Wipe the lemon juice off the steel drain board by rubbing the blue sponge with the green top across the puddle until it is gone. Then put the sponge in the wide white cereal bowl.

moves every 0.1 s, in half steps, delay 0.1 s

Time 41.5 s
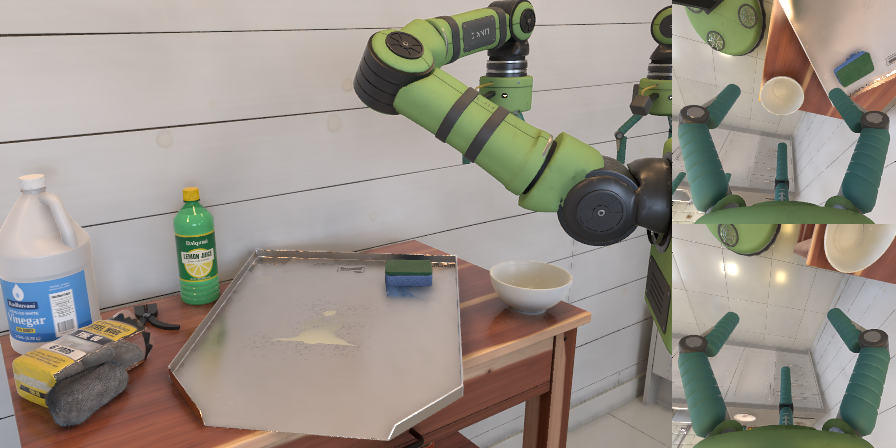C517 R635559516500600500404500528102e689515474 L566556508500600500404500528102e516514461

hold
L496506505500496500500
L489514514500488500500
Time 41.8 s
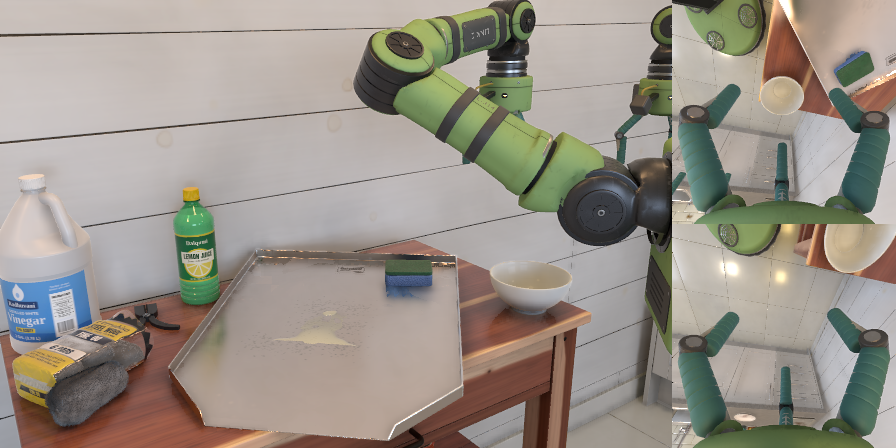C517 R635559516500600500404500528102e689515474 L566556509500600500404500527102e516514461

L480528528500478500500
L471540542502468501500
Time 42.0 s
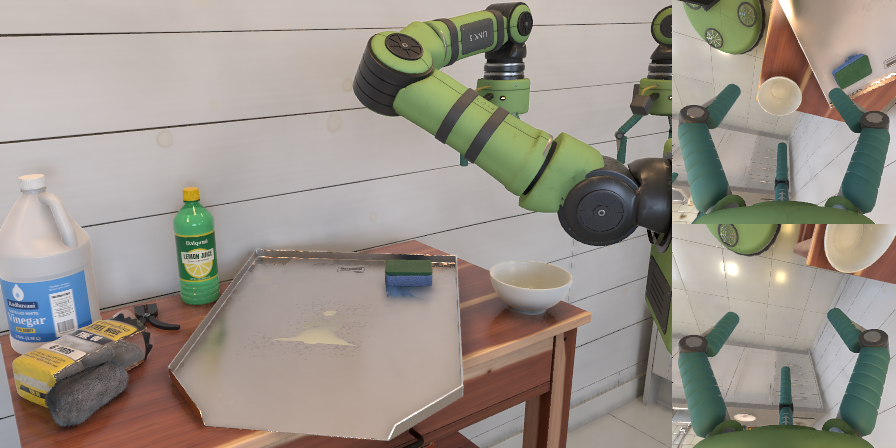C517 R635559516500600500404500528102e689515474 L564558511500600500402500521102e516515462

L466548548503462499500
L464548552503460499500
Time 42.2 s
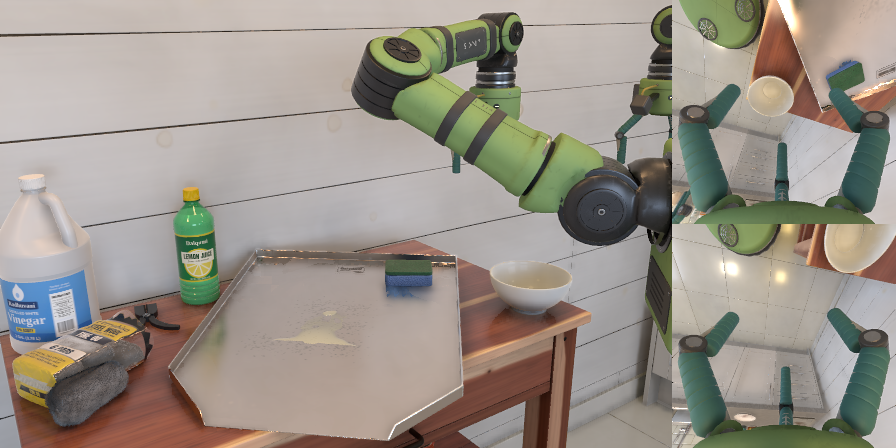C517 R635559516500600500404500528102e689515474 L561563515500600501400500509102e515517463

L465548550501460498500
L463550549500458500500
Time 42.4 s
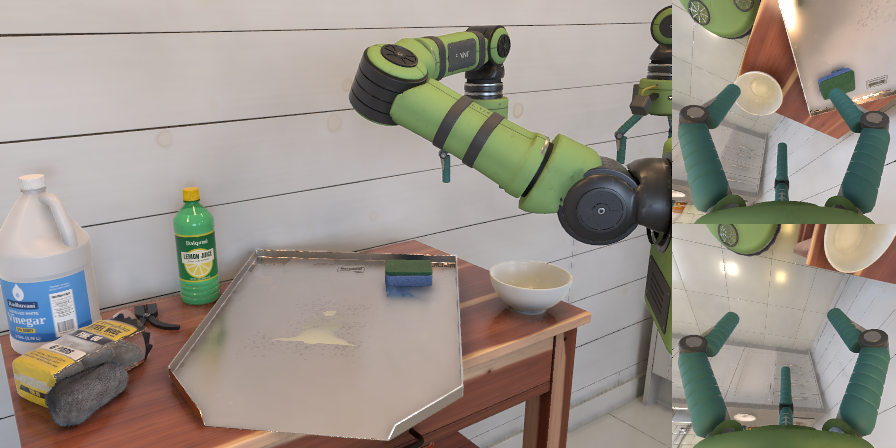C517 R635559516500600500404500528102e689515474 L557567520501600501400501496102e515519465

L463550549503458499500
L464550552503460499500
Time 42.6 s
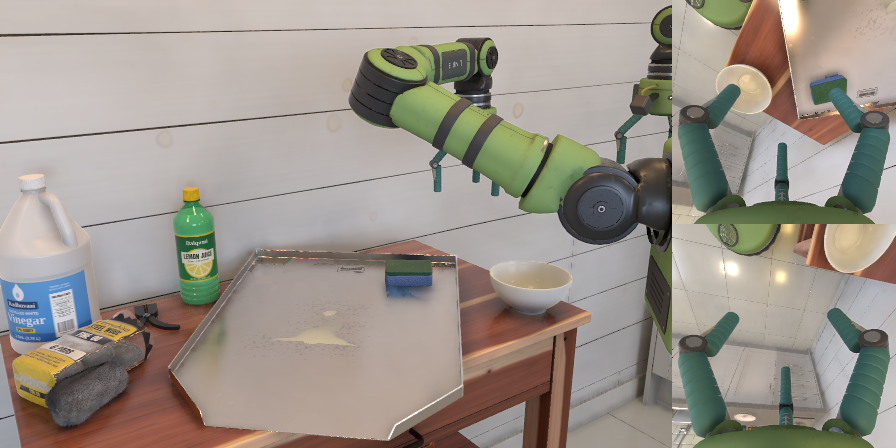C517 R635559516500600500404500528102e689515474 L553573526501600501402501479102e515520466

L464548552503460499500
L464548552502460501500
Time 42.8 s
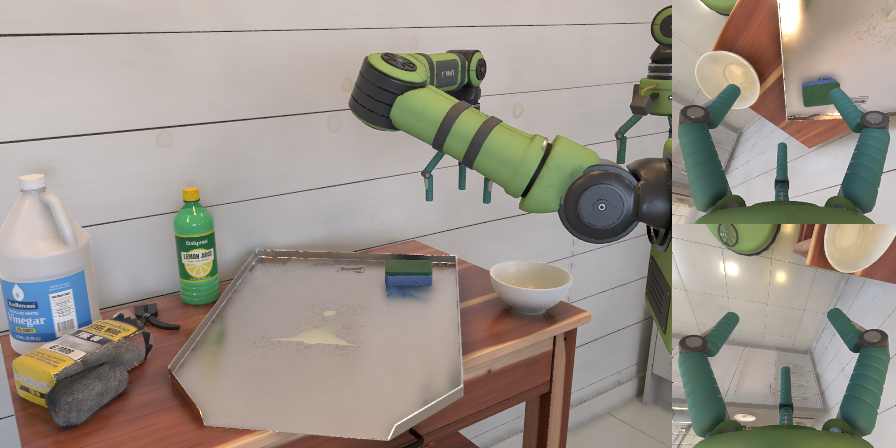C517 R635559516500600500404500528102e689515474 L550577530501600502405502469102e515521468

L465548550502460501500
L465550550503460499500
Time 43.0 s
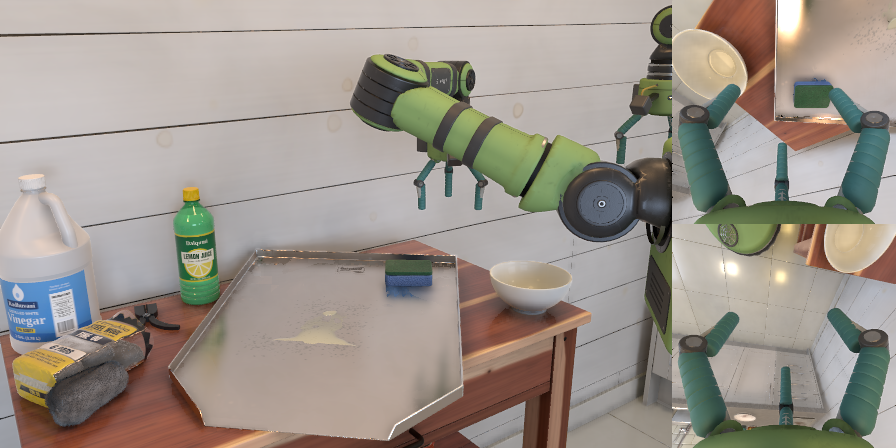C517 R635559516500600500404500528102e689515474 L547582535500600502410501457102e516522471

L463550549503460499500
L462550551503460499500
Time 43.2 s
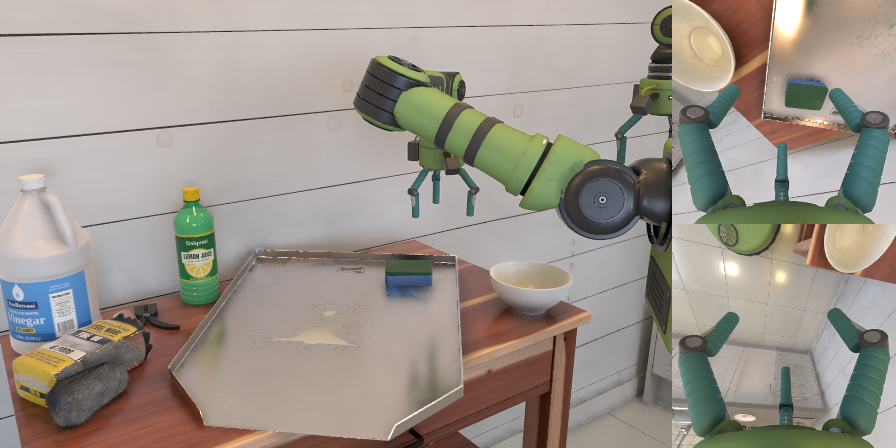C517 R635559516500600500404500528102e689515474 L543588540501600503418502442102e517523473

L462548551503460499500
L464548552503458499500
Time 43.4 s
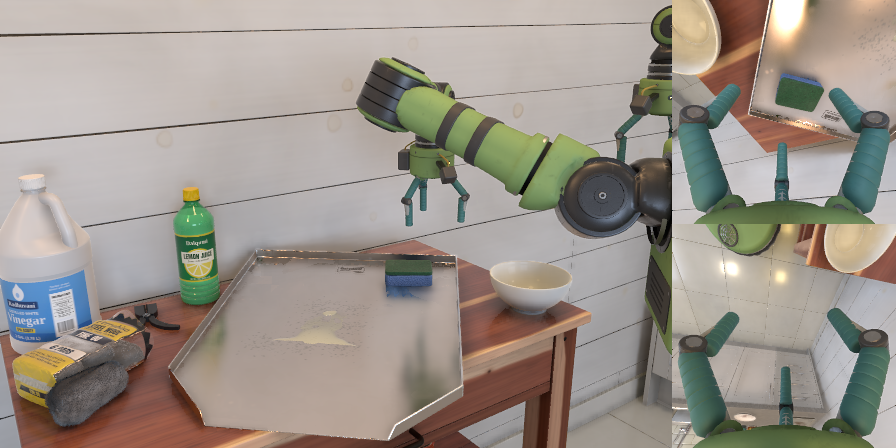C517 R635559516500600500404500528102e689515474 L540591544501600503425503434102e519523476

L469556547503462499500
L473568542503468499500
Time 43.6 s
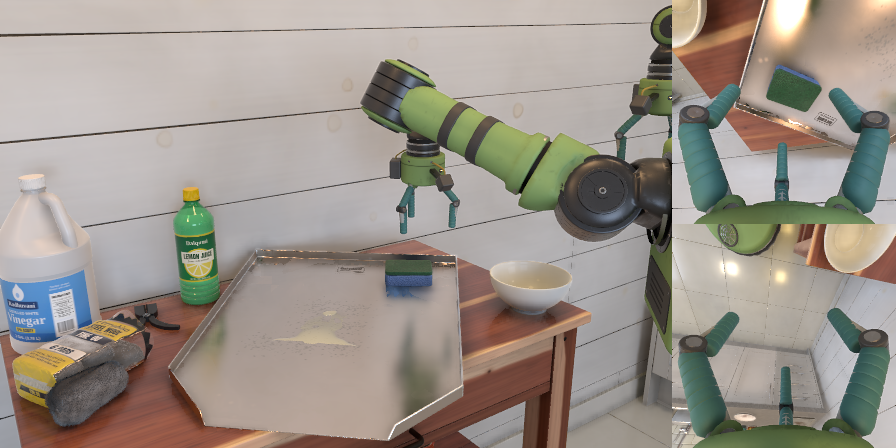C517 R635559516500600500404500528102e689515474 L537596549501600504434503425102e521524480

L479570530503478499500
L490558517503488499500
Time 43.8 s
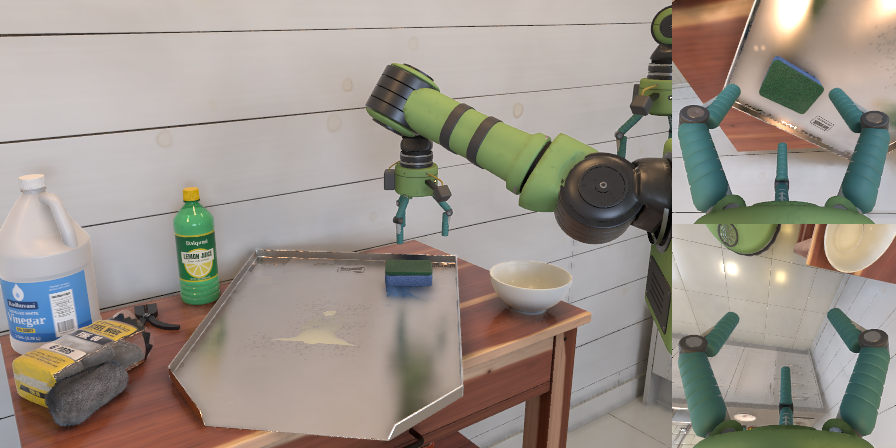C517 R635559516500600500404500528102e689515474 L534603552500600504441503420102e522527484

L497538507
hold
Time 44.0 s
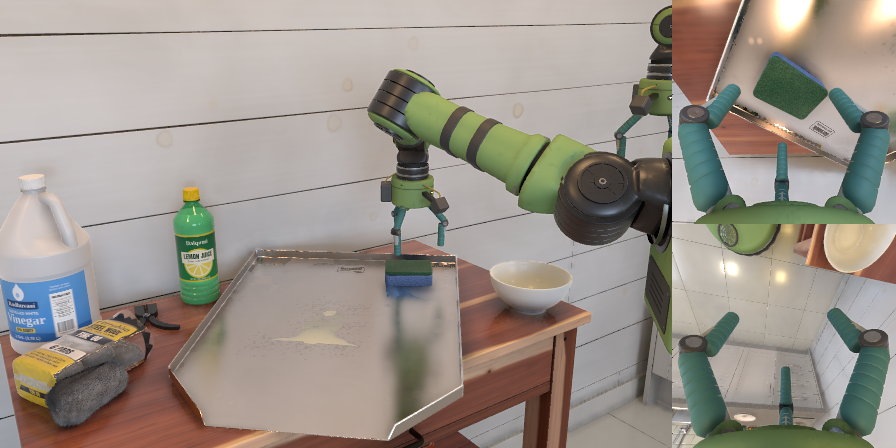C517 R634559516500600500404500528102e689515474 L534608553501600504442504418102e522528485

L501504498500500500500
hold
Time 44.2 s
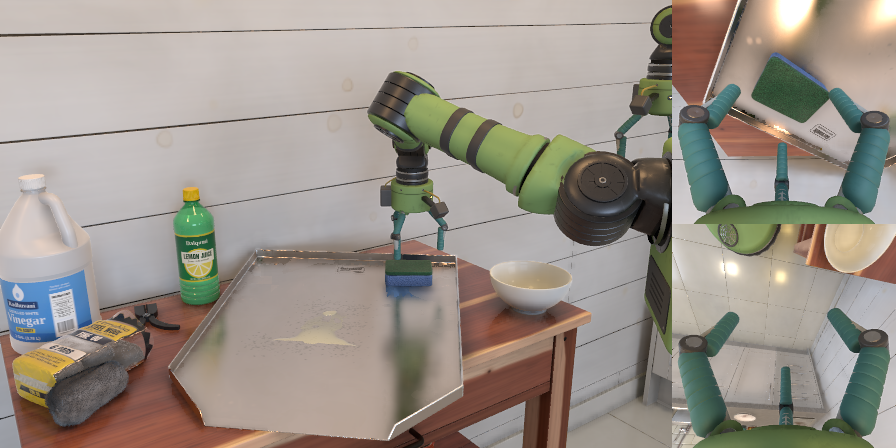C517 R635559516500600500404500528102e689515474 L534608553501600505442504418102e522529485

hold
L503506493
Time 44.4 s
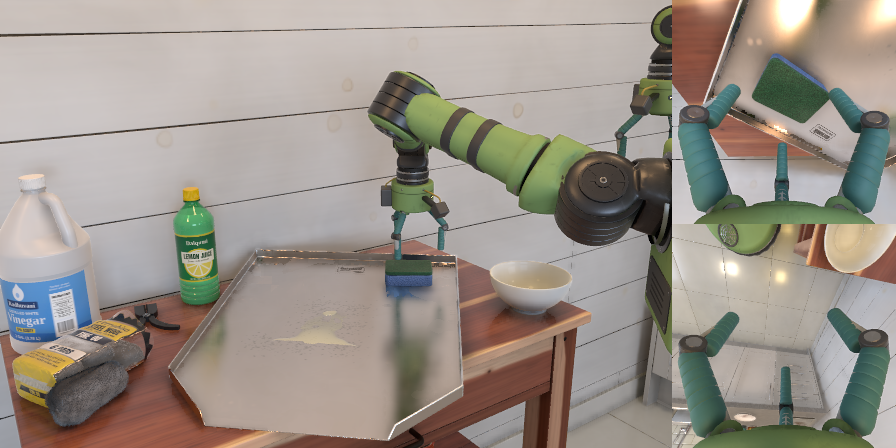C517 R635559516500600500404500528102e689515474 L534608553501600504442504418102e522529485

L509514486
L509534486
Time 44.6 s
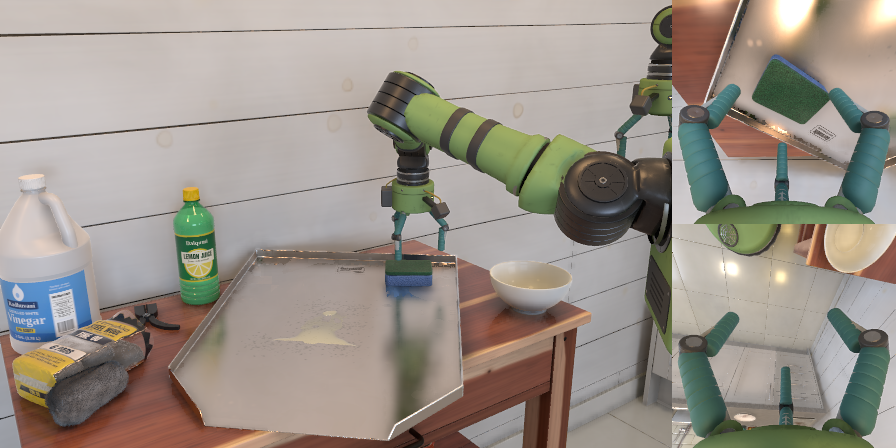C517 R635559516500600500404500528102e689515474 L535609552501600504442504418102e522529484

L505548494
L500552500
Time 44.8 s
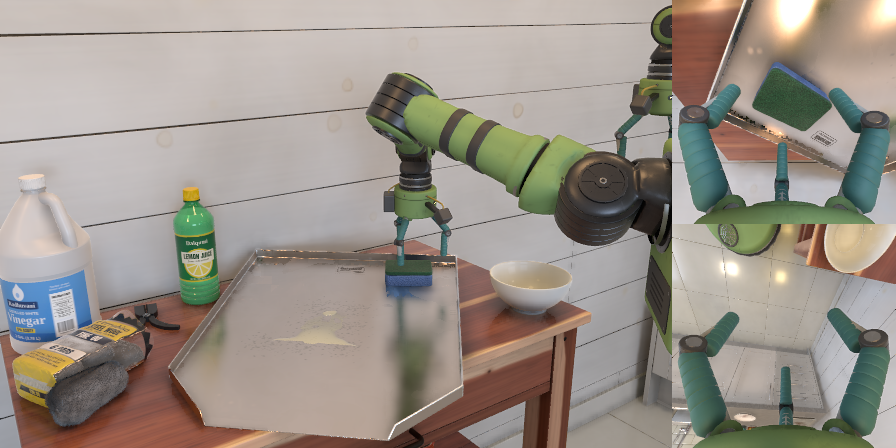C517 R635559516500600500404500528102e689515474 L535613551501600505442504418102e522530485

L498544504
L499526502
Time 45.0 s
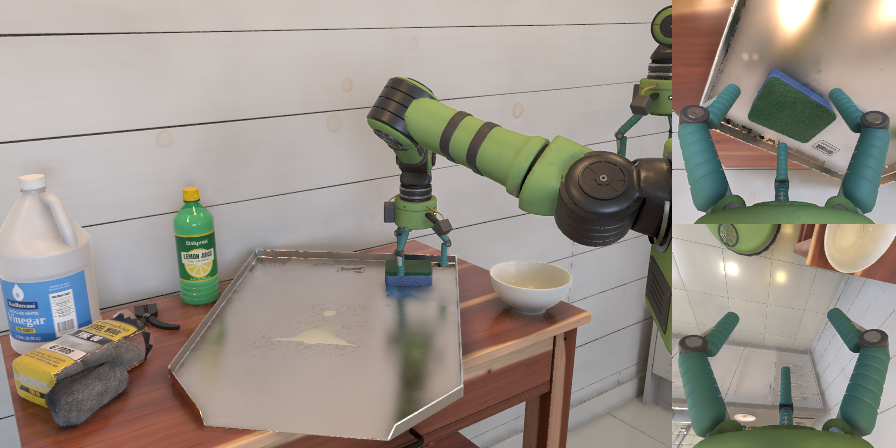C517 R635559516500600500404500528102e689515474 L535618551501600504442504418102e522531486

hold
hold
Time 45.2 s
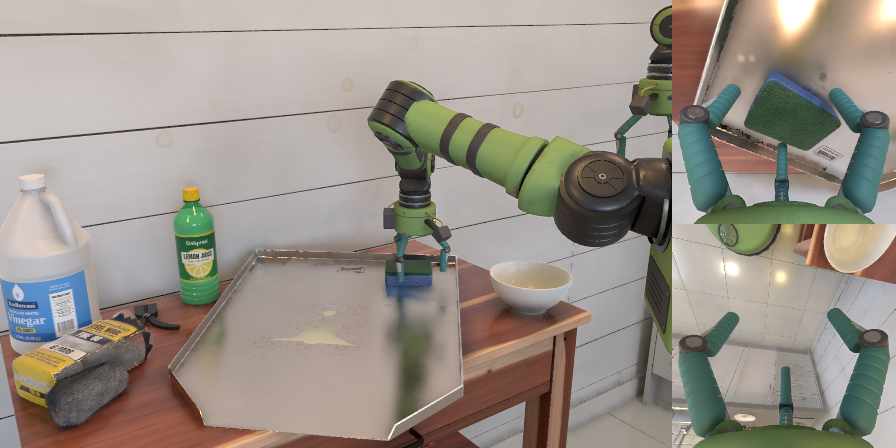C517 R635559516500600500404500528102e689515474 L535619551501600504442504418102e523532487

hold
hold
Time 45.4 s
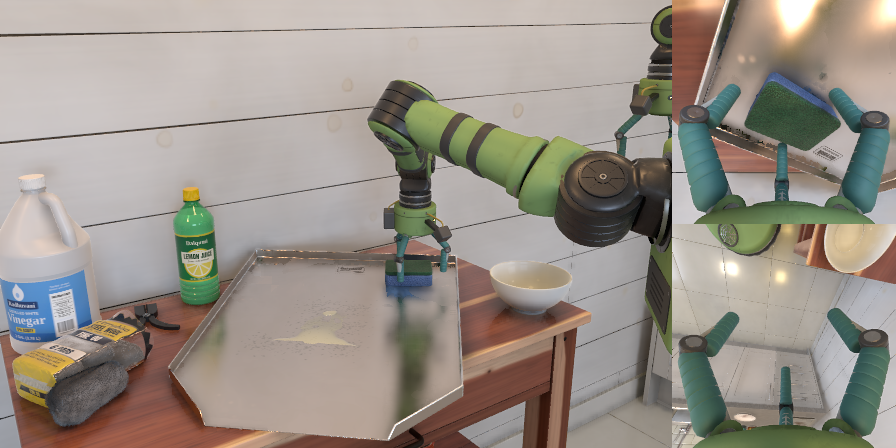C517 R635559516500600500404500528102e689515474 L535619551501600505442504418102e522532487

L499500502500500500460
L500500500500500500460
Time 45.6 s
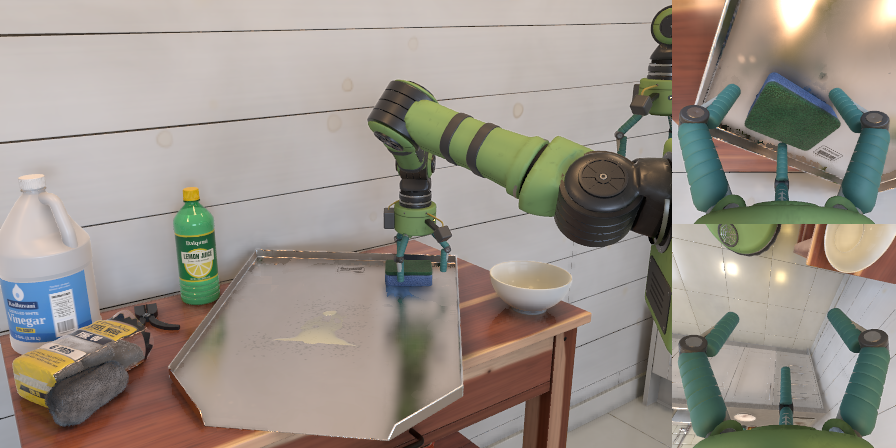C517 R635559516500600500404500528102e689515474 L535619551501600505442504418100e522532487

L500500500500500500460
L500500500500500500470
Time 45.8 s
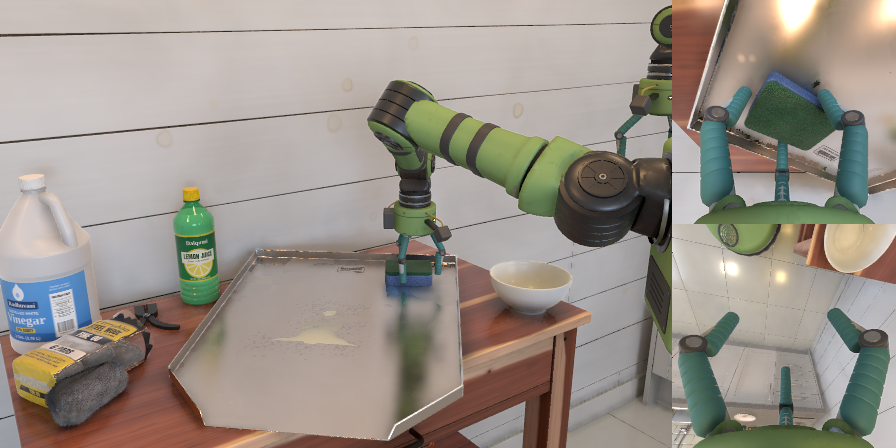C517 R635559516500600500404500528102e689515474 L535619551501600505442504418063e522532487

L500502500
L500504500
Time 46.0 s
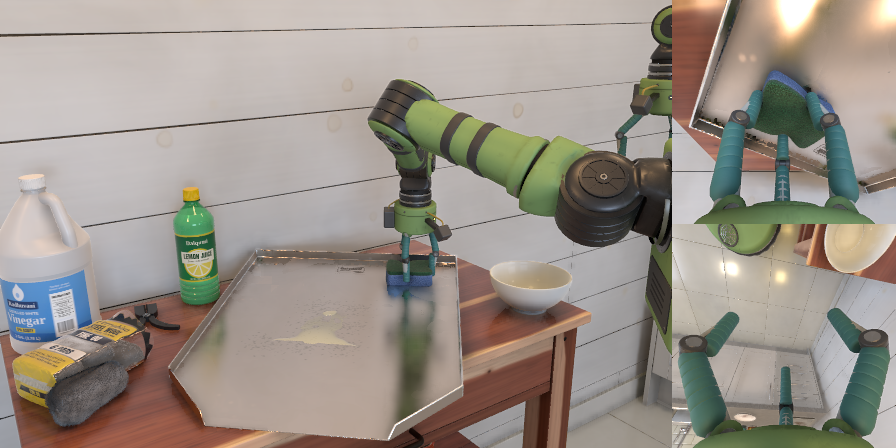C517 R635559515500600500404500528102e689515474 L535619551501600505442504418055e523532487

L496496498
L491480491
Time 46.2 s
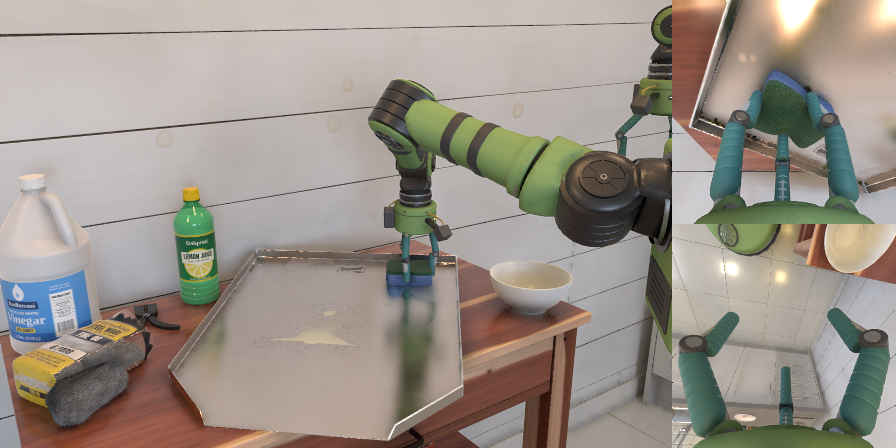C517 R635559516500600500404500528102e689515474 L535618551501600505442504418054e522532486

L475470479500494500500
L452468466500486500500
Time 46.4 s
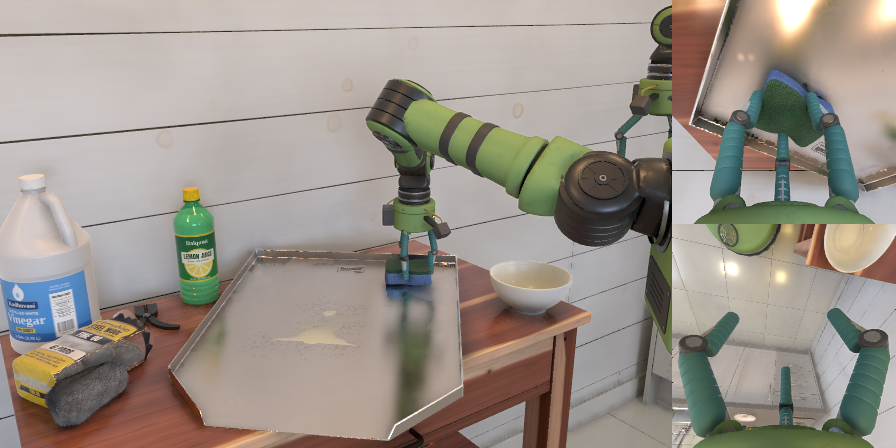C517 R635559516500600500404500528102e689515474 L534616550501600505443504418054e520531484

L430478453500480500500
L417494447498474499500
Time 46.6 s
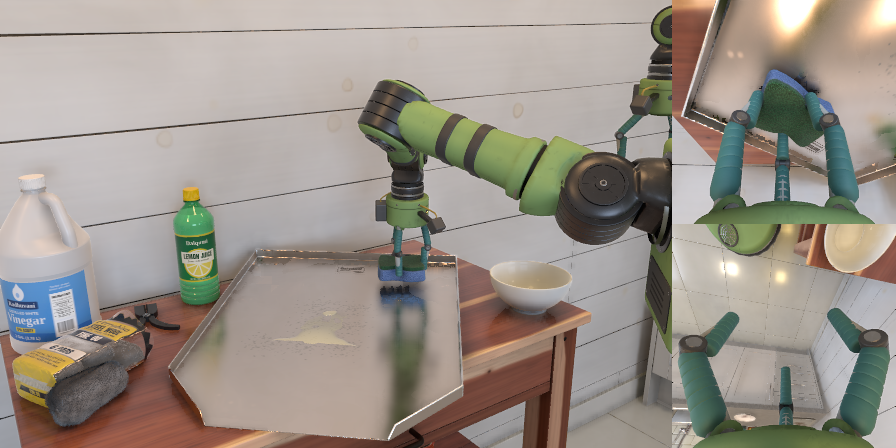C517 R635559516500600500404500528102e689515474 L527613545500600505448505414054e516532478

L412506442499472497500e458520435
L411510441498472499500e472498442
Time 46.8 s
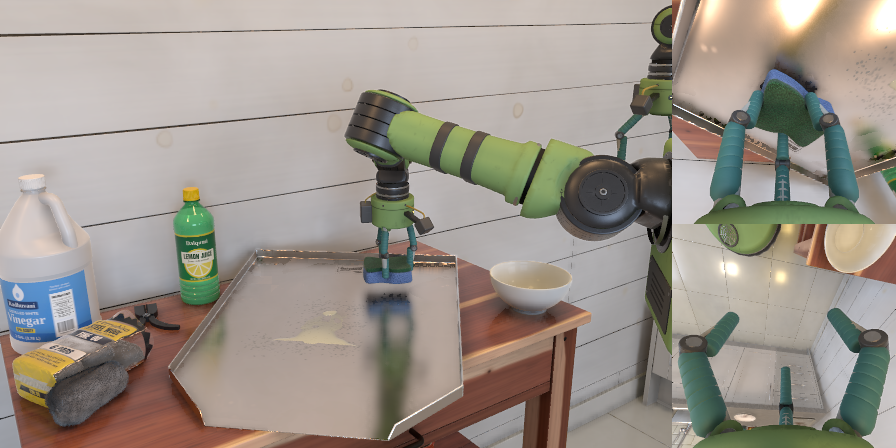C517 R635559516500600500404500528102e689515474 L519613540501600505456505410054e511535471

L409508441498472499500e484480450
L403508438498470499500
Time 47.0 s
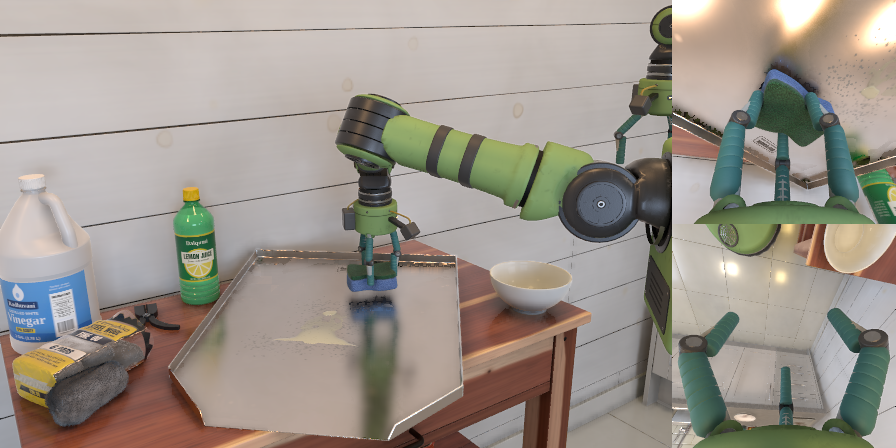C517 R634559516500600500404500528102e689515474 L511614535501600505465505407054e509533466

L402508437500468500500
L403508438500468500500
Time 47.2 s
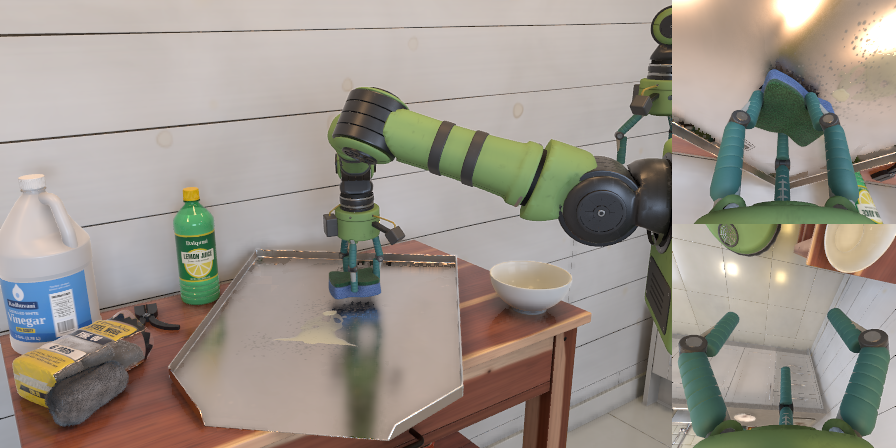C517 R635559516500600500404500528102e689515474 L502615529501600505474505403054e509531462

L411508444497472501500
L432506456497478501500
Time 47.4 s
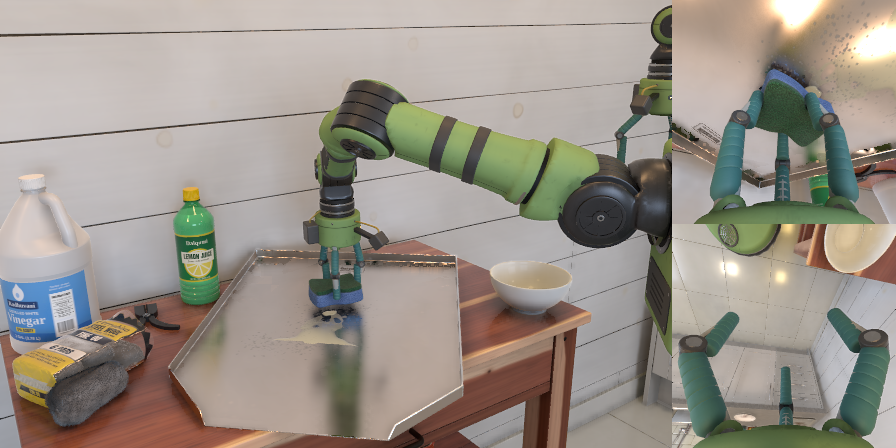C517 R635559516500600500404500528102e689515473 L493616523501600505484505401054e508529459

L454504471500486500500
L477502484500492500500
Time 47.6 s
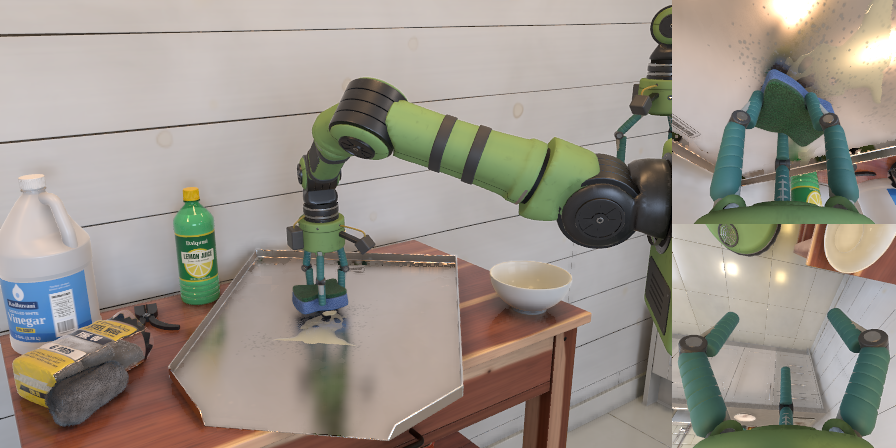C517 R634559516500600500404500528102e689515474 L488616520501600505490505401054e508529458

hold
hold
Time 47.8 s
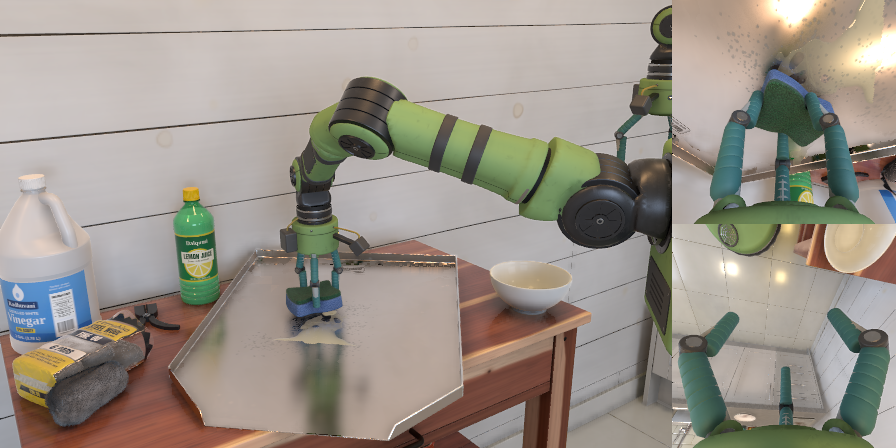C517 R635559516500600500404500528102e689515473 L487616519501600505491505401054e508529458

L501500503499500502500
hold
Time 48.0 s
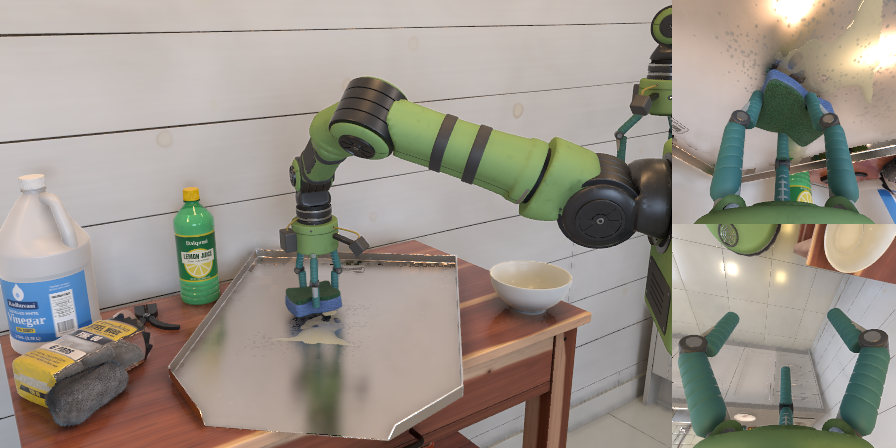C517 R635559516500600500404500528102e689515473 L487616519501600505491505401054e508529458

L500500500
hold
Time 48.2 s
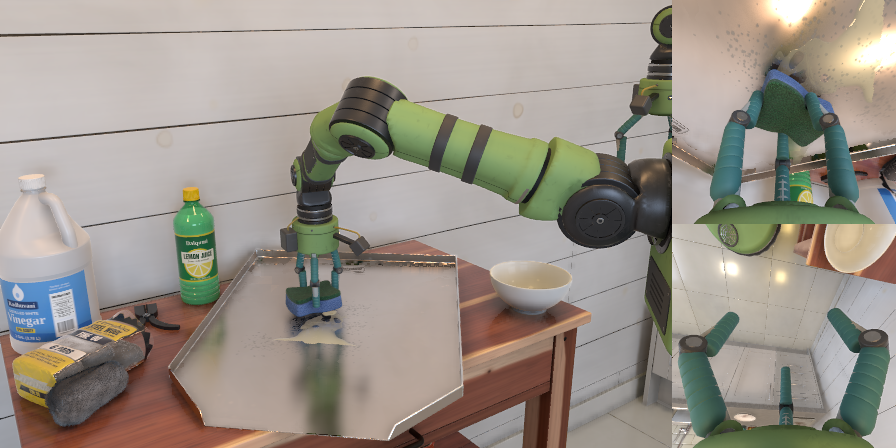C517 R635559516500600500404500528102e689515473 L487616520501600504491504400054e508529458

L497510496
L492524494
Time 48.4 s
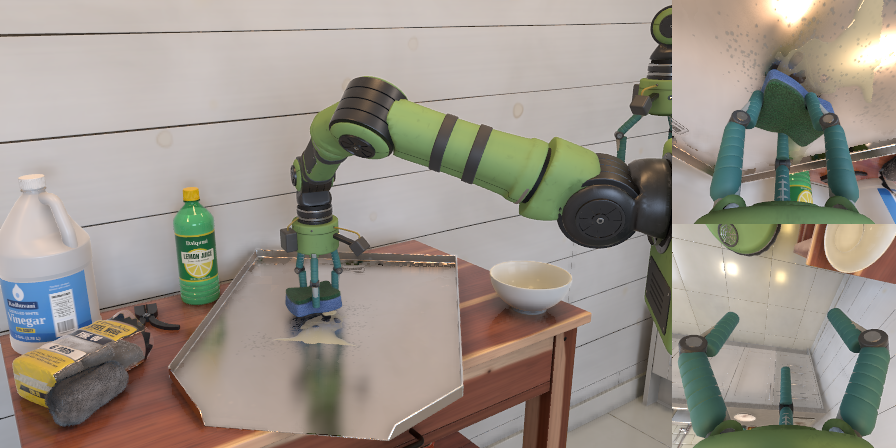C517 R635559516500600500404500528102e689515473 L487617519500600504491505400054e508529458

L500530491
L519524489
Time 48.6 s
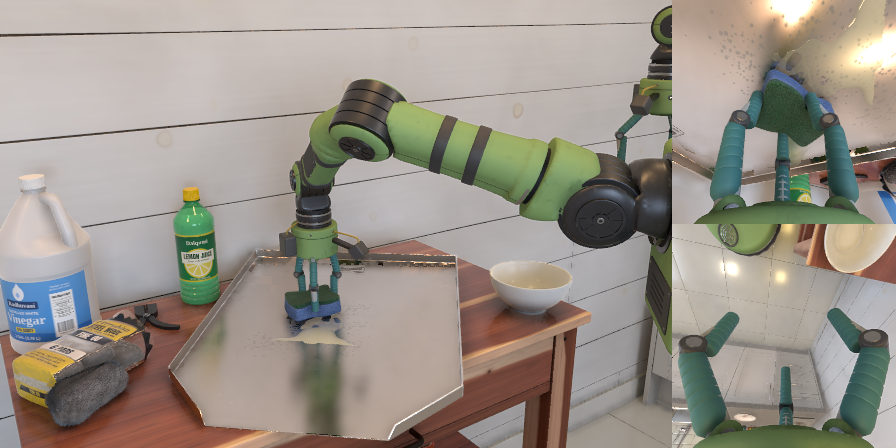C517 R635559516500600500404500528102e689515473 L486620519500600505491505400054e508530458

L548514483
L577508475
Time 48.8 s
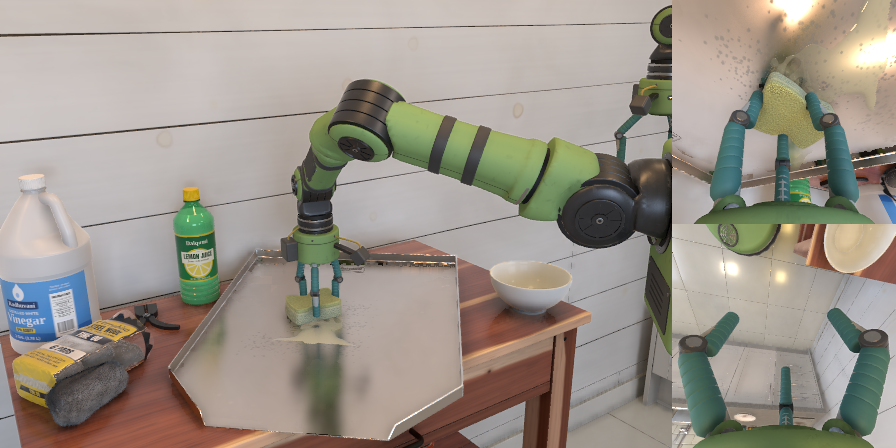C517 R634559516500600500404500528102e689515473 L489621517500600505491505401054e508528457

L584506465
L576506457
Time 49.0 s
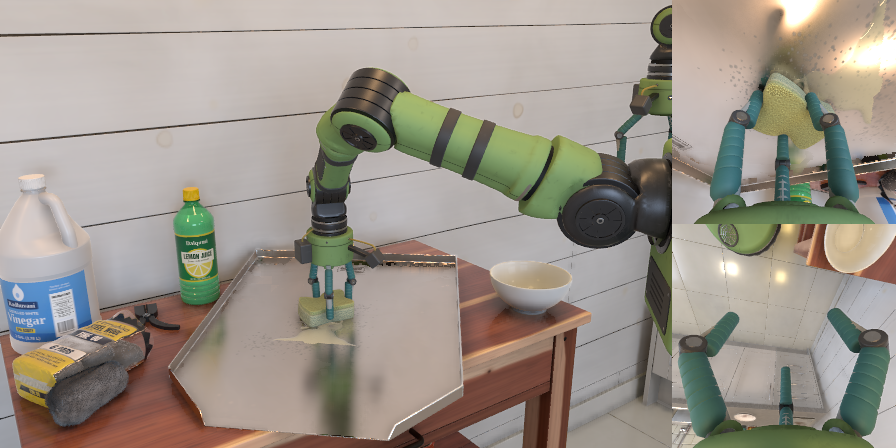C517 R635559516500600500404500528102e689515474 L497621515500600505491505401054e510524456

L541508456
L503508457
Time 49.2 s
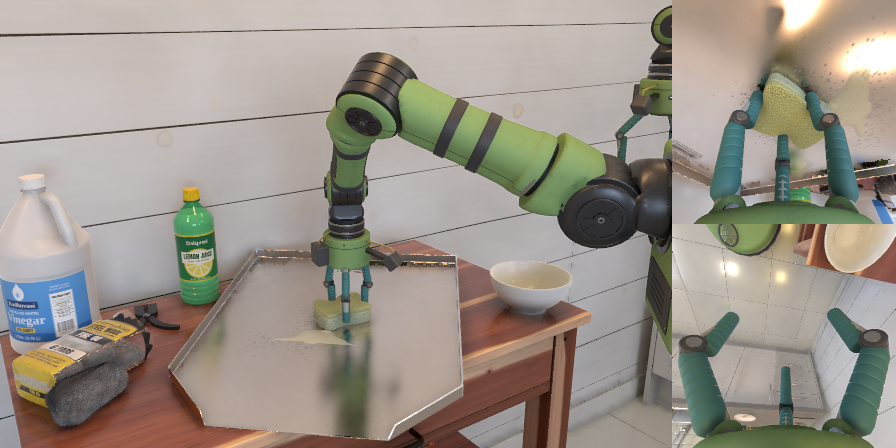C517 R635559516500600500404500528102e689515474 L502621511500600505491505401054e511520454

L459506469
L427506489
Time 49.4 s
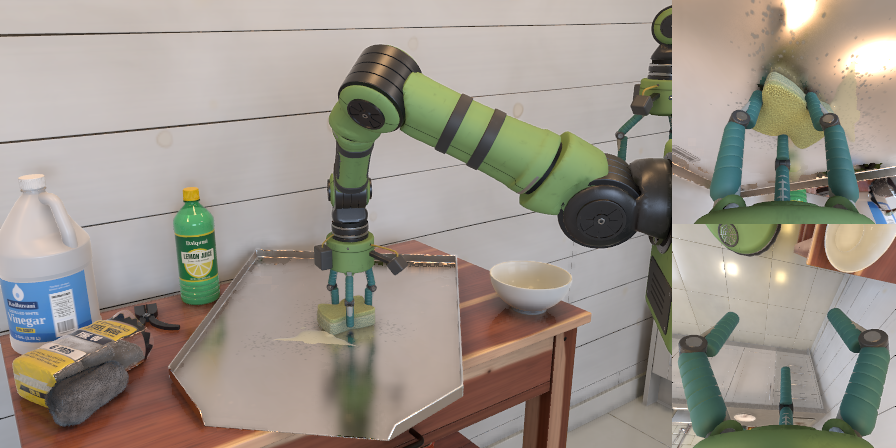C517 R635559516500600500404500528102e689515474 L500621507500600505491505401054e511519452

L406506501
L400506505
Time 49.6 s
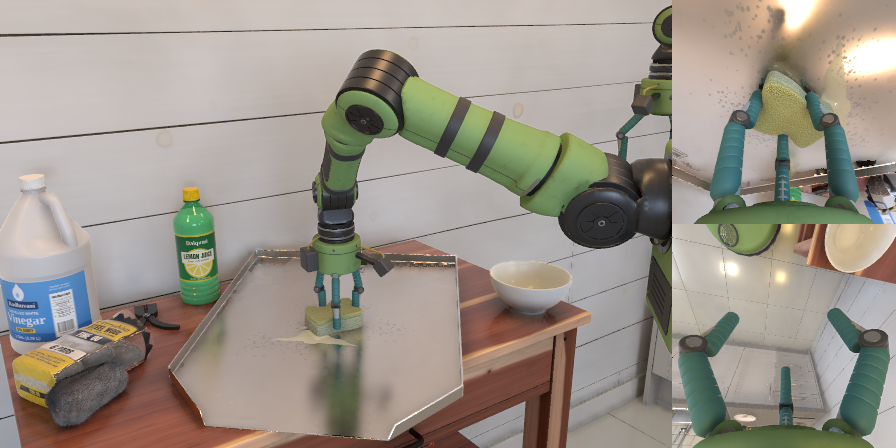C517 R635559515500600500404500528102e689515474 L492621508500600505491505401054e509523452

L404506492
L414506472
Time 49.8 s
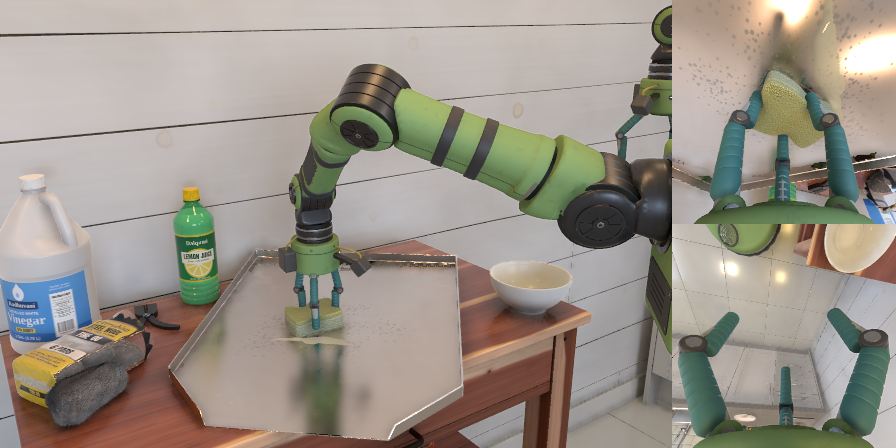C517 R635559516500600500404500528102e689515474 L482621507501600505491505401054e508526452

L446506461
L484506459
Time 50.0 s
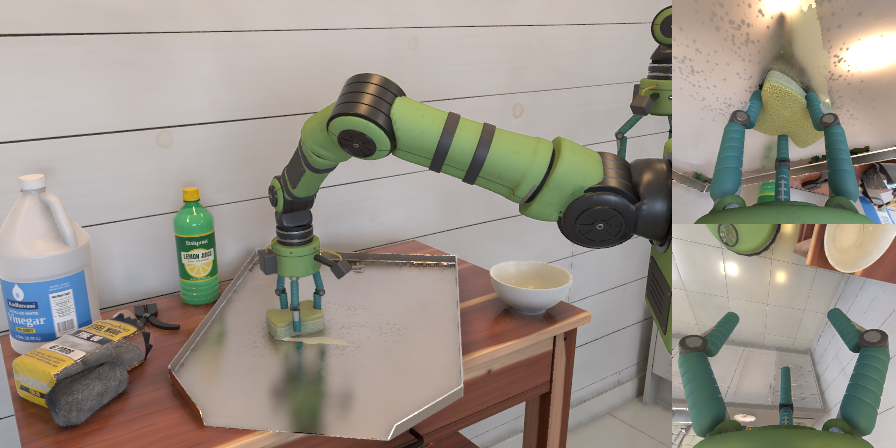C517 R635559516500600500404500528102e689515474 L476621504501600505491505401054e507528451

L531506464
L567506468
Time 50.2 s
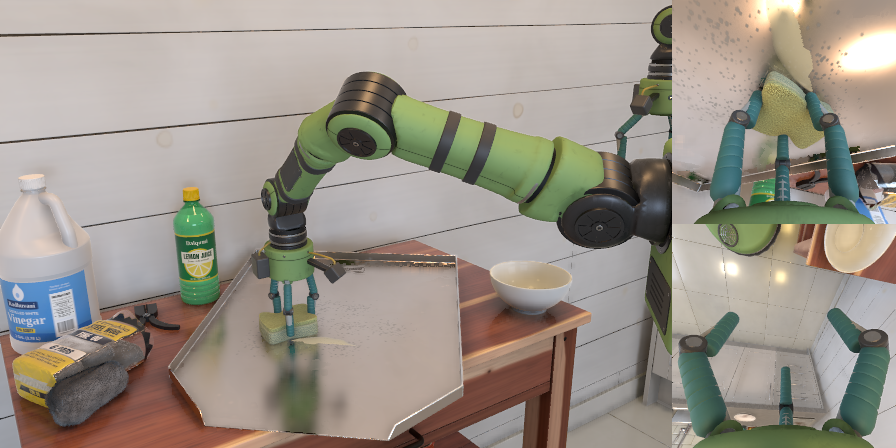C517 R635559516500600500404500528102e689515474 L477622501500600505491505401054e508525449

L592506471
L600504473
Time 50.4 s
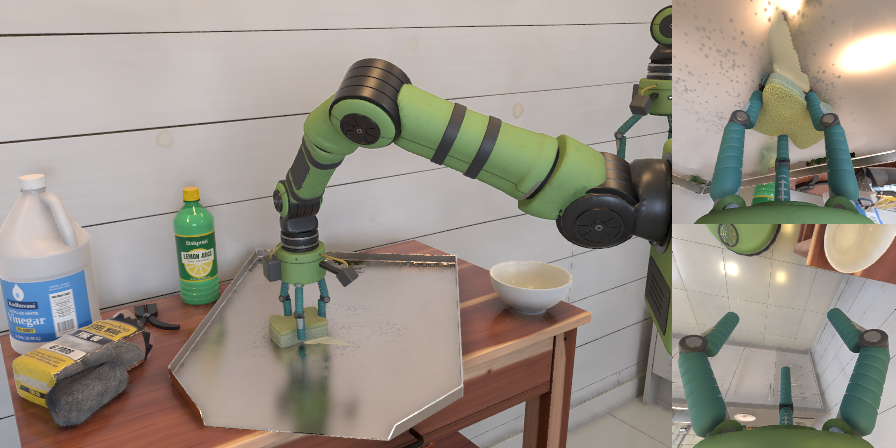C517 R635559516500600500404500528102e689515474 L485622498500600505491505401054e509520447

L602504473e528448502
L600504473e529450509
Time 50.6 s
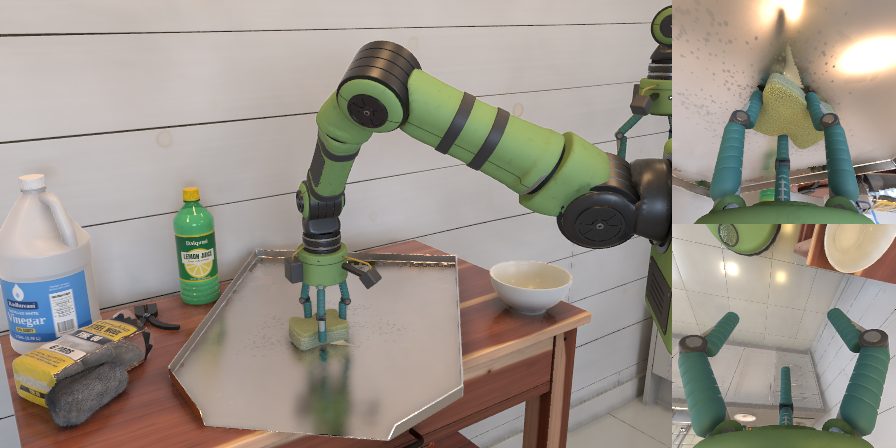C517 R635559516500600500404500528102e689515474 L494622496499600505491505401054e512515447

L590496479e529454509
L576480490e528460502
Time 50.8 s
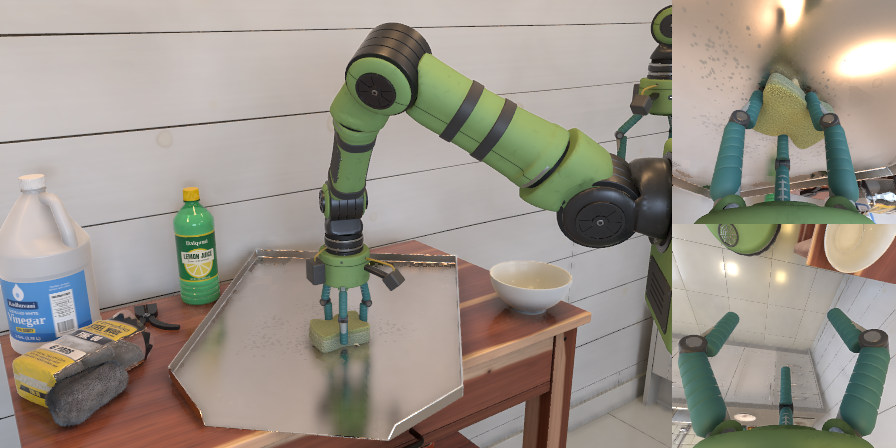C517 R635559516500600500404500528102e689515474 L503621493500600505491505401054e515510448

L557466501e527466495
L539458507e522470491
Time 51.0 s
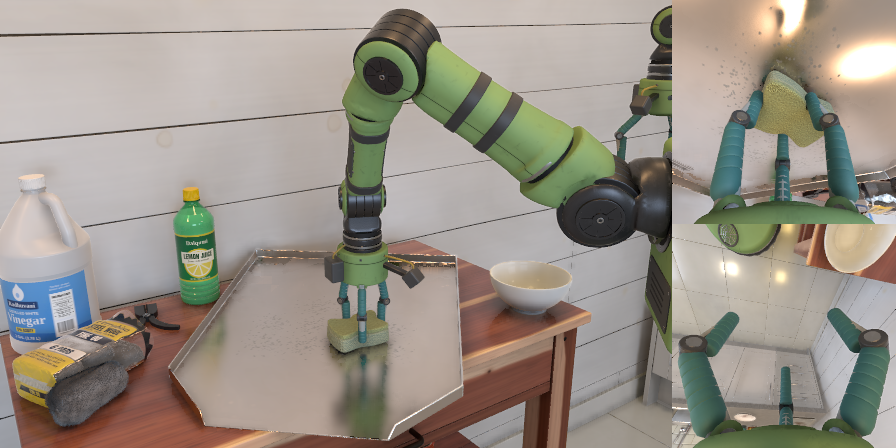C517 R635559516500600500404500528102e689515474 L509619493500600505491505401054e518507448

L523468507
L512482503
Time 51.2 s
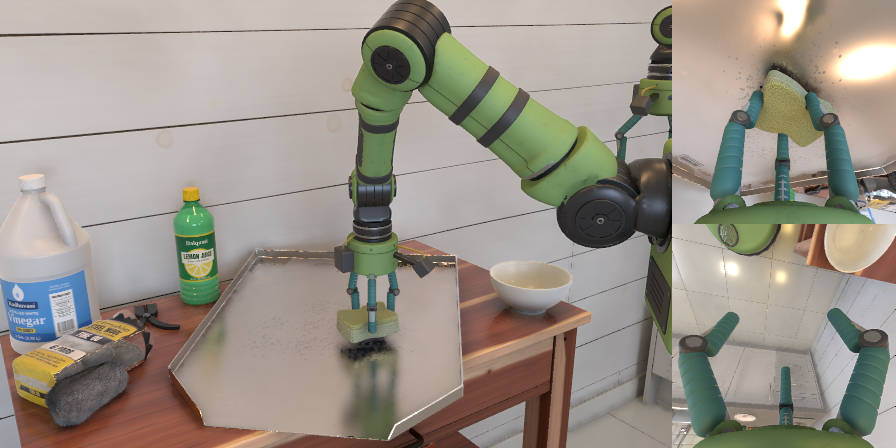C517 R635559516500600500404500528102e689515474 L512615494500600505491505401054e520504447

hold
hold
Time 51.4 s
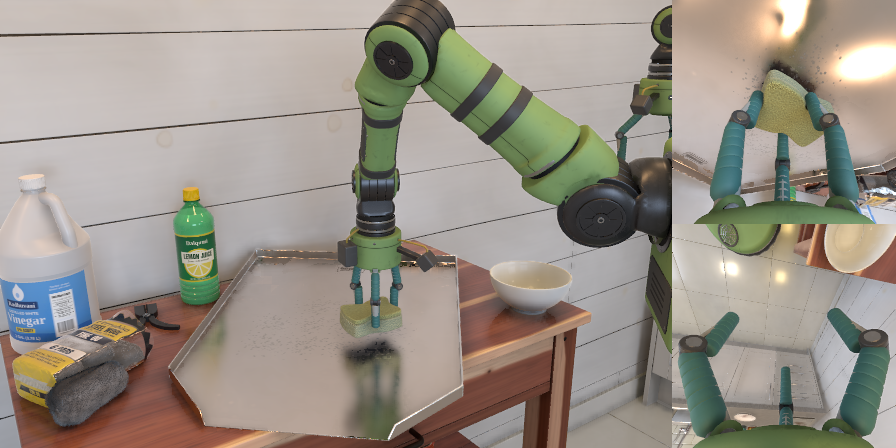C517 R635559516500600500404500528102e689515474 L512614494500600505491505400054e520504447

hold
L516496508
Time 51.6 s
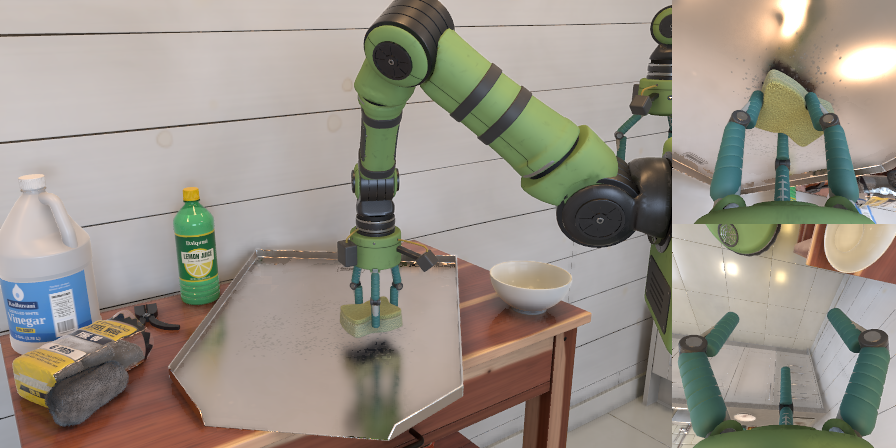C517 R635559516500600500404500528102e689515474 L512614494500600504491504401054e520504446

L534488516
L563476530
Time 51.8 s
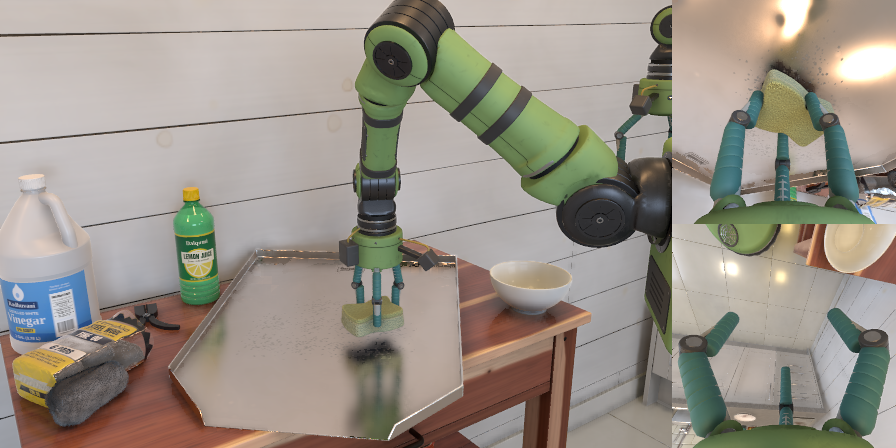C517 R634559516500600500404500528102e689515474 L515613495501600505491505401054e521503448

L584470538498500499500e521482526
L599466543e510496520
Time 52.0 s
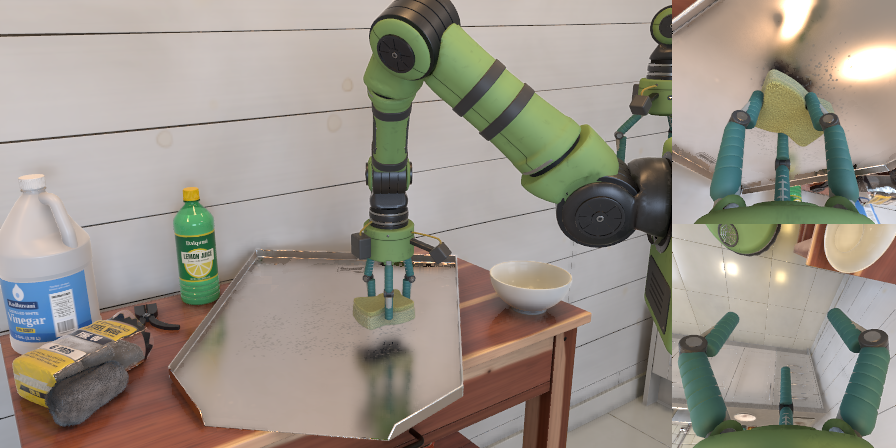C517 R634559516500600500404500528102e689515474 L522611499500600504491504400054e523501450

L602466547498500499500e490514515
L603468549498500499500e488520525
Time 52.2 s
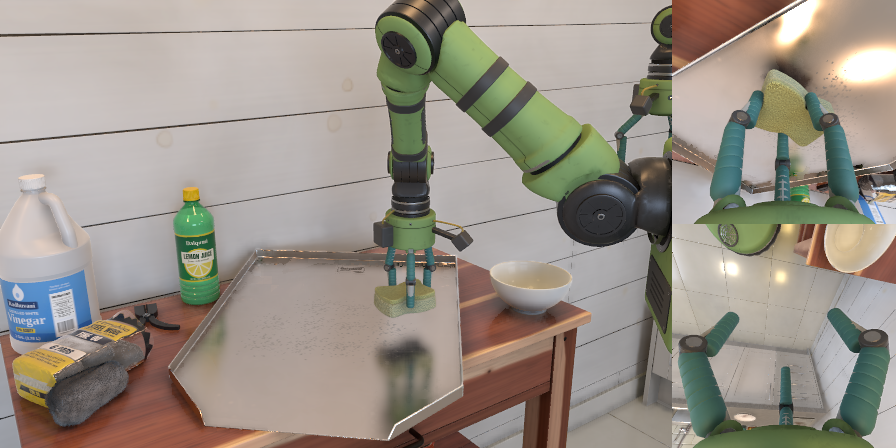C517 R635559516500600500404500528102e689515474 L532607503500600503491503400054e523502452

L603470549e502514546
L605478548498500499500e516506563
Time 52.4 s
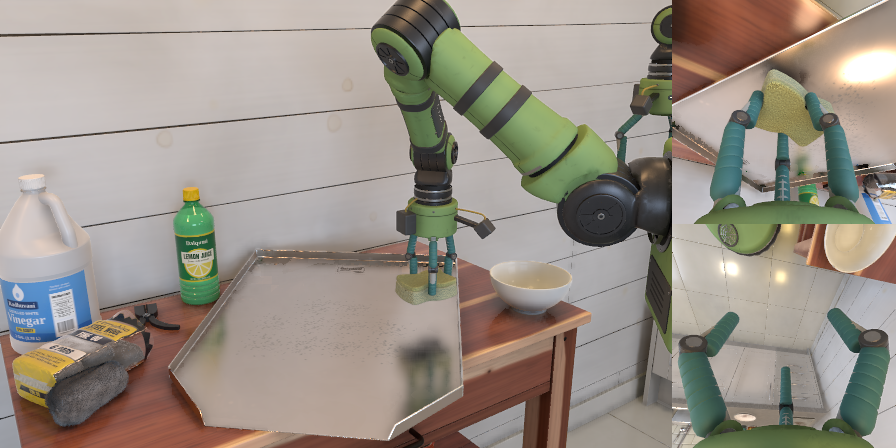C517 R634559516500600500404500528102e689515474 L541604508500600503491503400054e523503456

L609482550e515514570
L611486551498500499500e523516577
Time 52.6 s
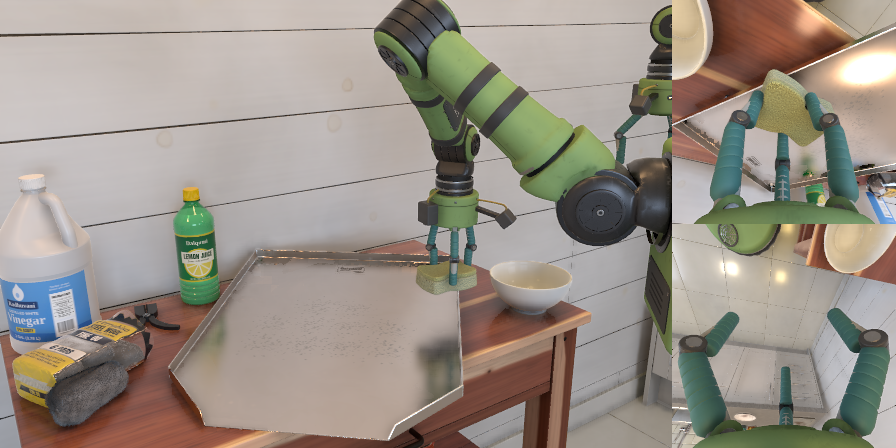C517 R635559516500600500404500528102e689515474 L552603512500600502491502400054e525504462

L608490552e538510583
L608496552e544516588
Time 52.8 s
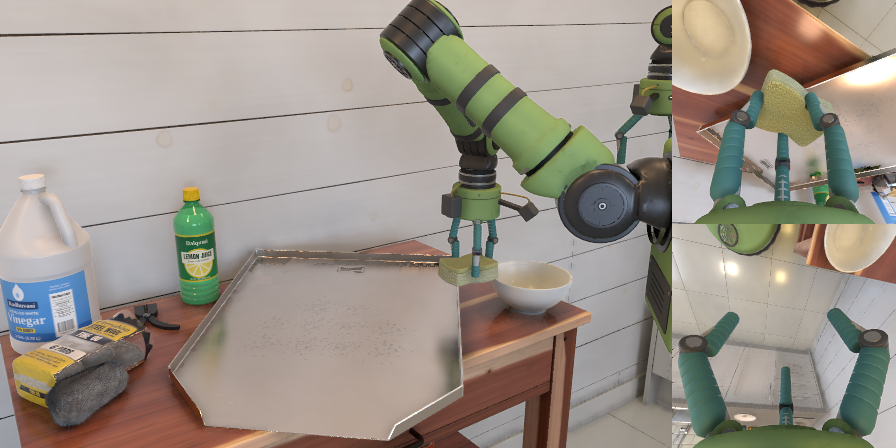C517 R635559516500600500404500528102e689515474 L562601517500600501491501400054e528505470

L608500552500500500500e542526587
L607504549e544532583
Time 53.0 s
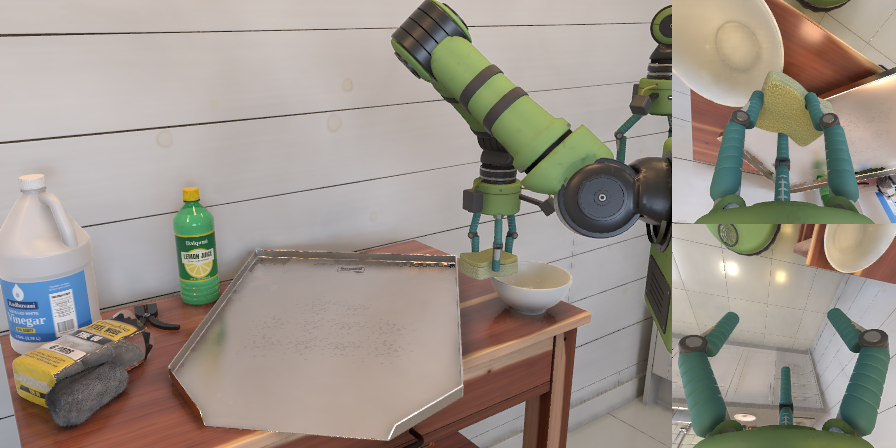C517 R635559516500600500404500528102e689515474 L572601522499600501491501400054e532507479

L600506546499500497500e546534575
L580506536499502497500e536534559
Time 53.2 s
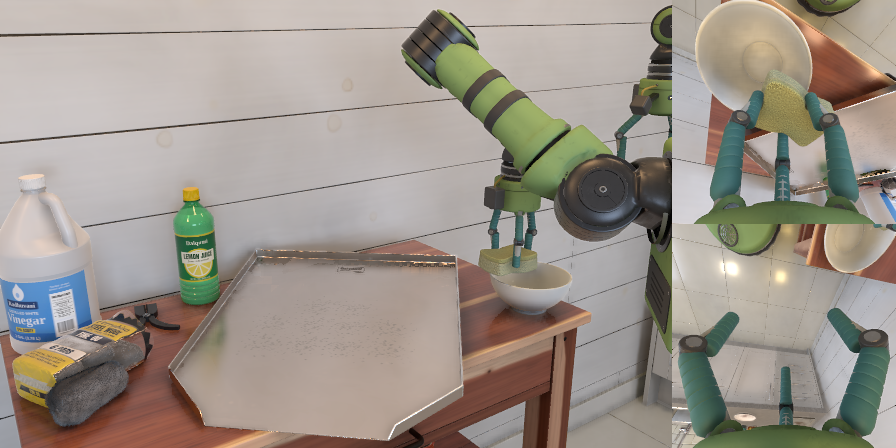C517 R635559516500600500404500528102e689515474 L582602526499600500491500400054e537509486

L556504527e525530541
L528500516e512518521
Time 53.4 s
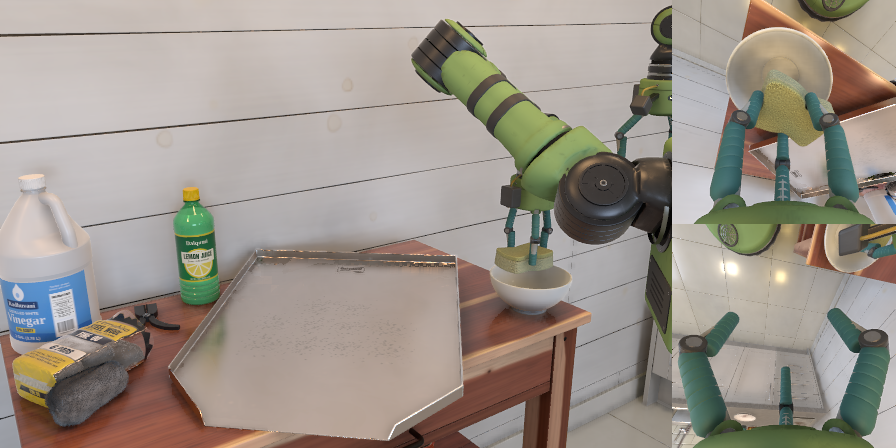C517 R635559516500600500404500528102e689515474 L588602529499600500491500400054e540512491

L511500505
hold
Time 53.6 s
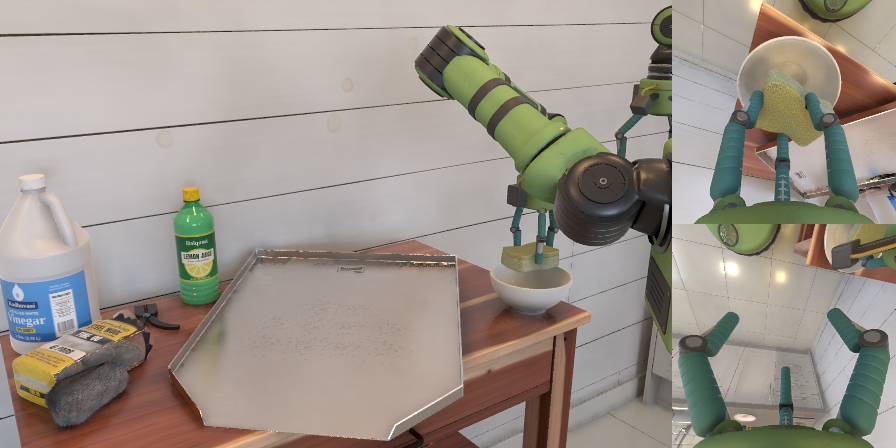C517 R635559516500600500404500528102e689515474 L590602530500600500491500400054e541513492

hold
hold
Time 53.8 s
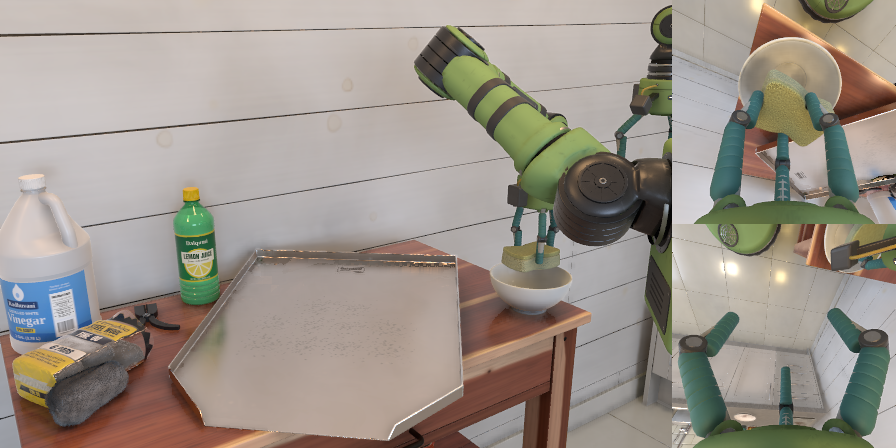C517 R635559516500600500404500528102e689515474 L590602530500600500490500400054e540513492

L499518502
L499538502
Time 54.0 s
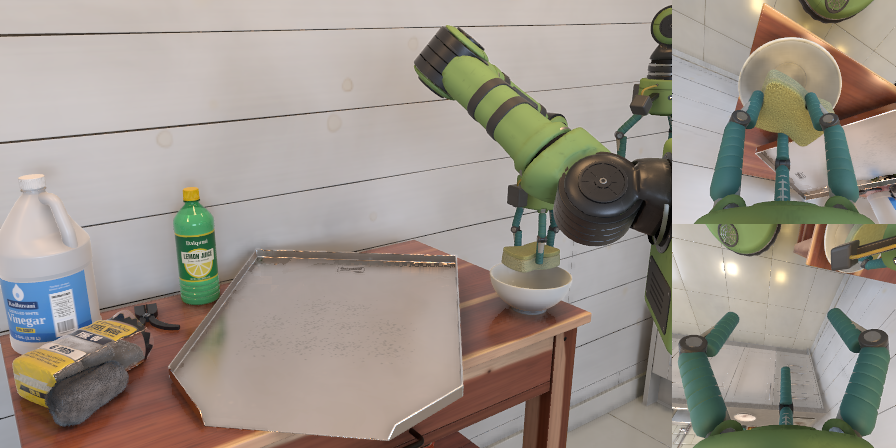C517 R635559516500600500404500528102e689515474 L590603530500600500490500400054e540514492

L499558502
L499564502
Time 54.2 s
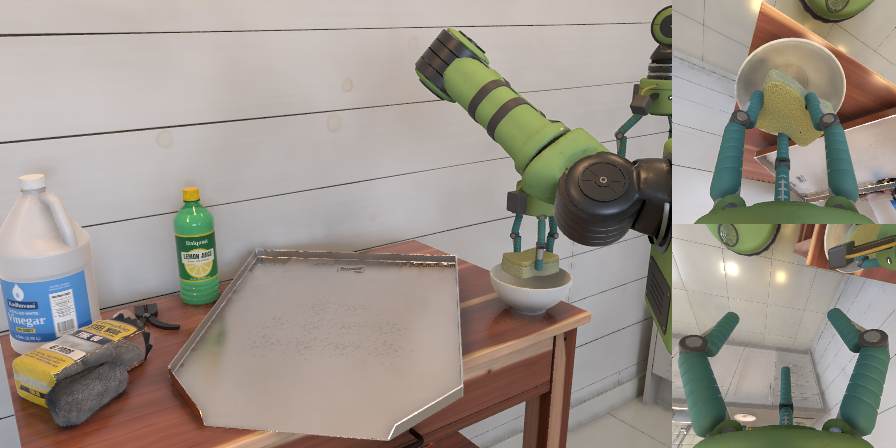C517 R635559516500600500404500528102e689515474 L590608530500600500490500400054e542515494

L499562502
L499550502
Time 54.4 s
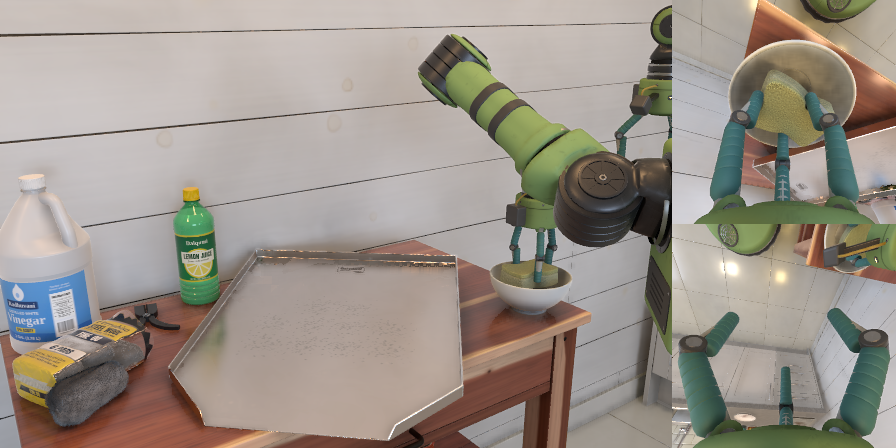C517 R635559516500600500404500528102e689515474 L589615530500600500490500400054e543518496

L500530500
hold
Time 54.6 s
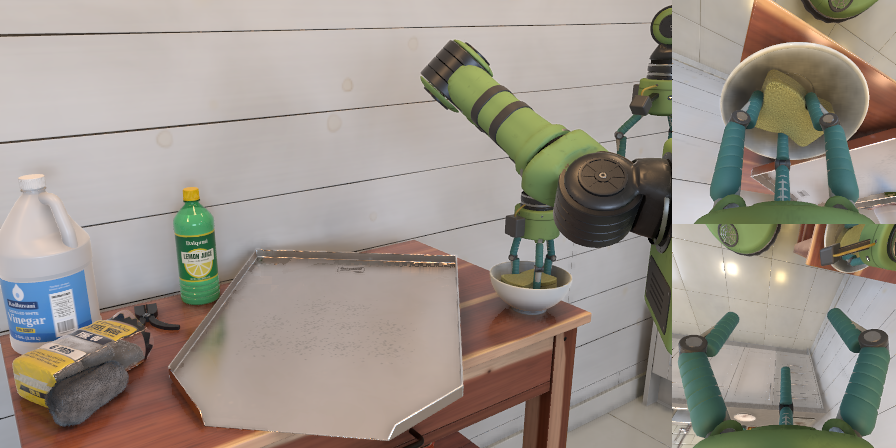C517 R635559516500600500404500528102e689515474 L589618530500600500490500400054e544519498

hold
hold
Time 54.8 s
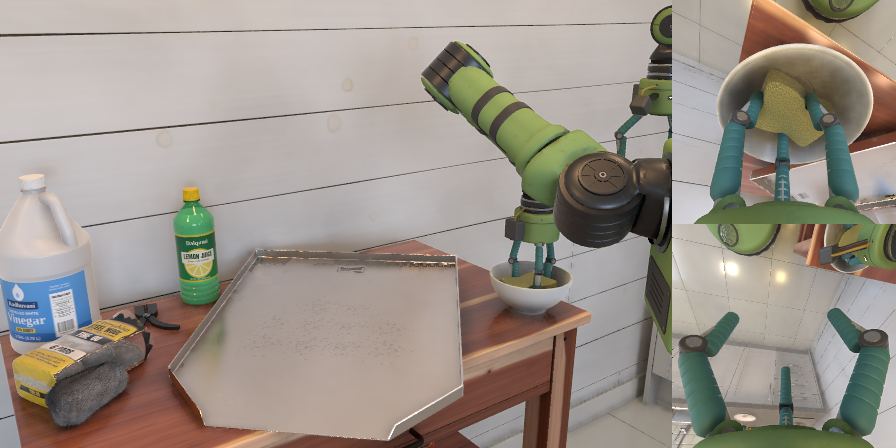C517 R635559516500600500404500528102e689515474 L589618530500600500490500400054e544519498

hold
L497498501500500500523
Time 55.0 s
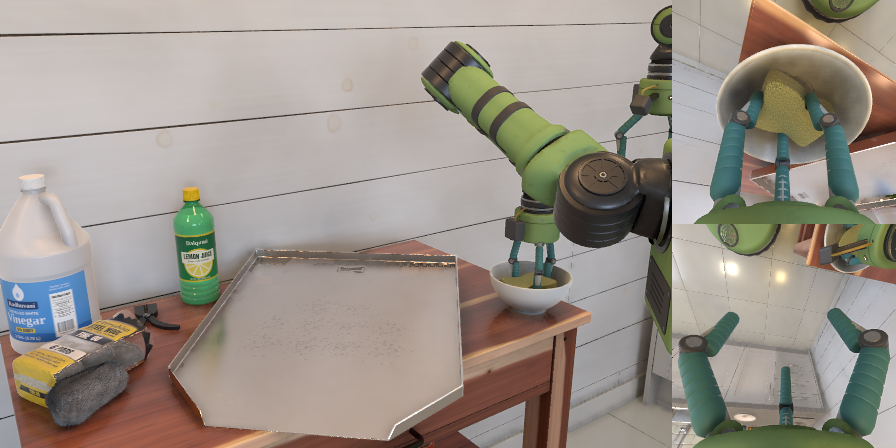C517 R635559516500600500404500528102e689515474 L590618530500600500490500400054e544519498

L494498499
L495496497
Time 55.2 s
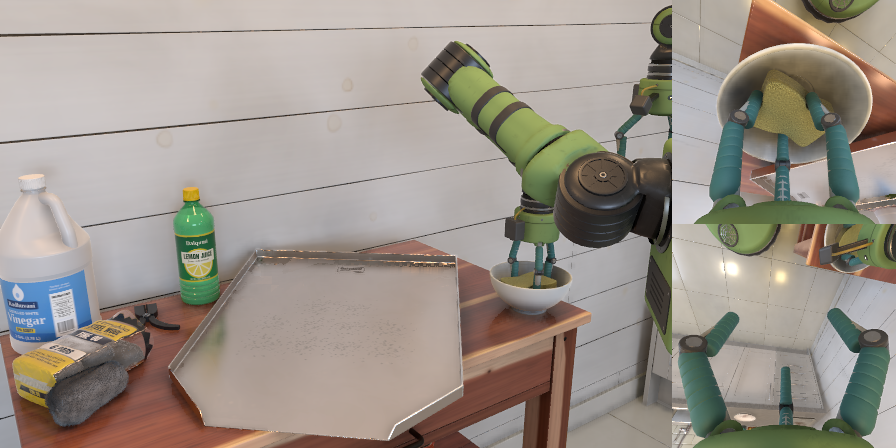C517 R635559516500600500404500528102e689515474 L589618530500600500490500400078e544519497

L495492497
L498476499
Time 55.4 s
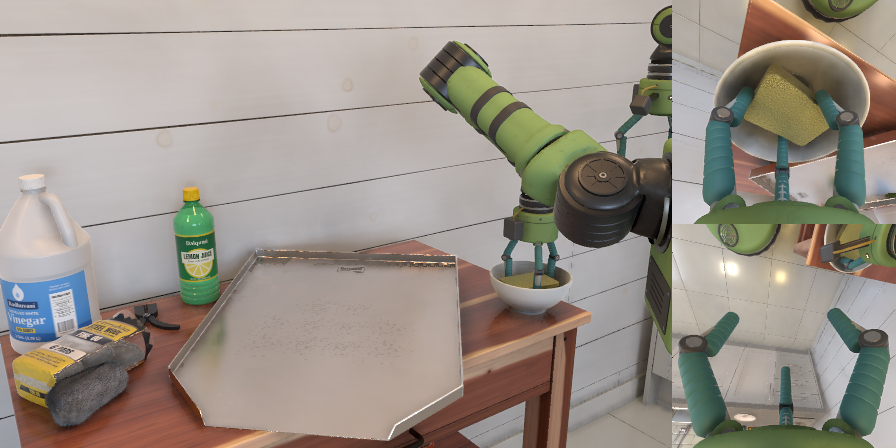C517 R635559516500600500404500528102e689515474 L589618530500600500490500400077e543519497

L500458500
L500434500
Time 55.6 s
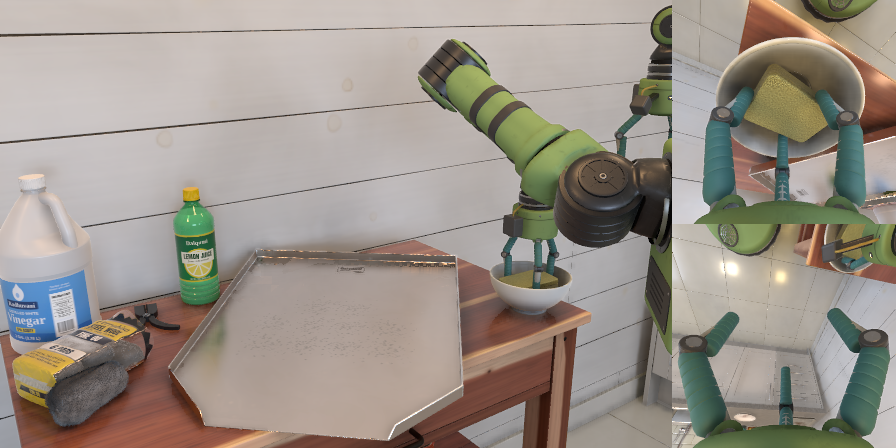C517 R635559516500600500404500528102e689515474 L589613530500600500491500400077e542517495

L500416500500500500517
L500400500
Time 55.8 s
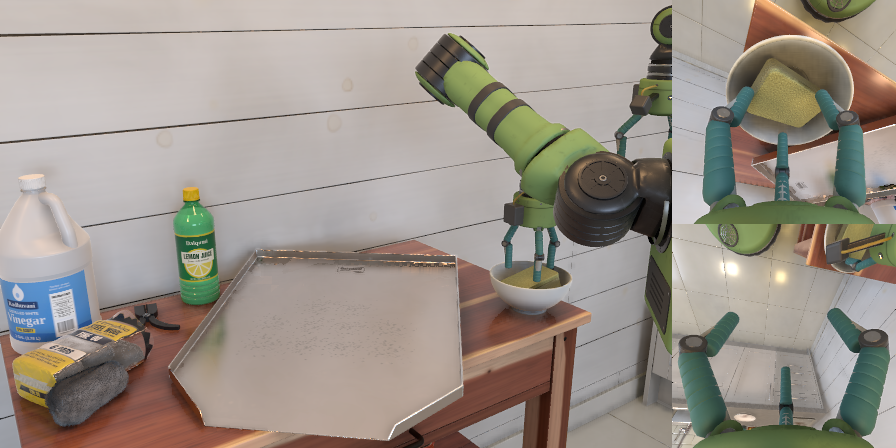C517 R635559516500600500404500528102e689515474 L588607530500600500490500400081e540515492

L502398501500500500521
L500414500
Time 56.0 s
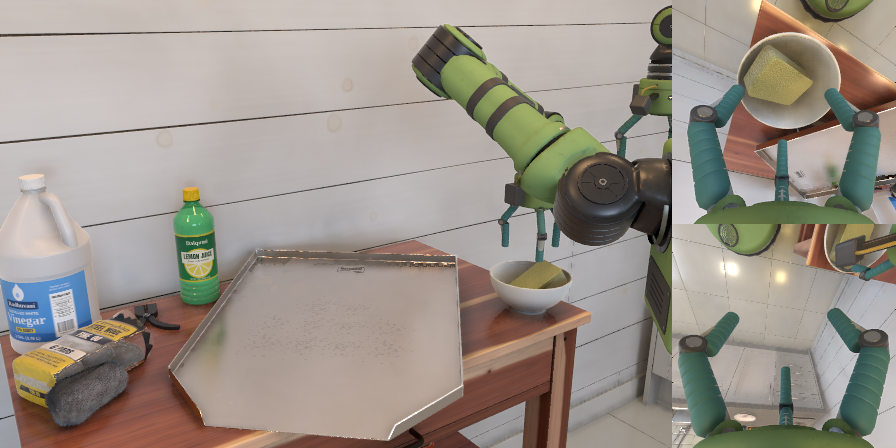C517 R635559516500600500404500528102e689515474 L588597530500600501490501400102e539511489

L500440500
L500470500
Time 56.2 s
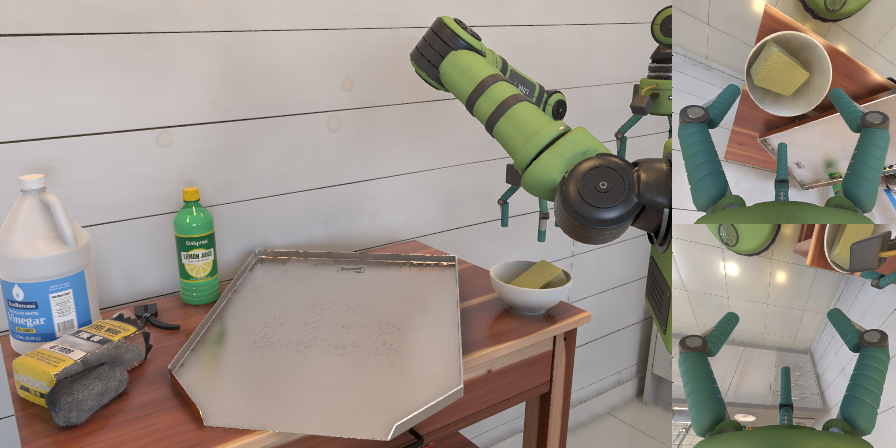C517 R635559516500600500404500528102e689515474 L589590530500600501490501400102e538509487

hold
hold
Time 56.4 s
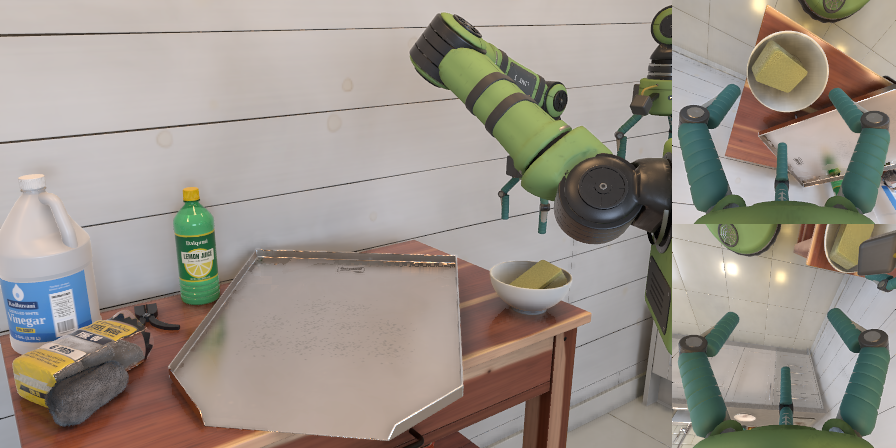C517 R635559516500600500404500528102e689515474 L588588530500600500490500400102e538509486

L500500500
hold
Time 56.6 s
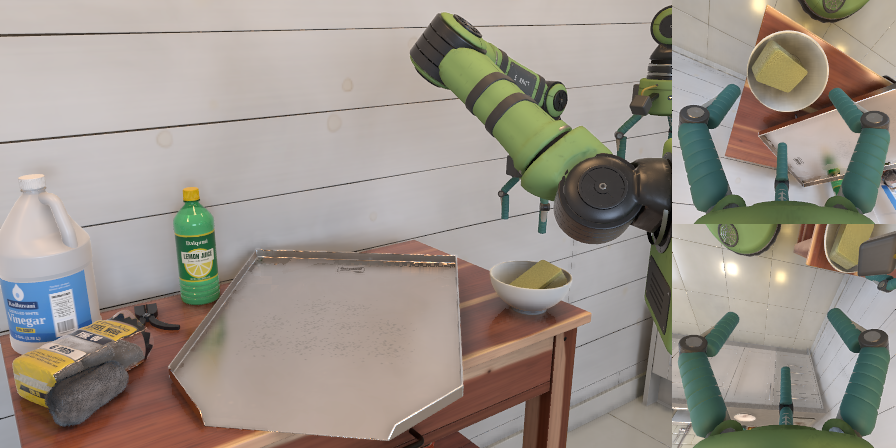C517 R635559516500600500404500528102e689515474 L588589530500600500490500400102e538509486

hold
hold
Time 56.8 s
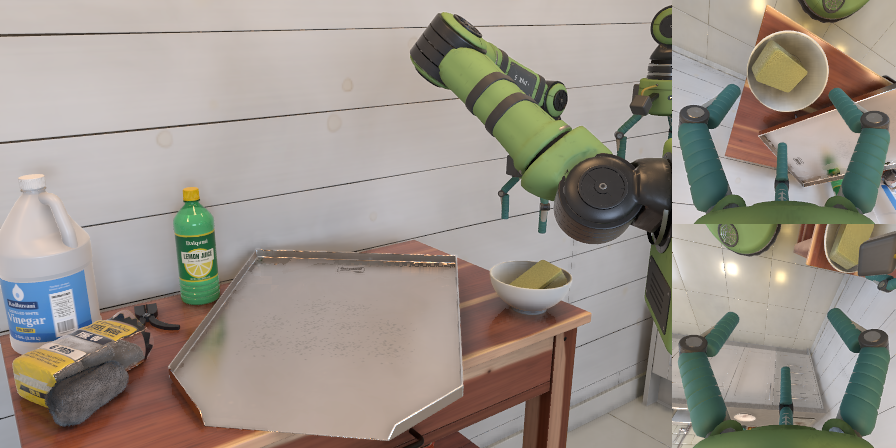C517 R635559516500600500404500528102e689515474 L588588530500600500490500400102e538509486

hold
hold
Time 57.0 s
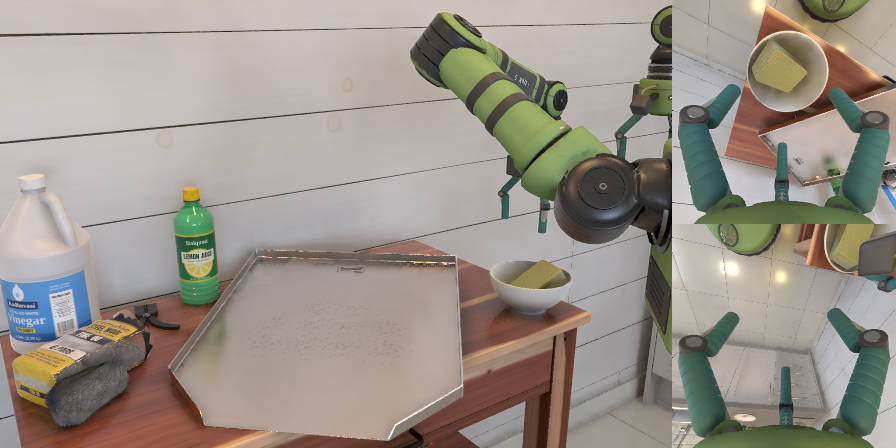C517 R635559516500600500404500528102e689515474 L588588530500600500490500400102e538509486

hold
hold
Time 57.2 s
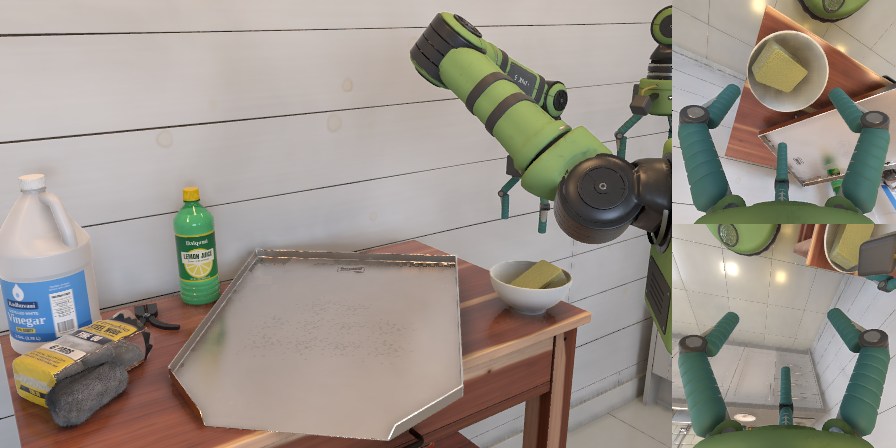C517 R635559516500600500404500528102e689515474 L588588530500600500490500400102e538509486

hold
hold
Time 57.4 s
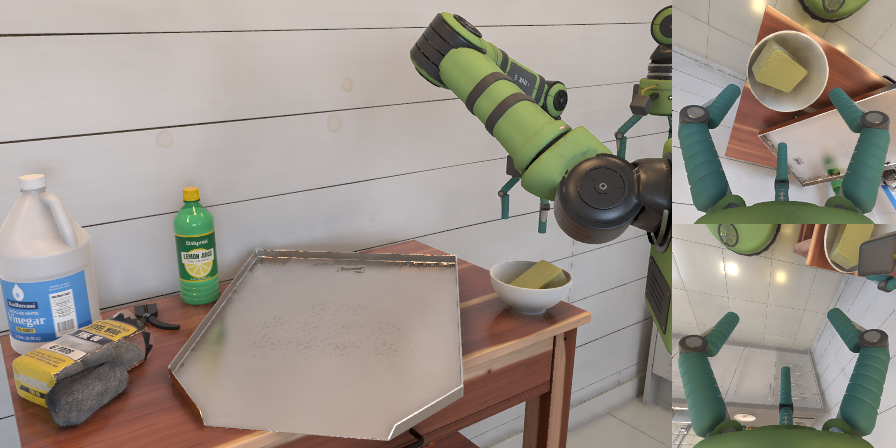C517 R635559516500600500404500528102e689515474 L588588530500600500490500400102e538509486

hold
hold
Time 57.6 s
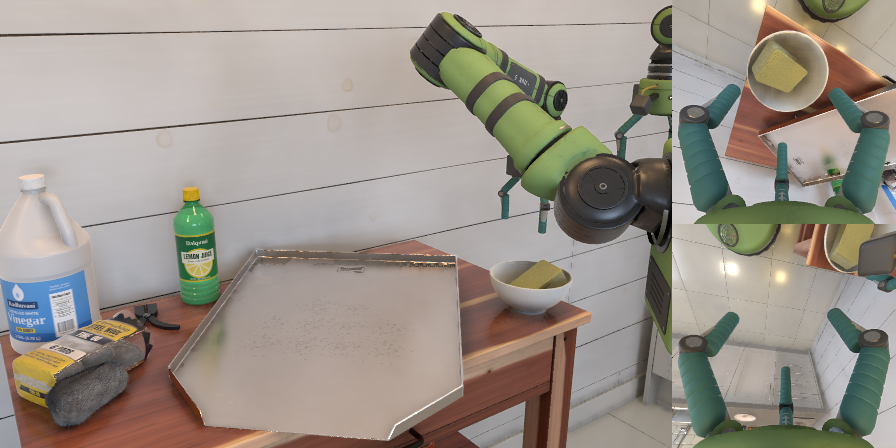C517 R635559516500600500404500528102e689515474 L588588530500600500490500400102e538509486

hold
hold
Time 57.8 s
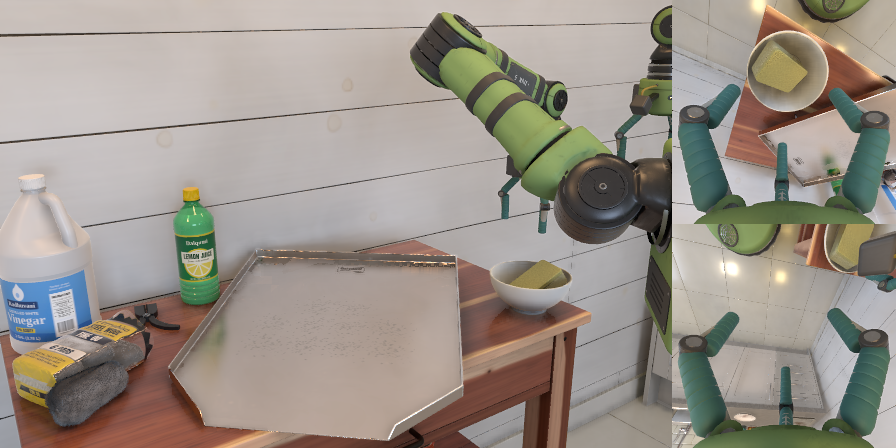C517 R635559516500600500404500528102e689515474 L588588530500600500490500400102e538509486

done
